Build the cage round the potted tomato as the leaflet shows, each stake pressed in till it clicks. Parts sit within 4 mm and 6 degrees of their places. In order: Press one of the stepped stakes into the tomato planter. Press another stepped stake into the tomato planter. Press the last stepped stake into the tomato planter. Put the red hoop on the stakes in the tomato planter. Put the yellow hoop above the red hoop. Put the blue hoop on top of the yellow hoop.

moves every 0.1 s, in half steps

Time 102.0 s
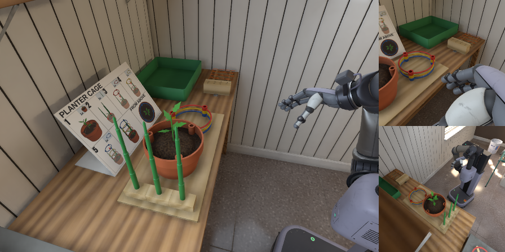C541 R561583362432573493500509600080t513490603i518589604m503590605r489590602e638588385

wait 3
Re503492505
Re502488509
Re502482513
R499502498e502478513
R499502498e504474514
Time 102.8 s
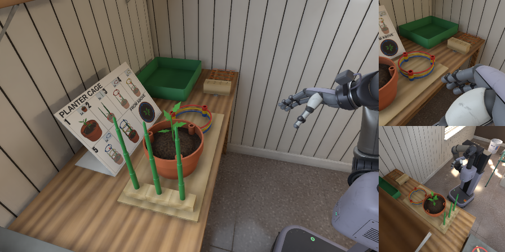C541 R561583362432573493500509600080t513490603i518589604m503590605r489590602e639586386

Re504470516
Re505468518
Re503464520
Re503462520
Re503458520
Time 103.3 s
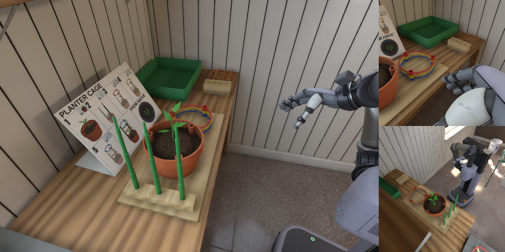C541 R561583362432573493500509600080t513490603i518589604m503590605r489590602e640579390

Re503456520
Re503454520
Re501452519
Re501452517
Re499452516
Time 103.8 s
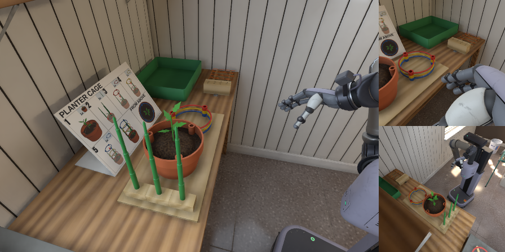C541 R561583362432573493500509600080t513490603i518589604m503590605r489590602e640569394

Re498452514
Re498452514
Re497452512
Re495452511
Re495452511
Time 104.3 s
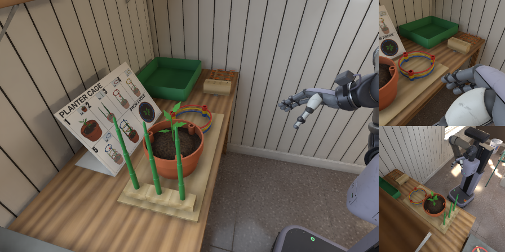C541 R561583362432573493500509600080t513490603i518589604m503590605r489590602e640559397

Re493452508
Re493452508
Re491452508
Re492450506
Re490450505
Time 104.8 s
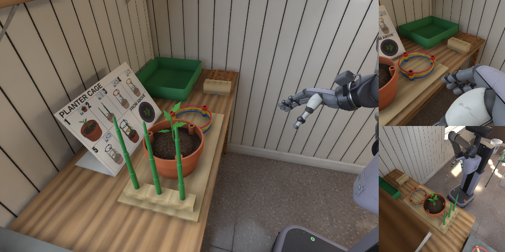C541 R561583362432573493500509600080t513490603i518589604m503590605r489590602e638549398

Re489450503
Re489450503
Re489454503
Re489462501
R501498498e489468501
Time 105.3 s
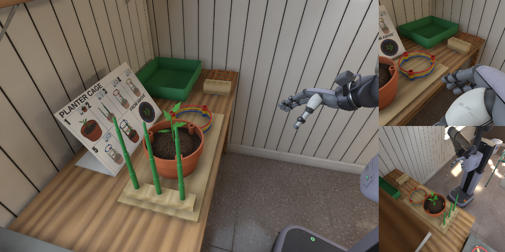C541 R561583362432573493500509600080t513490603i518589604m503590605r489590602e636539399

Re492474500
Re492478500
hold
Re496486501
hold
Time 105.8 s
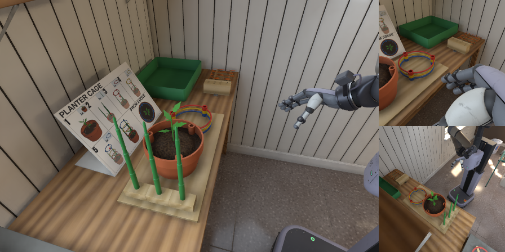C541 R561583362432573493500509600080t513490603i518589604m503590605r489590602e634535399

hold
hold
hold
hold
B500506500
B500518500
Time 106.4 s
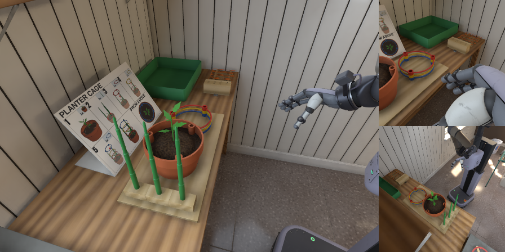C541 R561583362432573493500510600080t513490603i518589604m503590605r489590602e634534398

B500531500
B500542500
B500551500
B500559500
B500563500
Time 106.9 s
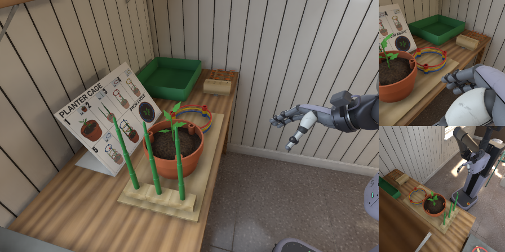C541 R548583342432573493500509600080t513490603i518589604m503590605r489590602e621534379

B500565500
B500564500
B500561500
B500554500
B500546500
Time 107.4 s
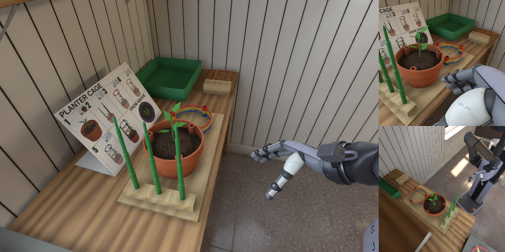C541 R530583313432573493500509600080t513490603i518589604m503590605r489590602e603534351

B500535500
B500524500
R503498505 B500511500
hold
hold
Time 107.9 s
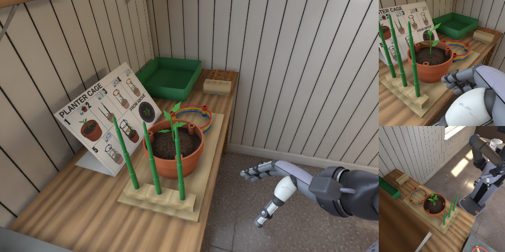C541 R524583304432573494500509600080t513490603i518589604m503590605r489590602e597534342

hold
hold
hold
hold
hold
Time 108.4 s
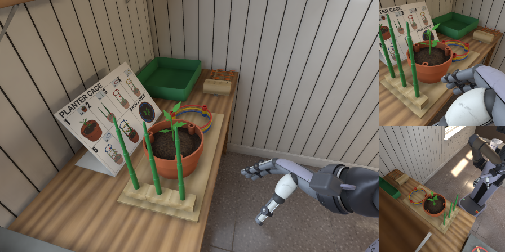C541 R525583305432573493500509600080t513490603i518589604m503590605r489590602e598534342

hold
Rr500496501
Ri501500500m501500500r500476499
Ri502500500r501449481
Rm502500500r502450459
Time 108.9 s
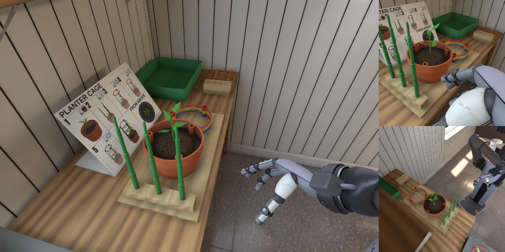C541 R525583305432573493500509600080t513490603i519589604m504590605r488551595e597534342

Rr503470459
Rr502492471
hold
Rr500500495
R496504507t500506501i500491501m500493500r500500498
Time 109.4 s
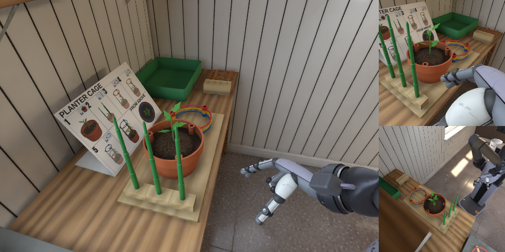C541 R525583305432573493500509600080t513489603i520589604m505589605r492534556e597534342

R490514526501496504500t500512501i500485501m500488500
R480528553502492507500t500512501m500488500
R469542583505488512500t500512500i500489500m500488500
R461554603504486514500t500512500i500488500m500488500
R456560614506484516500t500513500i500488500m500488500
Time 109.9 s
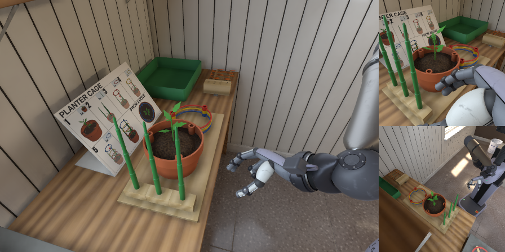C541 R519590319428568490493507600048t513508605i520567606m505570605r492534556e599539351

R453564617506484516500t500512500i500494500m500488500
R447566616506482516500t500504500i500495500m500495500
R439568607506484516500t500503500m500496500
R428570589506484514500t500499500i500499500m500499500
R422566565505488512500t500505499i500497499m500496499r500500499
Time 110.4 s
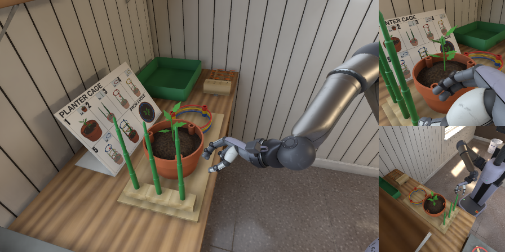C541 R506604341422560483481502598033t513515605i520561605m505562605r492534556e602552366

R425552534t500500499i500499500m500499500
R440536512503496505500t500506499i500496499m500497499
R463518499t500500501i500501500m500501500
Rt500503500i500499500m500498500
Rt500499501i500502501m500501501r500500501
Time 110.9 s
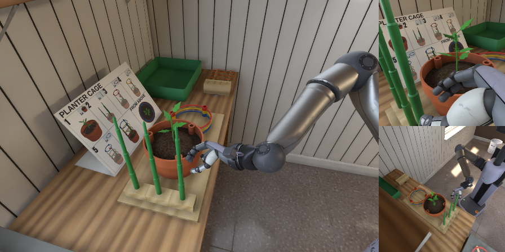C541 R497610344421558482478500598028t513519604i520559605m505559605r492534555e594557367

hold
Rt500499500
hold
hold
hold
R499498496
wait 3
R485502495
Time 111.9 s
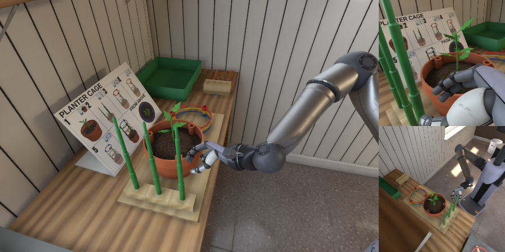C541 R497610344421558482478500598029t513518604i520560606m505560606r492534556e593557367

R471506491
R460508488
R460506488
R471502491
hold
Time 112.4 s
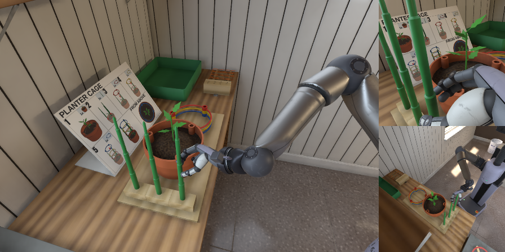C541 R490611342421559482478500598029t513518604i520560606m505560606r492534556e587557364

hold
hold
hold
Rt500507501i499497501m498496501
Rt500509500i499493498m498493497
Rt500509500i499493499m498493498
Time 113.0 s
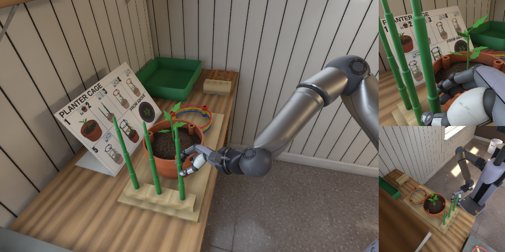C541 R489611342421558482478500598019t513524605i519556605m504555605r492534556e587557364

Rt501512498i499493498m499493497
Rt502511498i499493498m500494498
Rt502511498i499493498m500494498
Rt502513497i500493498m501493497
Rt501514496i500493498
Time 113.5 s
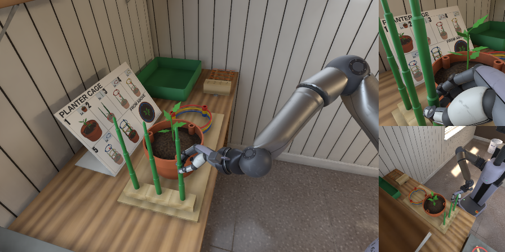C541 R489611342421558482478500598008t514530605i518552604m503551603r492534556e587558364

Rm501494497
Rt499515495
hold
hold
R501480498e506498502
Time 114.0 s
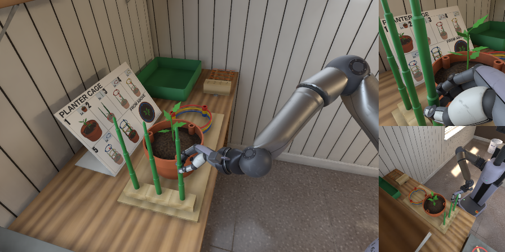C541 R489611342421558482478500598008t514530605i519552604m504551603r492534556e587557364

R501460498
R501432498
R501414498
R501398496
R501390496
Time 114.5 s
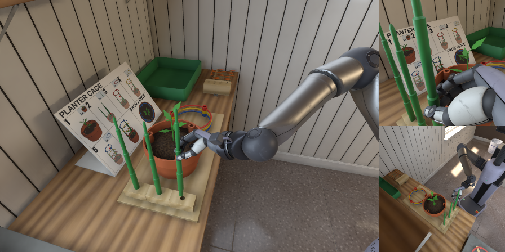C541 R489596342421558482478500598008t514530605i519552604m504551603r492534556e591553363

R501390496
R501394498
R501414498
R501434498
R501460498
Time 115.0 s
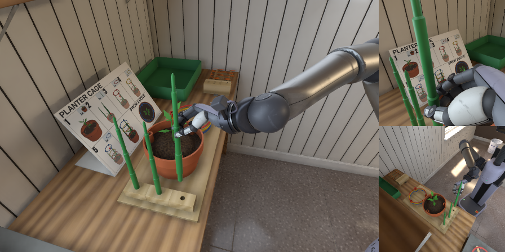C541 R490577342421558482478500598008t514530605i519552604m504551603r492534556e597547360

hold
hold
R499498498
hold
hold
R485496514
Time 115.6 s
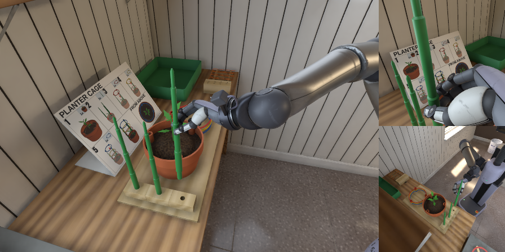C541 R489576342421558482478500598008t514530605i519552604m504551603r492534556e597546359

R471492533e485516508
R449488560
R433486578
R425482592
R422480600500500500500
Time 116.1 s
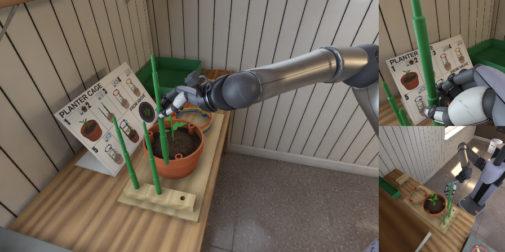C541 R478573357421559482478500598008t514530605i519552604m504551603r492534556e591550361

R425478607500498500500
R428480610
R431482613
R439488615500500500500
R450504612
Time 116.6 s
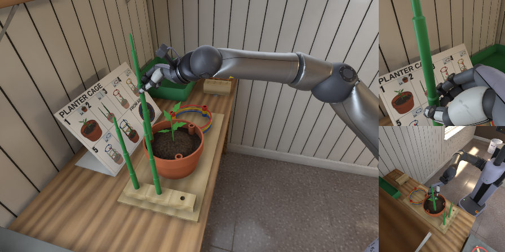C541 R463570380422559480477501597008t514530605i519552604m504551603r492534556e578559359

R462520606
R476536581
R487542550
R496532522
R500516506
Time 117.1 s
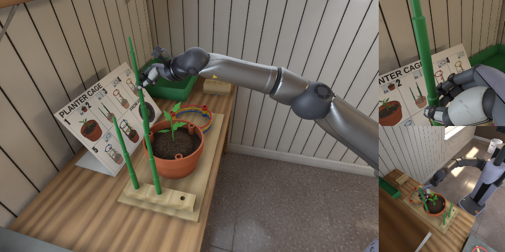C541 R459577394422559480477501597008t514531605i519552604m504551603r492534556e569570357

hold
hold
hold
R503500497
R506500495
R506502495
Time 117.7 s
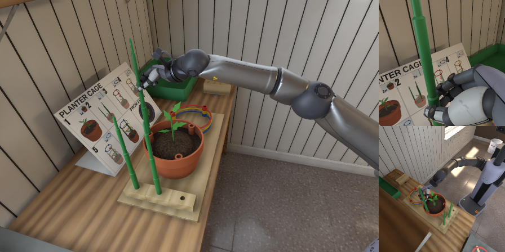C541 R459578394422559481477501597008t514531605i519552604m504551603r492534556e570570357

R503504497
R501506496
R499508496
R501506496
hold
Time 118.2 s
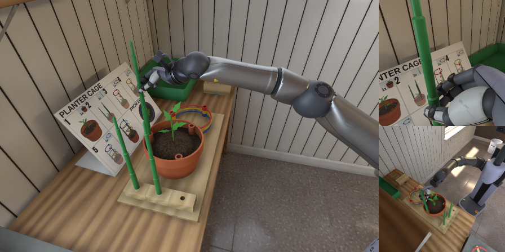C541 R459580393422559481477501597008t514531605i519552604m504551603r492534556e570570358

hold
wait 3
R501496496
R502496494
hold
hold
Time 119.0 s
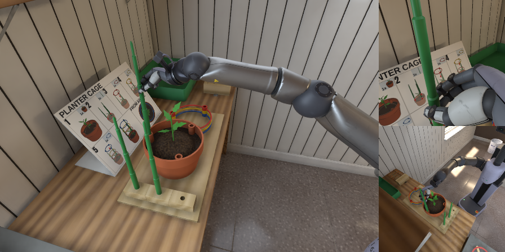C541 R459580393422559481477501597008t514530605i519552604m504551603r492534556e571570359

hold
R501512498t499506498i501501500m502502501
R501528498t501518493i500495499m501497500r500500498
R501538498t502528487i499489497m501492497
R501538498t503530484i498485494m500487494r500500497
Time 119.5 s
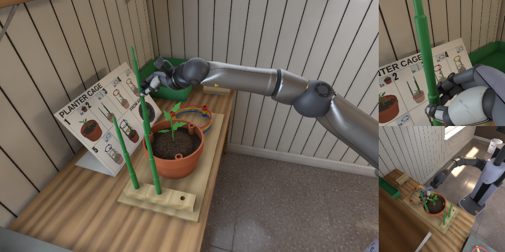C541 R459584394422559481477501597007t514533604i520554605m505554604r492534554e571571360

R501534498t503528485m500486493
R501530496i498484493r500500498
R501524498500498500500i498485494r500500498
R501526496r500500498
R499526498
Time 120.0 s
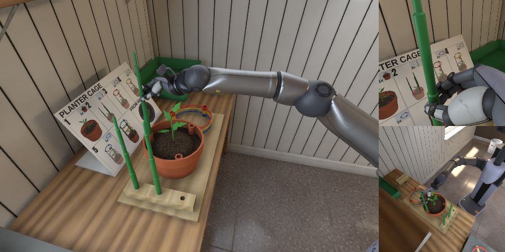C541 R460588393421558480476500597007t515533604i520553605m507553604r492534551e573572362

R496524499m498485493r500500498
R494514500
R494502500
R494494498t501527486r500501498
R498490499
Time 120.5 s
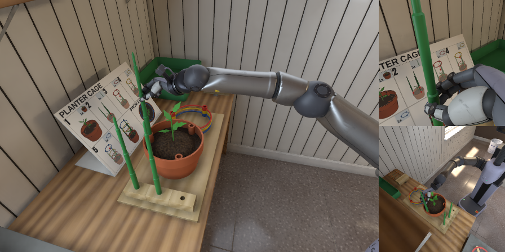C541 R459588393422559480476501597007t515533604i520553605m507553604r492534549e572572361

R500488500
hold
Rr500501499
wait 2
Rt502515494i499493498m499493497
Rt501500500i500500501m500499500r500499501
Rt500499500i500502500m500502500
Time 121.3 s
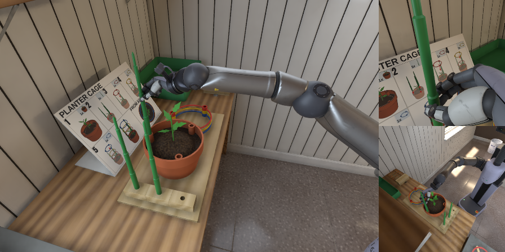C541 R459587394422560480476501597009t514531605i520553605m506553604r492535547e572572361

Rt500498500i500503500m501503500
Rt500498499i500504499m500504500
R501498496t500489499i500508500m500508500r500500502
Rt500488499i500506500m499507501r500499504
Rt499491500i500503500m499503501r500499505
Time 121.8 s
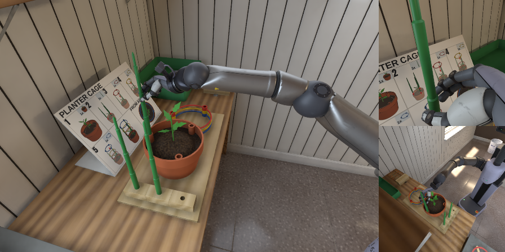C541 R459587394422559480476501597026t514522604i520560605m506560604r492534550e572571361

Rr500499505
hold
Rr500500502
hold
hold
R521494500r500500501
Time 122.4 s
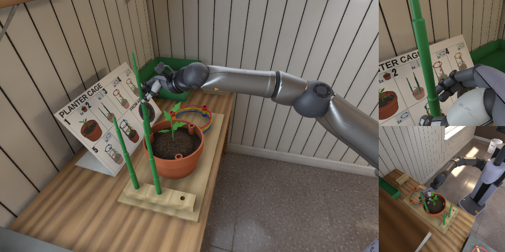C541 R459587394422559480476501597030t513518604i520561605m506560605r492533555e572572361

R544488499
R570480481
R583474454499502502500
R578476419
R567482395499502502500
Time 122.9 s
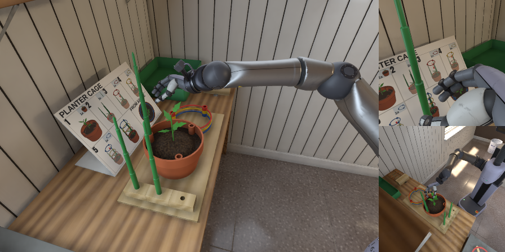C541 R473583386421558481477501597030t513518604i520561605m506560605r492533556e587563368

R556496381
R549510377499500502500e539472501
R543536381499500502500e522486502
R537558388501500504500
R529580402
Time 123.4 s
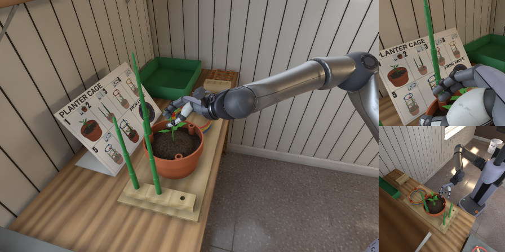C541 R482589362420557482478500598030t513518604i520561605m506560605r492533556e595557368

R521596416501502502500
R500600431499502502500
R480596442
R463572456
R459550469
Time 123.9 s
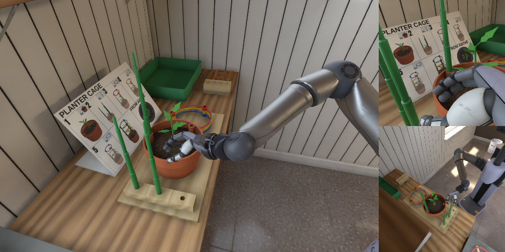C541 R480607350419556482479500598030t513518604i520561605m506560605r492533556e586562366

R470526483
hold
hold
hold
R487502496
R473508494
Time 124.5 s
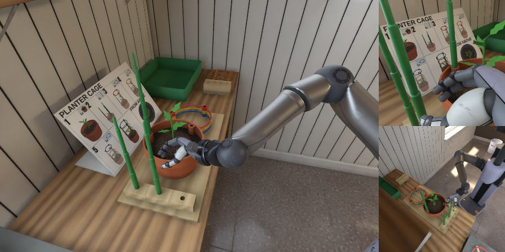C541 R477610349419556482479500598030t513518604i520561605m506560605r492533556e581564364

R461508491
R461506491
R473502492
hold
hold
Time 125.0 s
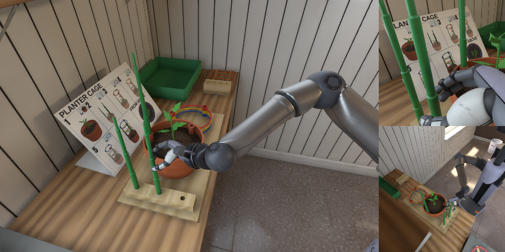C541 R470611348419556482479500598030t513518604i520561605m506560605r492533556e576565361

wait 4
R500498500
hold
hold
hold
Rt501507500i498497501m498496501
Rt500509500i499496500m498494499
Rt500510500i499494499m498493498
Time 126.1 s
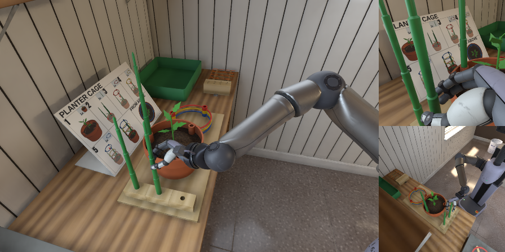C541 R470611348419556482479500598020t513524605i519558605m504556605r492533556e576565361

Rt501510499i500493498m499493497
Rt502511498i500494498m500493497
Rt502511498i500495499m500494498
Rt501513496i499495499m500494497
Rt500514496m500494497
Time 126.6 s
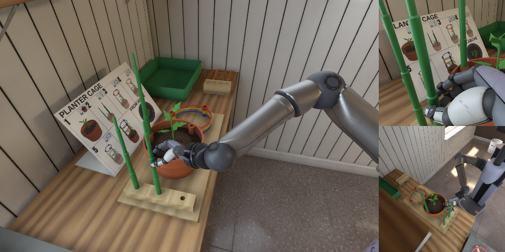C541 R470611348419556482479500598009t514531605i518553604m503551603r492533556e576565361

Rt500514495
Rt500514495i500496499
Rm501493497
hold
hold
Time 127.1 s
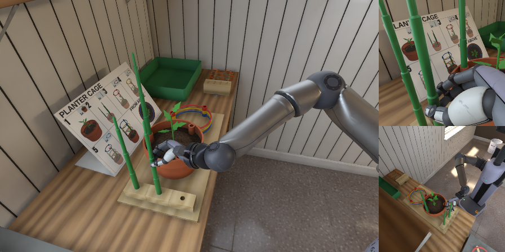C541 R470611348419556482479500598008t514531605i519553604m503552603r492533556e576565361

R501480496
R501460496
R501432498
R501414498e518470495
R501398498e521468494
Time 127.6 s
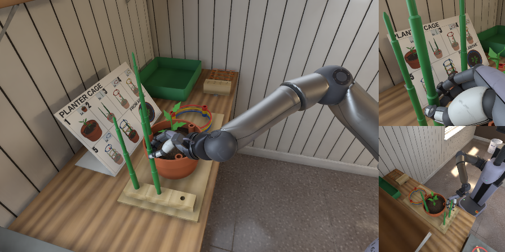C541 R470600348419556482479500598008t514532605i519554604m503552603r492533556e578562360

R501388498
R501388498
R503394497
R501414496
R501434496
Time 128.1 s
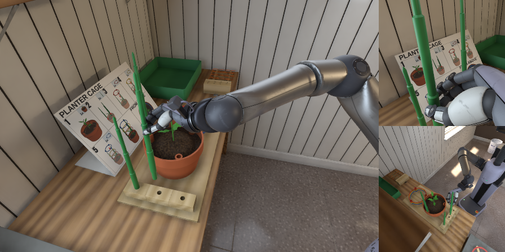C541 R470580348419556482479500598008t514532604i519554604m503552603r492533556e581555358

R501460498
hold
hold
hold
hold
R516496511
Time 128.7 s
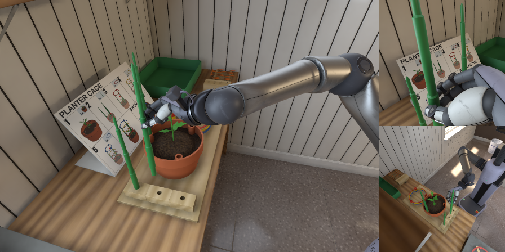C541 R470576348419556482479500598008t514532604i519554604m503552603r492533556e582553357

R533492529
R556486552502500501500
R573482570502498501500
R584480581
R590478585502498501500
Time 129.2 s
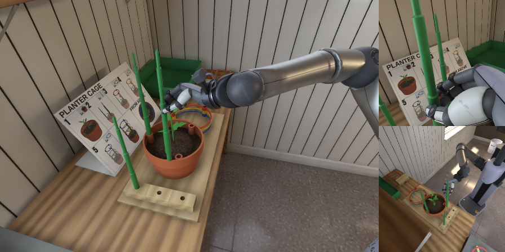C541 R483573361419555482478499598008t514532604i519554604m503552603r492533556e594553365

R591478587
R589478587502498499500
R580480595
R566482601
R542488612502500499500e546540528
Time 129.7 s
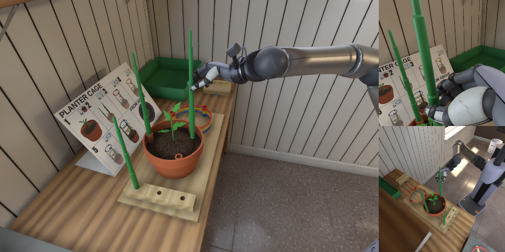C541 R500569381419556482477498597008t514532604i519554604m503552603r492533556e613558373

R519498618e520536523
R495516615
R480530603502498501500
R478542573
R484544541
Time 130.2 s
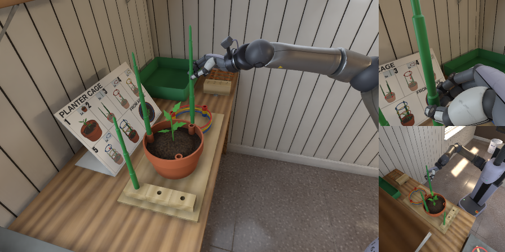C541 R498574402419556482476497597008t514532604i519554604m503552603r492533556e614564377

R493532517
hold
hold
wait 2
R501500498
R500502500
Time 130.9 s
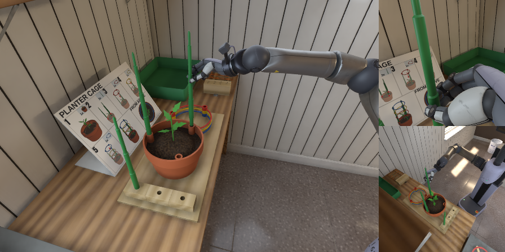C541 R498577403419556482476497597008t514532604i519554604m503552603r492533556e613566378

R500504500
R501504498
R499506498
R499508496
hold
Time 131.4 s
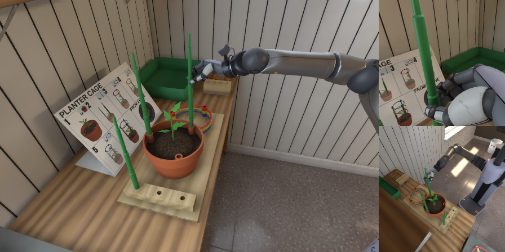C541 R498579404419556482476497597008t514532604i519554604m503552603r492533556e613566378

R501504496
hold
hold
hold
R499512496t499504499i501501501m502502502
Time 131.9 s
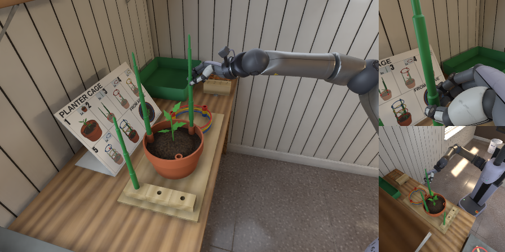C541 R498580404419556482476497597008t514532604i519554604m503552603r492533556e613567378

R499528496t501516494i500495499m502497500r500500498
R499538496t502526488i499489497m501491497
R501538496t503528485i498485494m500487493r500500497
R501534496i498484494m499486493
R501528496t503526486m499485493r500500498
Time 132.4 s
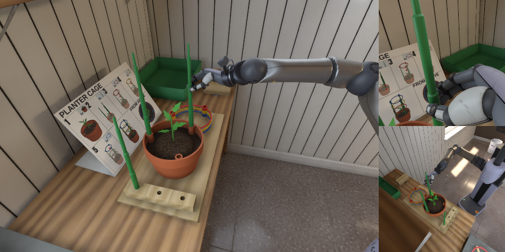C541 R498587403419556482476497597007t513534604i519555605m505554604r492533553e614569379

R501526496r500500498
R501528498r500500498
R498528499
Rr500500498
R496514501
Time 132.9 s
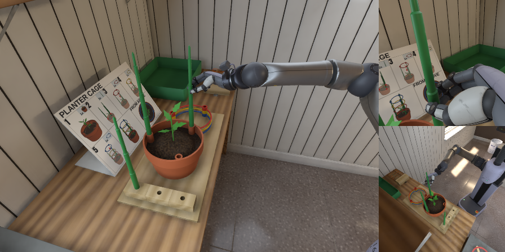C541 R498588403418555482476495597007t515535604i520555605m504554605r492533550e614570379

R496504501t501527485i498485495m500487494r500501498
R496496501
R496490501
R496490501
Rt503527485r500501499
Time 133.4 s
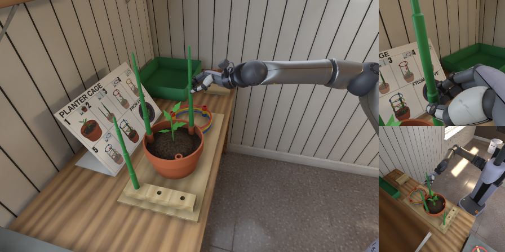C541 R498587403419556482476497597007t514535604i520555605m504554605r492534548e614569379

R498492499
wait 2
Rt502515494i499493498m500493498
Rt500499500i500499500m500499500
Rt500499500i500501500m500502500
Rt500498500i500503500m500504500
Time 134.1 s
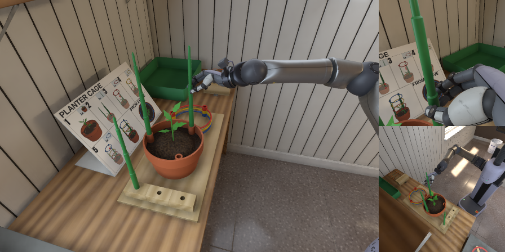C541 R498587403419556482476497597011t513531605i520556605m504554605r492535547e614569379

Rt500498499i500504500m500505500
Rt501489499i500508500m500508500r500499502
Rt500486499i500505500m501505500r500499504
Rt500489500i500501500m501502500r500499505
Rt499495501r500499505
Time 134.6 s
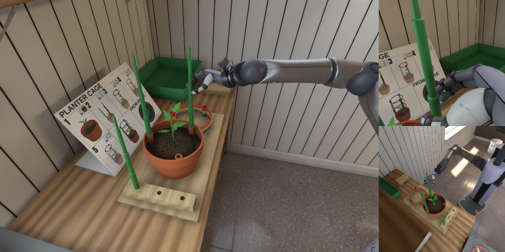C541 R498587403419556482476497597030t513518604i520562605m505561605r492534552e614569379

Rr500500504
Rr500500503
hold
hold
R523496499
R543496494
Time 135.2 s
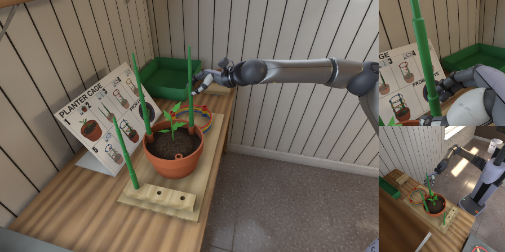C541 R498587403419556482476497597030t513518605i520561605m505561605r492534555e614569379

R559500463500502500500
R553510426500504500500
R528520391499506502500
R500528373498506501500
R472534371498506501500e454486495
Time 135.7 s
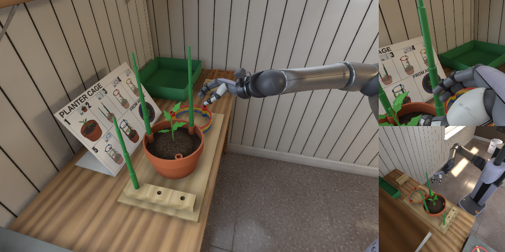C541 R507589389418555484479497598030t513518605i520561605m505561605r492534555e622570379

R450536375498506499500
R432538386498506499500
R417538394498506501500
R403540406498506501500
R392540420
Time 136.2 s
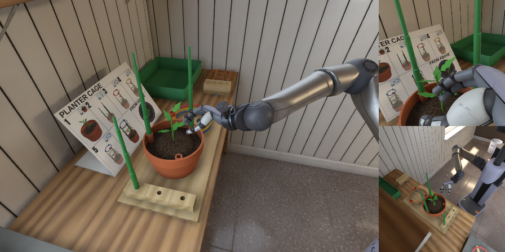C541 R493597366418555487484499599030t513518605i520561605m505561605r492534555e602565375

R384540434498504501500
R378538447498506501500e373524442
R379538458
R385538466
R405534476
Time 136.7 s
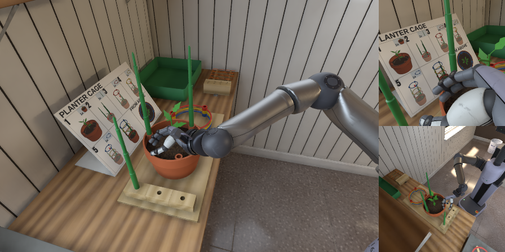C541 R468606356417555489487500599030t513518605i520561605m505561605r492534555e576569363

R428526483501502502500
R457514491
R480506496
R494500498500500500500
hold
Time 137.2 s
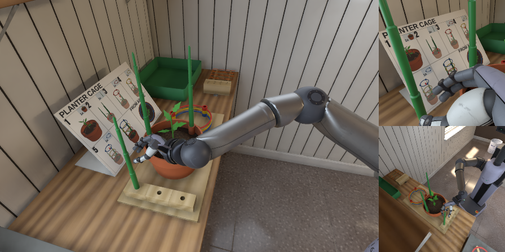C541 R458609354417554490488500599030t513518605i520561605m505561605r492534555e568573357

hold
hold
R488504499
R474508496
R462510495
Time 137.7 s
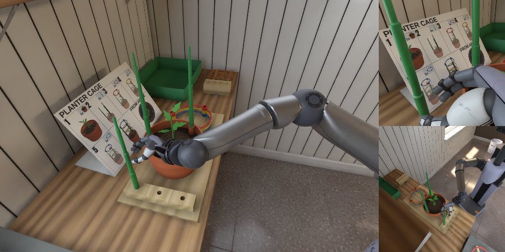C541 R455610354417555490488500599030t513518605i520561605m505561605r492534555e566574356

R461506492
R473502494
hold
hold
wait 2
Rt500508501i499497501m498496501
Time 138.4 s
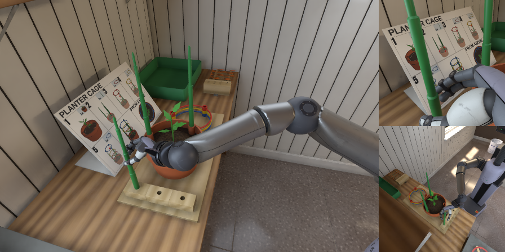C541 R451611353417554490488500599030t513518605i520561605m505561605r492534555e562576352

Rt501510500i499493499m498494499
Rt501511499m499493498
Rt502514497i499493498m500493497
Rt502513497i499493498m500494498
Rt502512497m500494498
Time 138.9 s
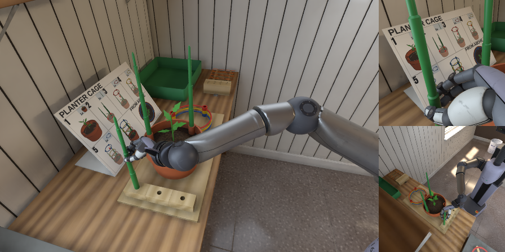C541 R451611353417554490488500599009t514531604i518553604m503553603r492534555e562576352

Rt501513496i499493498m500494498
Rt500514496
Rt500514495
Rt500514495i500493498
Rm501494497
hold
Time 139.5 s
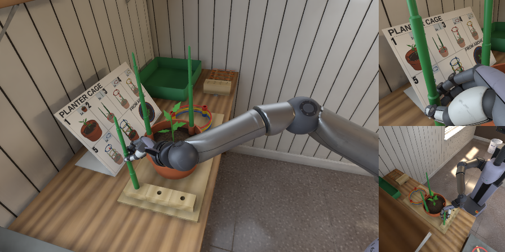C541 R451611353417554490488500599008t514532605i519553604m503553603r492534555e562576352

hold
R501480498
R502458499
R502432499
R502412499
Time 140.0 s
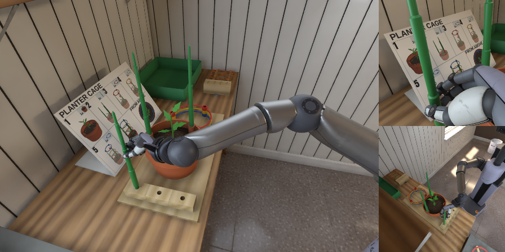C541 R451606353417554490488500599008t514532605i519553604m503553603r492534555e563574351

R501398496
R501388496
R501388496
R503394497
R503412497
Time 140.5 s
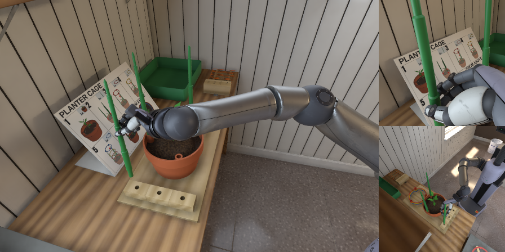C541 R451585353417555490488500599008t514532605i519553604m503553603r492534555e564566348

R502434499
R501460498
hold
hold
hold
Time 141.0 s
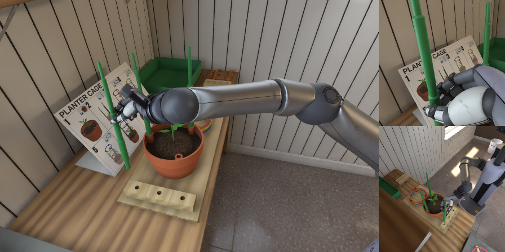C541 R451576353417555490488500599008t514532605i519553604m503553603r492534555e564564346

hold
R522490504
R544484513500502500500
R576472525501504498500
R599468533501506498500e580466569
R614468536501506496500
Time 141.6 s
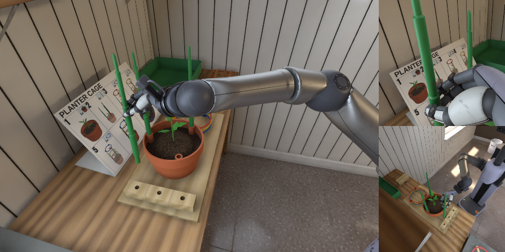C541 R461573356417555491490500599008t514532605i519553604m503553603r492534555e573559353

R622476538
R621494536501504496500
R612516531501504496500
R583536523
R550544513
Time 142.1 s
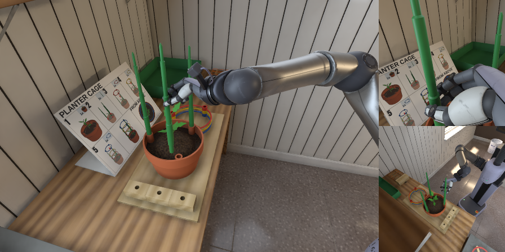C541 R484573364418556494493499600008t514532605i519553604m503553603r492534555e593556367

R522536504
hold
hold
R501500496
hold
hold
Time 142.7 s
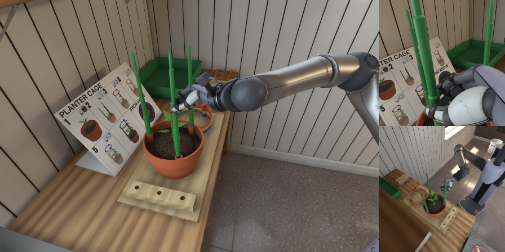C541 R487577365418557495493499600008t514532605i519553604m503553603r492534555e595558369

R504500495
R504502493
R504504495
R503504497
R501508496
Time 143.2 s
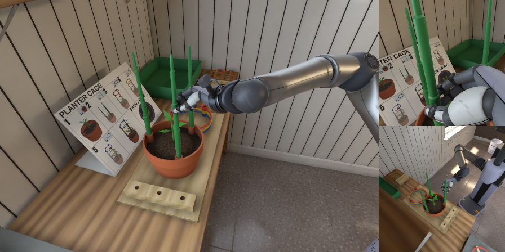C541 R487578364418557495493499600008t514532605i519553604m503553603r492534555e595558369

R501508496
R499506496
hold
R501500498
hold
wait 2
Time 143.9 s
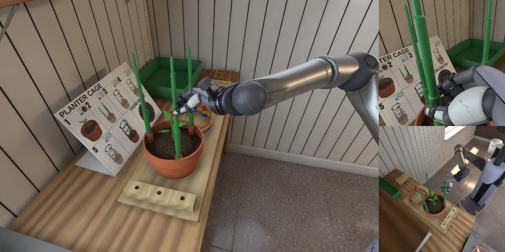C541 R487580364418557495493499600008t514532605i519553604m503553603r492534555e595558369

R499514498t500510496i501498500m502500501r500500499
R496528499t501521491i500493498m501495499r500500497
R496540499t503529484i499487495m501490496
R496540499t503528485m500487494
R499536498t503526486i498485494r500500498
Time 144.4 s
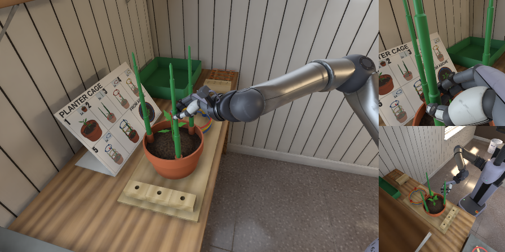C541 R487585365418557495493499600007t514535604i520554605m505554604r492534553e595560370

R501530498r500500498
R501526498r500500498
R501528498
Rr500500498
hold
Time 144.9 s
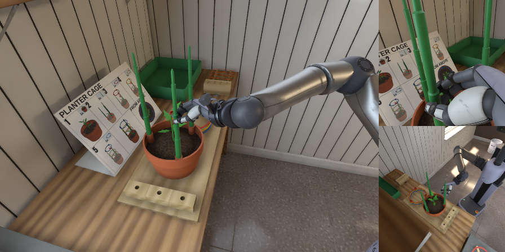C541 R487588364417556495493498600007t516535604i521554605m505554604r492534550e594561371

R496514501
R496504501497502495500t501527485i497487495m499488495r500501498
R494496500
R496490499
R498490499
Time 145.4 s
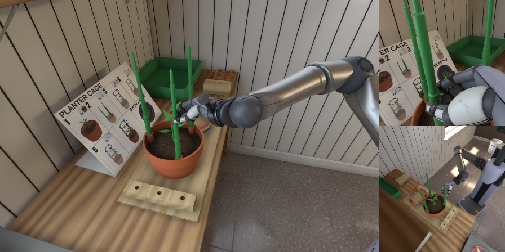C541 R487588364418557495493499600007t515535604i521554605m505554604r492535547e594560370

Rr500501499
R500492500
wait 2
Rt503521490i498490497m500491497
Rt501508497i499497499m500497499
Rt500499500i500501500m500501500
Rt500498500i501502500m500502500
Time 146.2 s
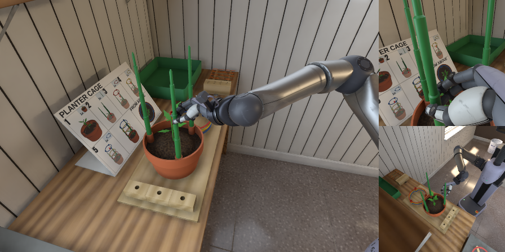C541 R487587364418558495494500600009t513533604i520555605m504555604r492536547e594560370

Rt500498500i501503500m500504500
R501498498t501497499i500504500m500504500
Rt500487500i500506501m500507501r500499504
Rt500486500i500504500m501504501
Rt499490500i500501500m501501501r500499504
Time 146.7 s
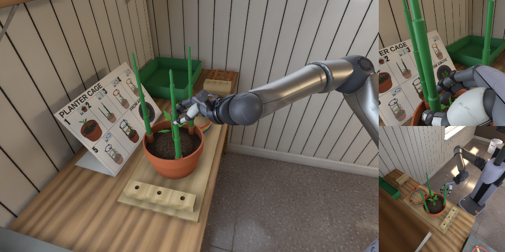C541 R487587365418557495494500600027t513522604i520561605m505562605r492535549e594560370

Rr500499505
hold
Rr500499504
hold
hold
R522498502t500494500i500506500m500506500e521508513
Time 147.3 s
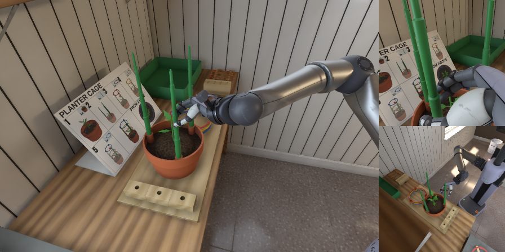C541 R487587365418557495494500600030t513518604i520560605m505561605r492533555e594560370

R547498510501498498500
R571512534501498496500
R581530557502498492500
R572552580503496490500
R558566592505496489500
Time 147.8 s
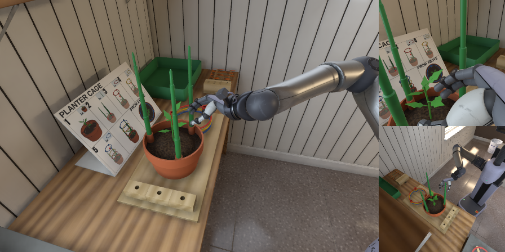C541 R499591373420560495492499600041t512512604i520566605m505567605r492533555e607564376

R543576600506496487500
R534582604506496487500
R529584607504496487500
R526584608504496487500
R525584607504496487500
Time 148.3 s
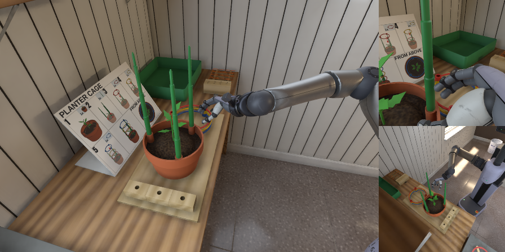C541 R507608395426567494489496599042t512512604i520566605m505567605r492533555e617573381

R521586606506496487500e511538512
R515588605506496487500e497536510
R507592602506496487500e479534508
R492594589506496487500e459530505
R478592573505496489500
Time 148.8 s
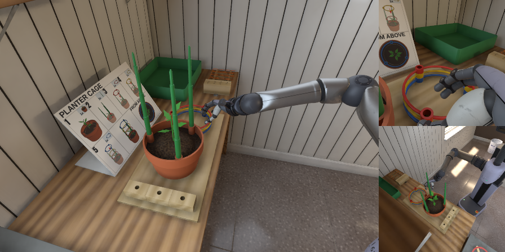C541 R510627417433574494485494599042t512512604i520566605m505567605r492533555e615580383

R467578542
R463558518
R470532502
hold
hold
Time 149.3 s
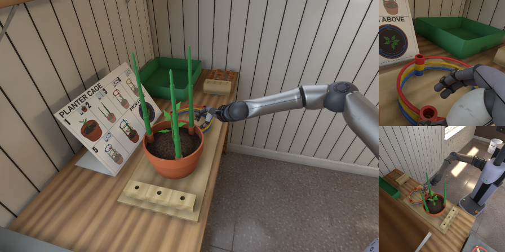C541 R504639423435576494484493598042t512512604i520566605m505567605r492533555e605584382

hold
hold
R495512494
R493526494
R493536494
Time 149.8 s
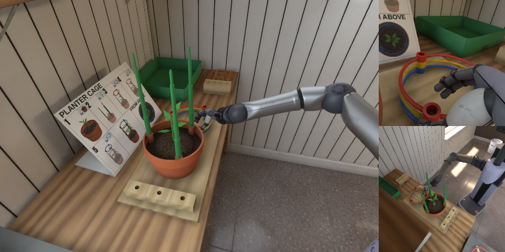C541 R503642422435576494484493598042t512512604i520566605m505567605r492533555e604585382

R495536496
R499526498
hold
hold
hold
Rt501505500i497494500m498494500
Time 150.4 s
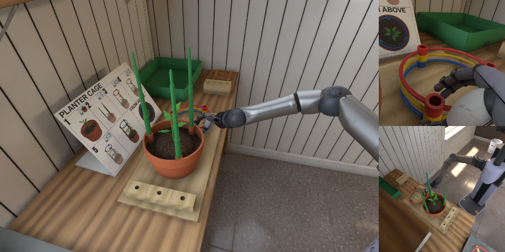C541 R503646422435576495484493598042t512512604i520566605m505567605r492533555e603588382

Rt501510501i498496501m497495501
Rt501510501i499496501m498495501
Rt501511501i500495501m499495501
Rt501511500m500495501
Ri500495501m500495501
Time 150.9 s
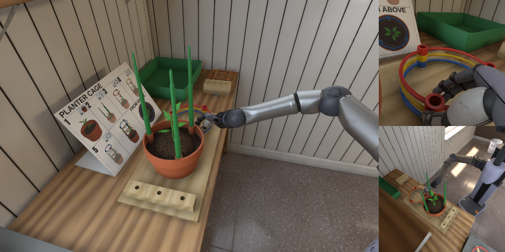C541 R503646422435576495484493598022t514524605i518560606m503559607r492533555e603588382

Rt501509499i500495500m500494500
Rt501514497m500494500
Rt500517496i500494500m500493499
hold
Rt499517495
Rt498515496i499493499
hold
R499498498501500498500
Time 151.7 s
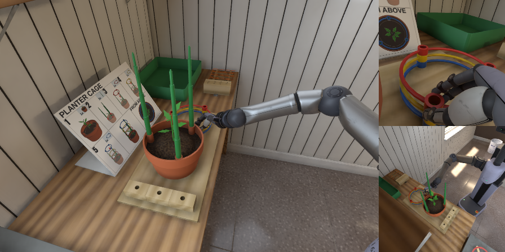C541 R503646422435576495484493598020t513527606i519560608m502559608r492533555e603588382

hold
hold
R501500498
R502490499
R504470499
R514446502
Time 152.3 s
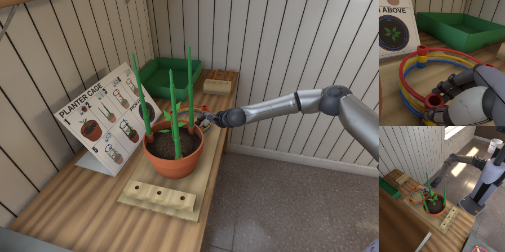C541 R503645422436577495484493598020t512527606i519560608m502559609r492533555e603587382

R527426506
R537422509
R537432509
R527450506
R516472503
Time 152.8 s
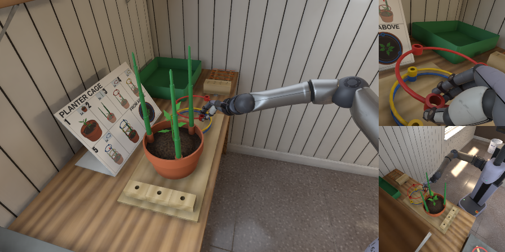C541 R509631424436576495484493598019t512528606i519561608m502559609r492533555e611580382

hold
hold
hold
R499474496e508498500
R500446492
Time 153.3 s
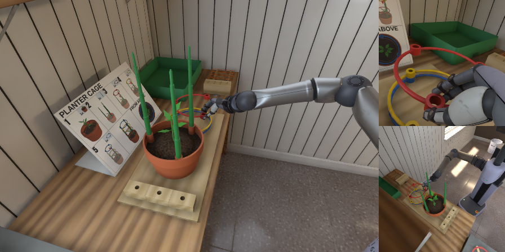C541 R510629424436577495484493598019t512528606i519561608m502559609r492533555e612580382

R500412485502502501500
R500386479
R499370477502502499500
R499362475501502498500
R499360475501502498500
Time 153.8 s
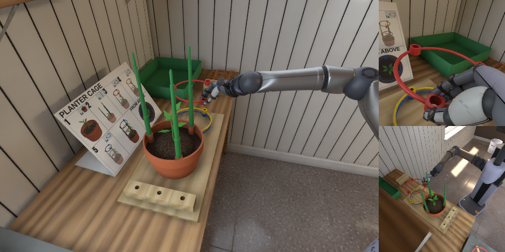C541 R510607421436577496485492599019t512528606i519561608m502559609r492533555e615572380

R499360475501502498500
R499360475502502499500
R499360477502502499500
R499358475502502499500e480458475
R499358475
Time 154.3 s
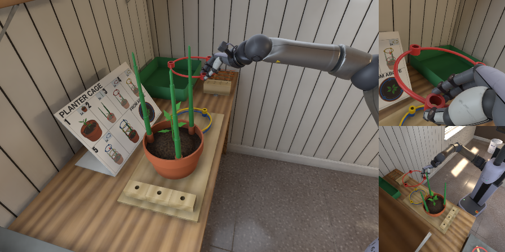C541 R510578417437577498487492599019t512528606i519561608m502559609r492533555e613562376

R500360473501504498500
R496360470
R490366455502504499500
R483376439
R473398417502504499500
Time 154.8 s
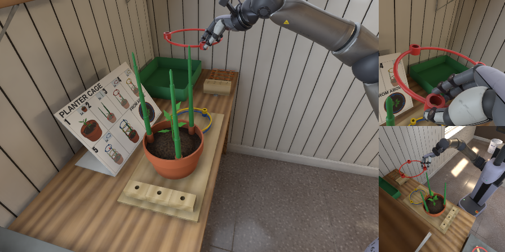C541 R508550410438578499488491599019t512528606i519561608m502559609r492533555e604552367

R464420397
R454446382502504499500
R448466372
R447482370
R444492371502502499500
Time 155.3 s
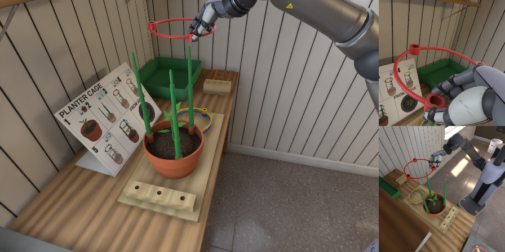C541 R499539386438579502491490599019t512528606i519561608m502559609r492533555e595544356

R441504376
R438516386
R448530414500502500500
R465536444500502500500
R483528472
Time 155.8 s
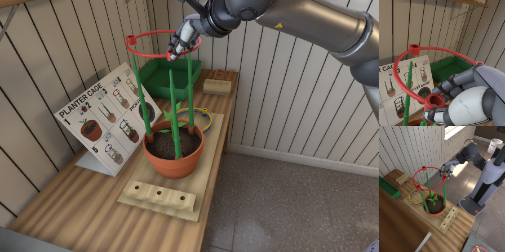C541 R488543366439579503492490599019t512528606i519560608m502559609r492533555e586542346

R493516488
hold
hold
hold
hold
R501506496501504498500
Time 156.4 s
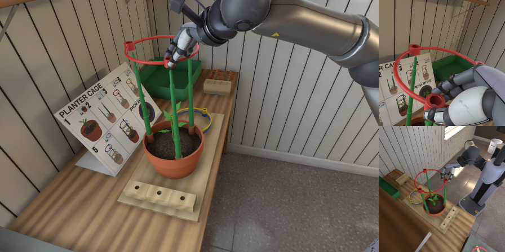C541 R487545364439579503492490599019t512528606i519560608m502559609r492533555e586542346

R501514496501506498500
R500524494
R499534496
R501552498
R502572499
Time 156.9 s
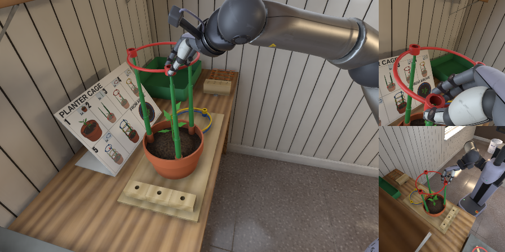C541 R487551364440580505495490599019t512528606i519560608m502559609r492533555e586543348

R501592498
R501606498
R501610496
R501608498
R501592496
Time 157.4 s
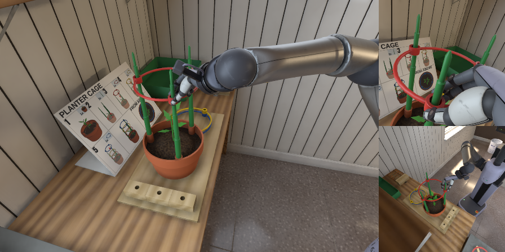C541 R487572364439579505495490599019t512528606i519560608m502559609r492533555e589546354

R501578498
R501576496
R501584496
R501592498
R501592498
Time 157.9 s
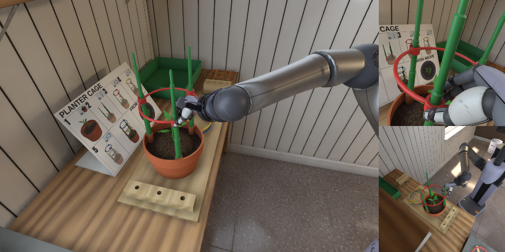C541 R487590364440579505495490599019t512528606i519560608m502559609r492533555e587549357

R501578498
R501560496
R501536496
hold
hold
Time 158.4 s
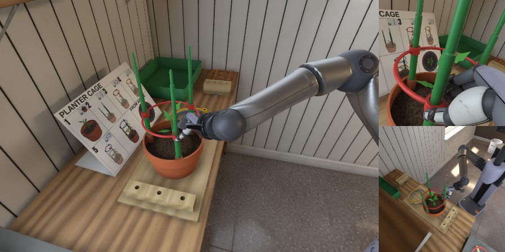C541 R487602364440579505495490599019t512528606i519560608m502559609r492533555e585552358

hold
hold
Rt498493499i500503500m500504500
Rt497489500i500505500m500507500
Rt498490500m501505499
Rt498488499i499505499m501505499
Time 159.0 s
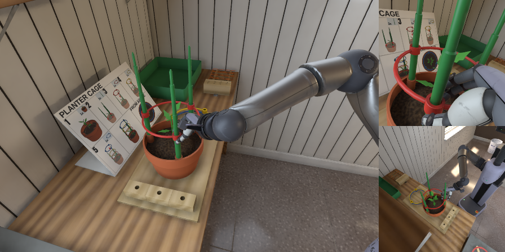C541 R487602364440580505495490599032t510520606i519564608m502565609r492533555e585552358

Rt498490498i499505499m501503498
Rt498494498
Rt499498499m500500498
Rt500501500i500501499
Rt500501500
Rt500501500i500500499
Ri500498499
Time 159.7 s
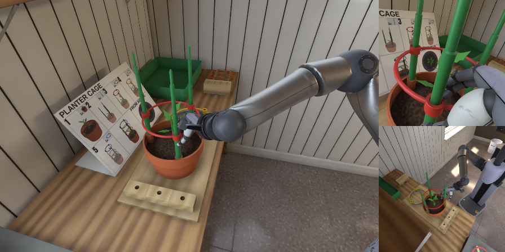C541 R487602364440580505495490599042t508512604i518567606m503566606r492533555e585552358

Ri500497499
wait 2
R516484501t505500500i502500500m502500499
R536468506
R560450522m502500500
R580446540499498502500
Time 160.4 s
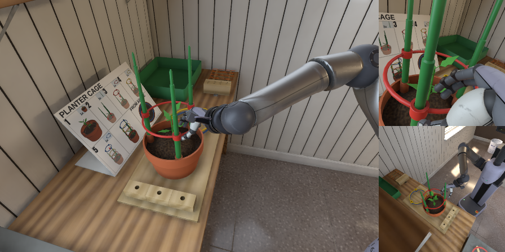C541 R493597366439579505495490599041t513513604i520566605m505566605r492533555e590550360

R587460565498496501500
R585484586498494501500
R573518599498494501500
R561546604
R545566601499496502500
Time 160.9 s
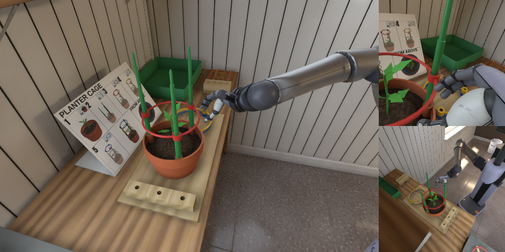C541 R509598385438579502491491599041t513512604i520566605m505566605r492533555e611554370

R531580599499494502500
R516590594499494502500e524562538
R506596593498494501500e507562533
R498600591497496503500
R494600590499496504500
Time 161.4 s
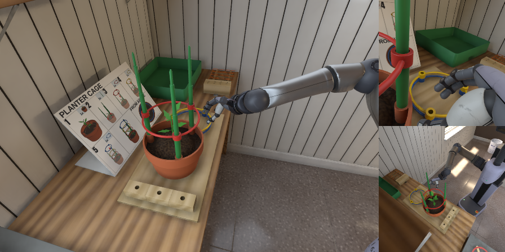C541 R511617405437578498487492599041t513512604i520566605m505566605r492533555e615566378

R494600590499496504500
R493600586499494502500
R486600577499494502500
R476596562
R466578536499498502500
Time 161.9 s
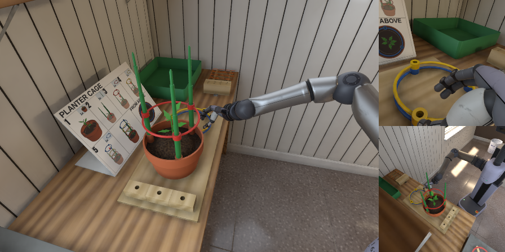C541 R508638422436577495484493598041t513512604i520566605m505566605r492533555e608576381

R461556511
R471530500
R483512495
R495502496
hold
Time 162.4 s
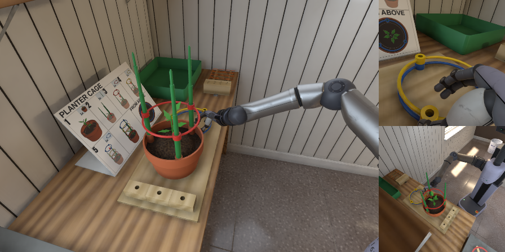C541 R504644423436576495484493598041t513512604i520566605m505566605r492533555e601581380

hold
R497512497
R493526496
R493536496
R495534496
R499524498
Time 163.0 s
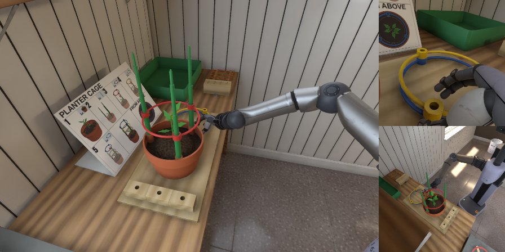C541 R503649422436576495484493598041t513512604i520566605m505566605r492533555e599584381

hold
R501502498
hold
hold
Rt501511501i498495501m498494501
Ri499496501m497495501
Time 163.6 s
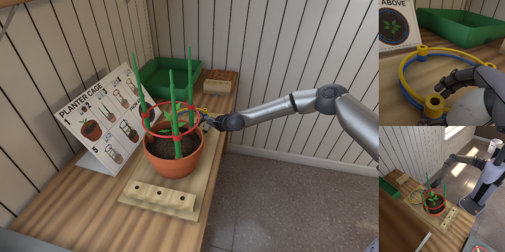C541 R503650422436576495484493598039t513514604i520566606m505565606r492533555e599585381

Rt501511501i499496501
Rt501511500i500495501m499495501
Rm500494501
Rt500509499i500495500m501494500
Rt501513496i499493499m501493499
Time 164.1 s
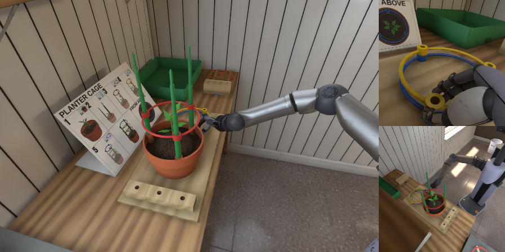C541 R503650422436576495484493598020t515527606i519560607m503559608r492533555e599585381

Rt500514496i499493499m501492498
Rt499515496
Rt499516495
Rt498517495
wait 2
R502478499
R508458500
R521432506e535462502
R535422508
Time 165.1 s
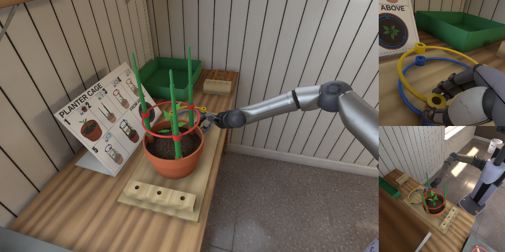C541 R504645423436576495484493598019t513528606i518560607m503560608r492533555e601582381

R537426509
R533440508
R522462504
hold
hold
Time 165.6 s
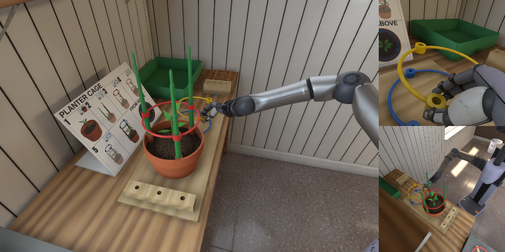C541 R510634425436576495484493598019t513528606i518560607m503560608r492533555e608576381

hold
hold
R500474494
R499446489
R499410483502500499500
R500384479e520448483
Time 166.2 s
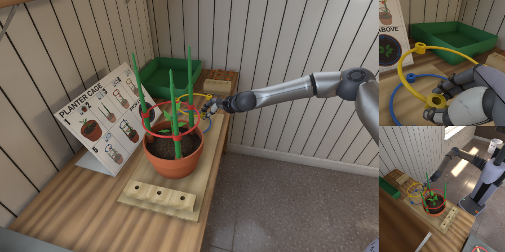C541 R510628424436576495484493598019t513528606i518560607m503560608r492533555e609572380

R500366477503502497500e521444479
R499360475e519448478
R499356475501502496500e515450477
R499356475
R499354475501500496500
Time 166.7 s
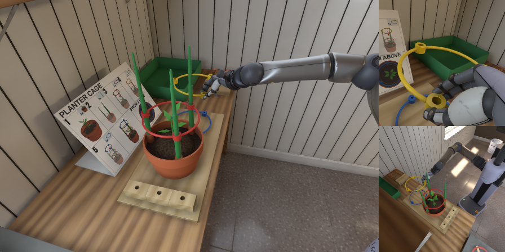C541 R510599419437578496485492599019t513528606i518560607m503560608r492533555e613561375

R499356475
R500356473
R499356475502502499500
R499356475502502499500
R498358472503502497500
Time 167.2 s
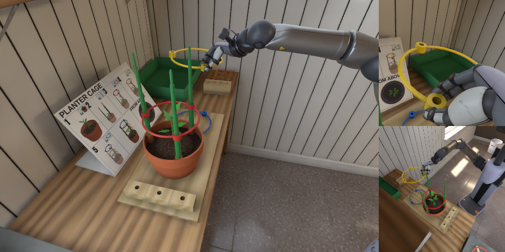C541 R510570415438579497485492599019t513528606i518560607m503560608r492533555e611552369

R495360461
R491370445501502496500
R482394420
R472422396503502497500
R464452375
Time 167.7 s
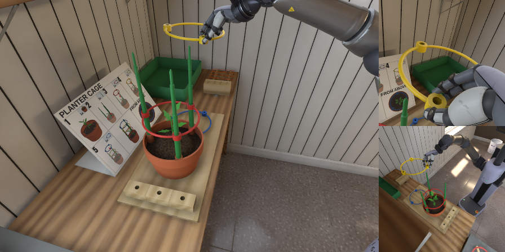C541 R507545403440580499486491599019t513528605i518560607m503560608r492533555e603544360

R458476367
R448490366501502498500
R439496369501502496500
R428498378
R422500389
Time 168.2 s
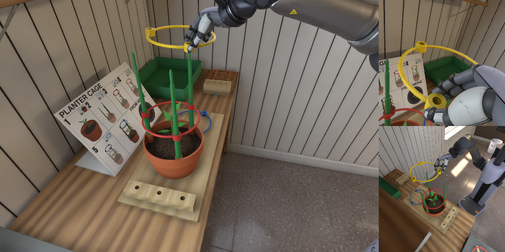C541 R496542376442581500487491599019t513528605i518560607m503560608r492533555e595538348

R436510414
R455520441
R476520470
R489510486502500501500
hold
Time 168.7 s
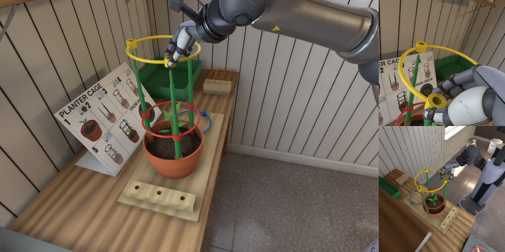C541 R487545364442582501487490599019t513528605i518560607m503560608r492533555e586539342

hold
hold
hold
R501502496501498496500
R501506496500498492500
R501514496
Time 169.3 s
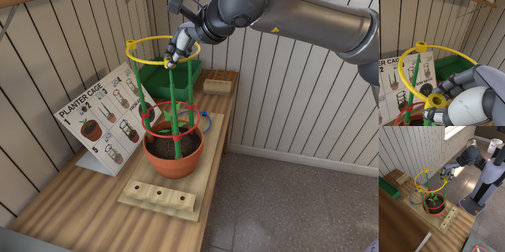C541 R487546364444583501487490599019t513528605i518560607m503560608r492533555e586539342

R501524496500500494500
R501538496
R501550498501500498500e514498508
R501558498
R501562498
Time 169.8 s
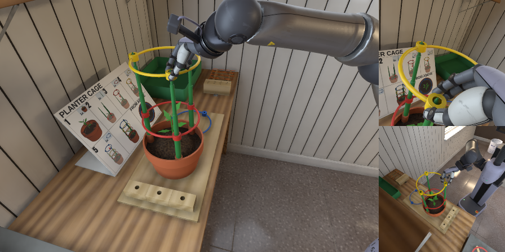C541 R487554364446584501486490599019t513528605i518560607m503560608r492533555e587539343

R501570496
R501580498
R501590498
R501592498
R501580498
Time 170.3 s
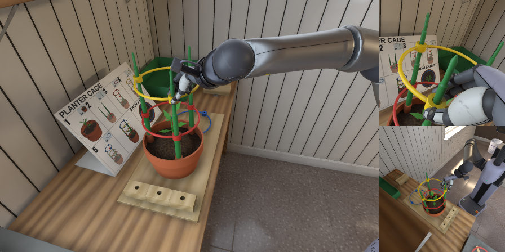C541 R486571364446584501486490599019t513528605i518560607m503560608r492533555e589540346

R501562496
R501538496
hold
hold
hold
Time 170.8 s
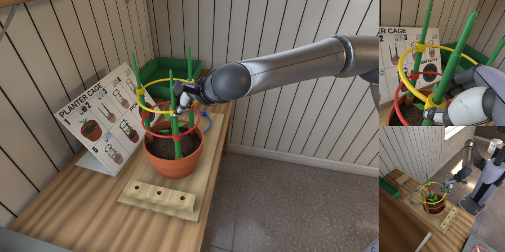C541 R487580364446584501486490599019t513528605i518560607m503560608r492533555e589541348

hold
Rt497489499i500506500m500506500
Rt497488500i500508500m500507500
Rt497486500i500508500m500507500
Rt497485499i500504499m500504499
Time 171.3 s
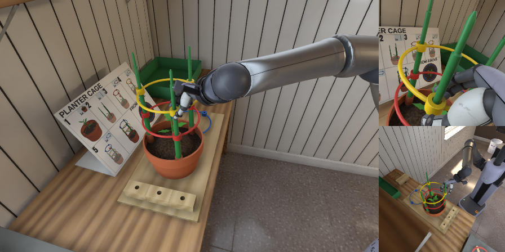C541 R487580364446584501486490599035t510518605i518567607m503566608r492533555e589541348

Rt498491498m500501498
Rt498497499i499500499
Ri499499499m500499498
Rt499502500
Rt500502500i500499499
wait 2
R516484503t505500501i502500500m502501500
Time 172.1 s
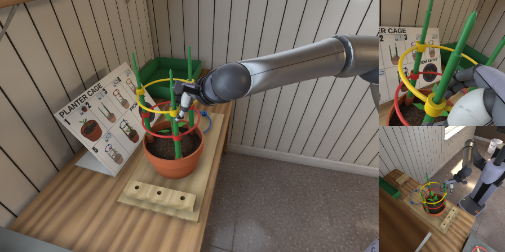C541 R487580364446584501486490599041t508512604i518567605m503566605r492533555e589541348

R535470510t505500500
R559460532501498498500
R577460556499496498500m501500500
R584472581499494496500
R582488595498494493500
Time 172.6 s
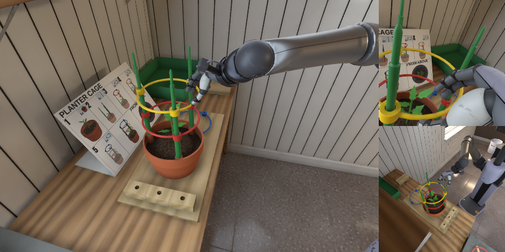C541 R500573374447585499484491598041t513512604i520566605m505567605r492533555e601540353

R576510604498492493500
R565530603498492493500
R552556599500492494500
R538578590500492494500
R524598580500492492500
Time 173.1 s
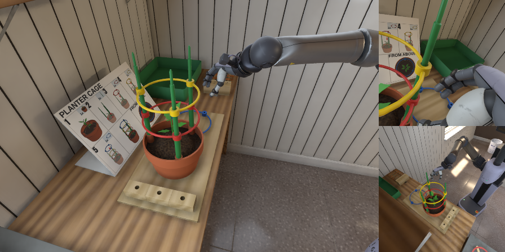C541 R512582395451587495478493597041t513512604i520566605m505567605r492533555e614547365

R514608573500494494500e504540535
R507614567498494493500
R500616563498494493500
R495616559500492494500
R491618558500492494500
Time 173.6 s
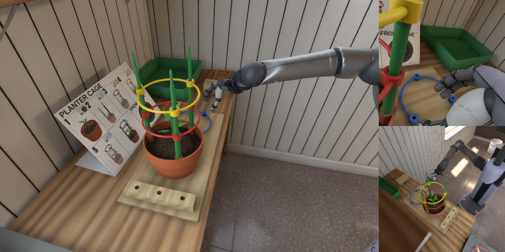C541 R513607409456590492473495596041t513512604i520566605m505567605r492533555e612556372

R490620555500494494500
R490620555500494494500
R488620555499494496500
R486618554499494496500
R479614544499494496500
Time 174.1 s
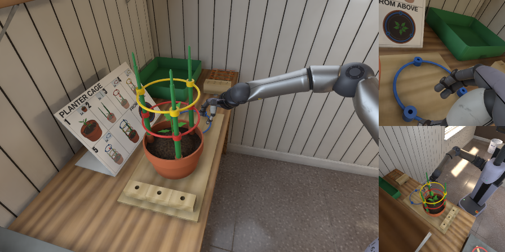C541 R510632421461591489468498595041t513512604i520566605m505567605r492533555e603568377

R470606531501494496500
R463584512501496498500
R463560499
R473532492
hold
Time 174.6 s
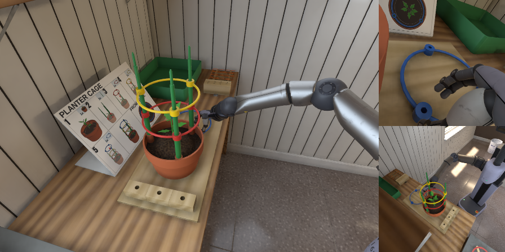C541 R504647423462592488466498594041t513512604i520566605m505567605r492533555e592579377

hold
hold
R497512497
R493526496
R493536496
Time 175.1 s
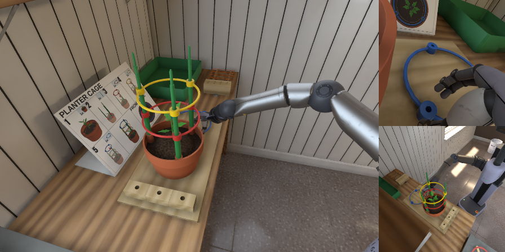C541 R503650423462592488466498594041t513512604i520566605m505567605r492533555e591580377

R495536496
R499526496
hold
hold
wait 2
Rt501512501i498495501m498494501
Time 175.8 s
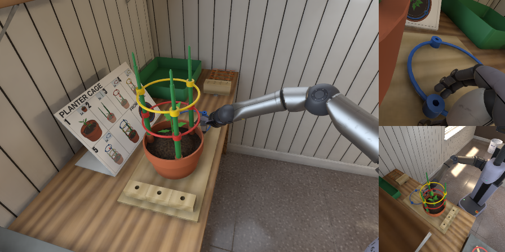C541 R502654423462592488466498594041t513512604i520566605m505567605r492533555e589582376

Rt501511501i499496501m497495501
Rt501511501i499496501m498495502
Rt501511500i500495501m499495501
Rm500494500
Ri500494500m500493499
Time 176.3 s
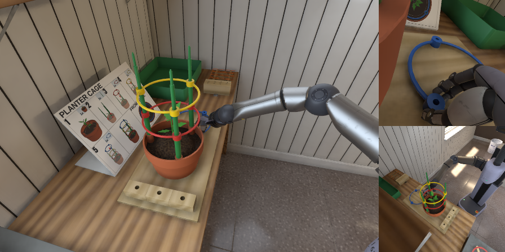C541 R502654423462592488466498594021t514526606i518561607m503560607r492533555e589582376

Rt500508498i500493500m501492499
Rt500509498i500492499
Rt499510497
Rt499511497
Rt498512497
Rt498514496i499495499
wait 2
R502478499
R506456502
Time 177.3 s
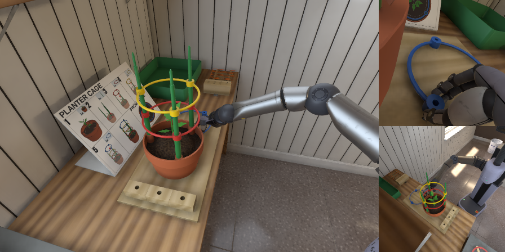C541 R503653423462592488466498594019t513526606i519559607m503558608r492533555e589582376

R519432508
R532420512
R538426511
R535440510
R521462506
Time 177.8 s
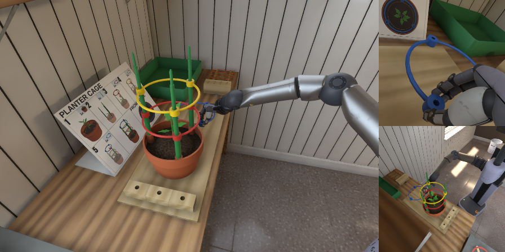C541 R509639425462592488466498594019t512527606i519559607m503559608r492533555e597575378

hold
hold
hold
hold
R504474495501502498500
R507446490
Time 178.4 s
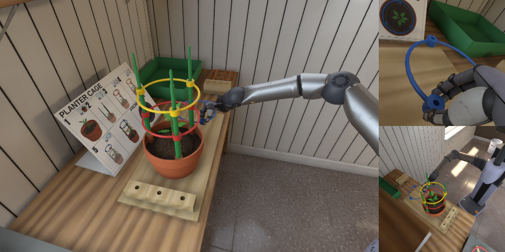C541 R509637426462592488466498594019t512527606i519559607m503559608r492533555e599574378

R511410484502502499500
R516386482
R517368478502502499500
R517360478
R518358476
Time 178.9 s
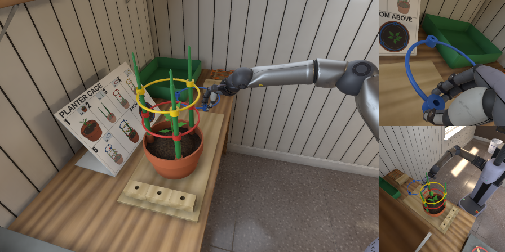C541 R512615423463592490467497594019t512527605i519559607m503559608r492533555e606565376

R519356477502502499500
R519356477
R518356476502502499500
R518358476
R518358476503502497500
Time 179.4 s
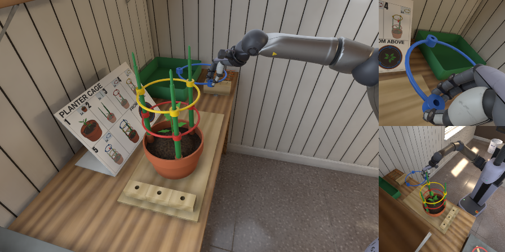C541 R516586418463593491469497595019t512527605i519559607m503559608r492533555e610556372

R518356476
R516356475
R513358469502502499500
R506362458
R493374439502502499500
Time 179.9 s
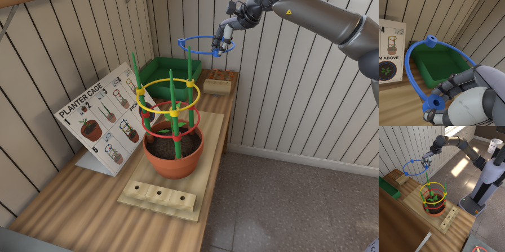C541 R519556413465593493470496595019t512527605i519559607m503559608r492533555e604548364

R478390418502502499500
R459418398503502497500
R447444384
R436470377502502499500
R431484375502502499500
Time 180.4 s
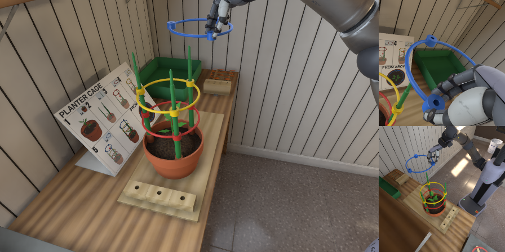C541 R511540393466594495471495596019t512527605i519559607m503559609r492533555e593542352

R424494375502502499500
R423498381
R426504403502502499500
R437506429
R444506450
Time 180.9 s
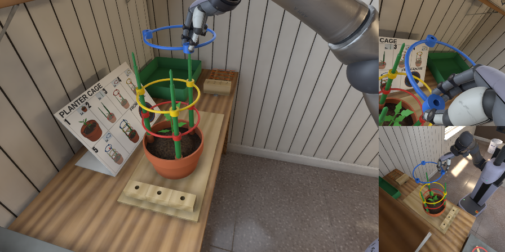C541 R496540372467594497472494596019t512527605i519559607m503559609r492533555e580542339

R450508458e405556426
R457518462
R462526466
R477522479
hold
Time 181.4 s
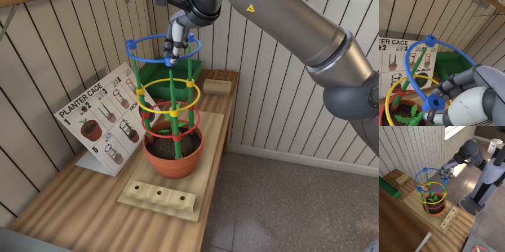C541 R487544365468595497472494596019t512527605i519559607m503559609r492533555e569548330

hold
R501500496500502500500
hold
hold
R501498498
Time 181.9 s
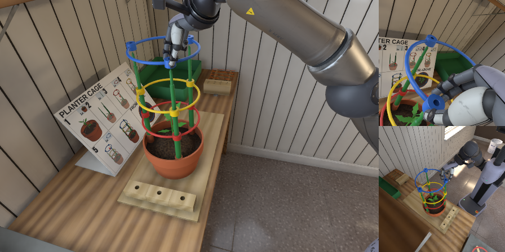C541 R487545364467594497473494596019t512527605i519559607m503559609r492533555e569548331

hold
hold
hold
hold
R501506498502500501500
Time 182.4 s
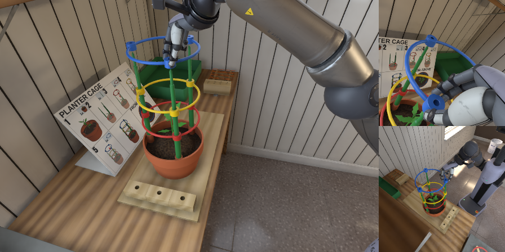C541 R486545364467594497473494596019t512527605i519559607m503559609r492533555e569549330

R501514498
R501522498
R502526499
R501534498e533486535
R501542498e533488535
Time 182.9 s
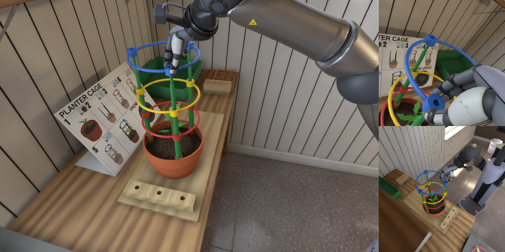C541 R486550365467594498473493596019t512527605i519559607m503559609r492533555e575544335

R501542498e528492531
R502536499e521494521
R501522498
hold
hold
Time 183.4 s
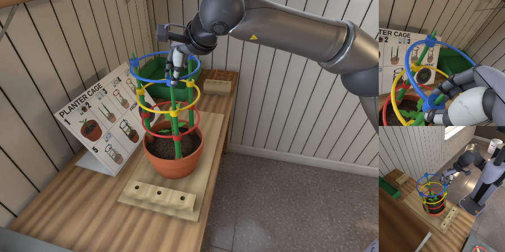C541 R486556365467594498473493596019t512527605i519559607m503559609r492533555e579543340

hold
Rt498494499i500505500m500505500
Rt497487499i500508500m500507500
Rt497485500i500508500m500507500
Rt498484499m500505500
Rt498491499i500501499m500502498
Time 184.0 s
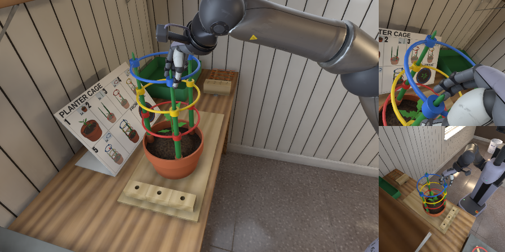C541 R486556365467594498473493596041t509513605i519567607m503566609r492533555e579543340

Rt499498499i499502499m500502498
Rt500502500
Rt500503500i499501499m500500498
hold
Rt500502500i500499499
Ri500499499
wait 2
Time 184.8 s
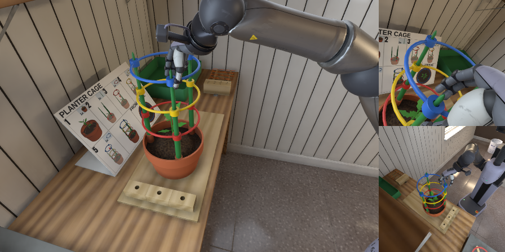C541 R486556365467594498473493596041t508513604i518567605m503566605r492533555e579543340

R515480500499498502500
R532464505499498504500
R560454516494500515500
R581462522488500526500
R593474525483498537500
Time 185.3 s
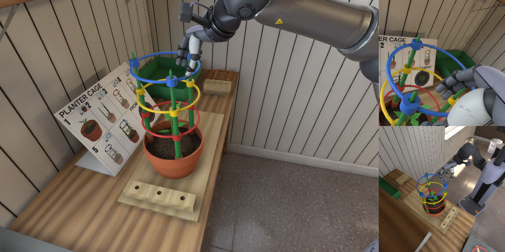C541 R495550367458591494473494596041t508513604i518567605m503566605r492533555e589539344

R593488525482498540500
R587500522480498540500
R580504518480498538500e625532572
R567504514484498533500e600542565
R551502511488498526500e572542553
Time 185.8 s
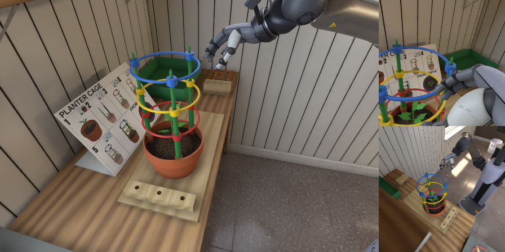C541 R512549372435574483473499596041t508513604i518567605m503566605r492533555e617542359

R530500505493498517500
hold
hold
hold
hold
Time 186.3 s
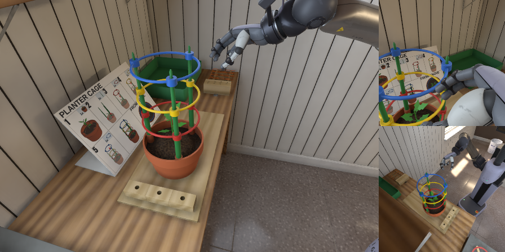C541 R514549372432570481472500596041t508513604i518567605m503566605r492533555e622545363

hold
hold
hold
hold
hold
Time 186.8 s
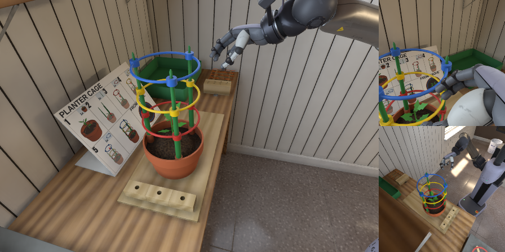C541 R514549372432570481472500596041t508513604i518567605m503566605r492533555e622545363

done
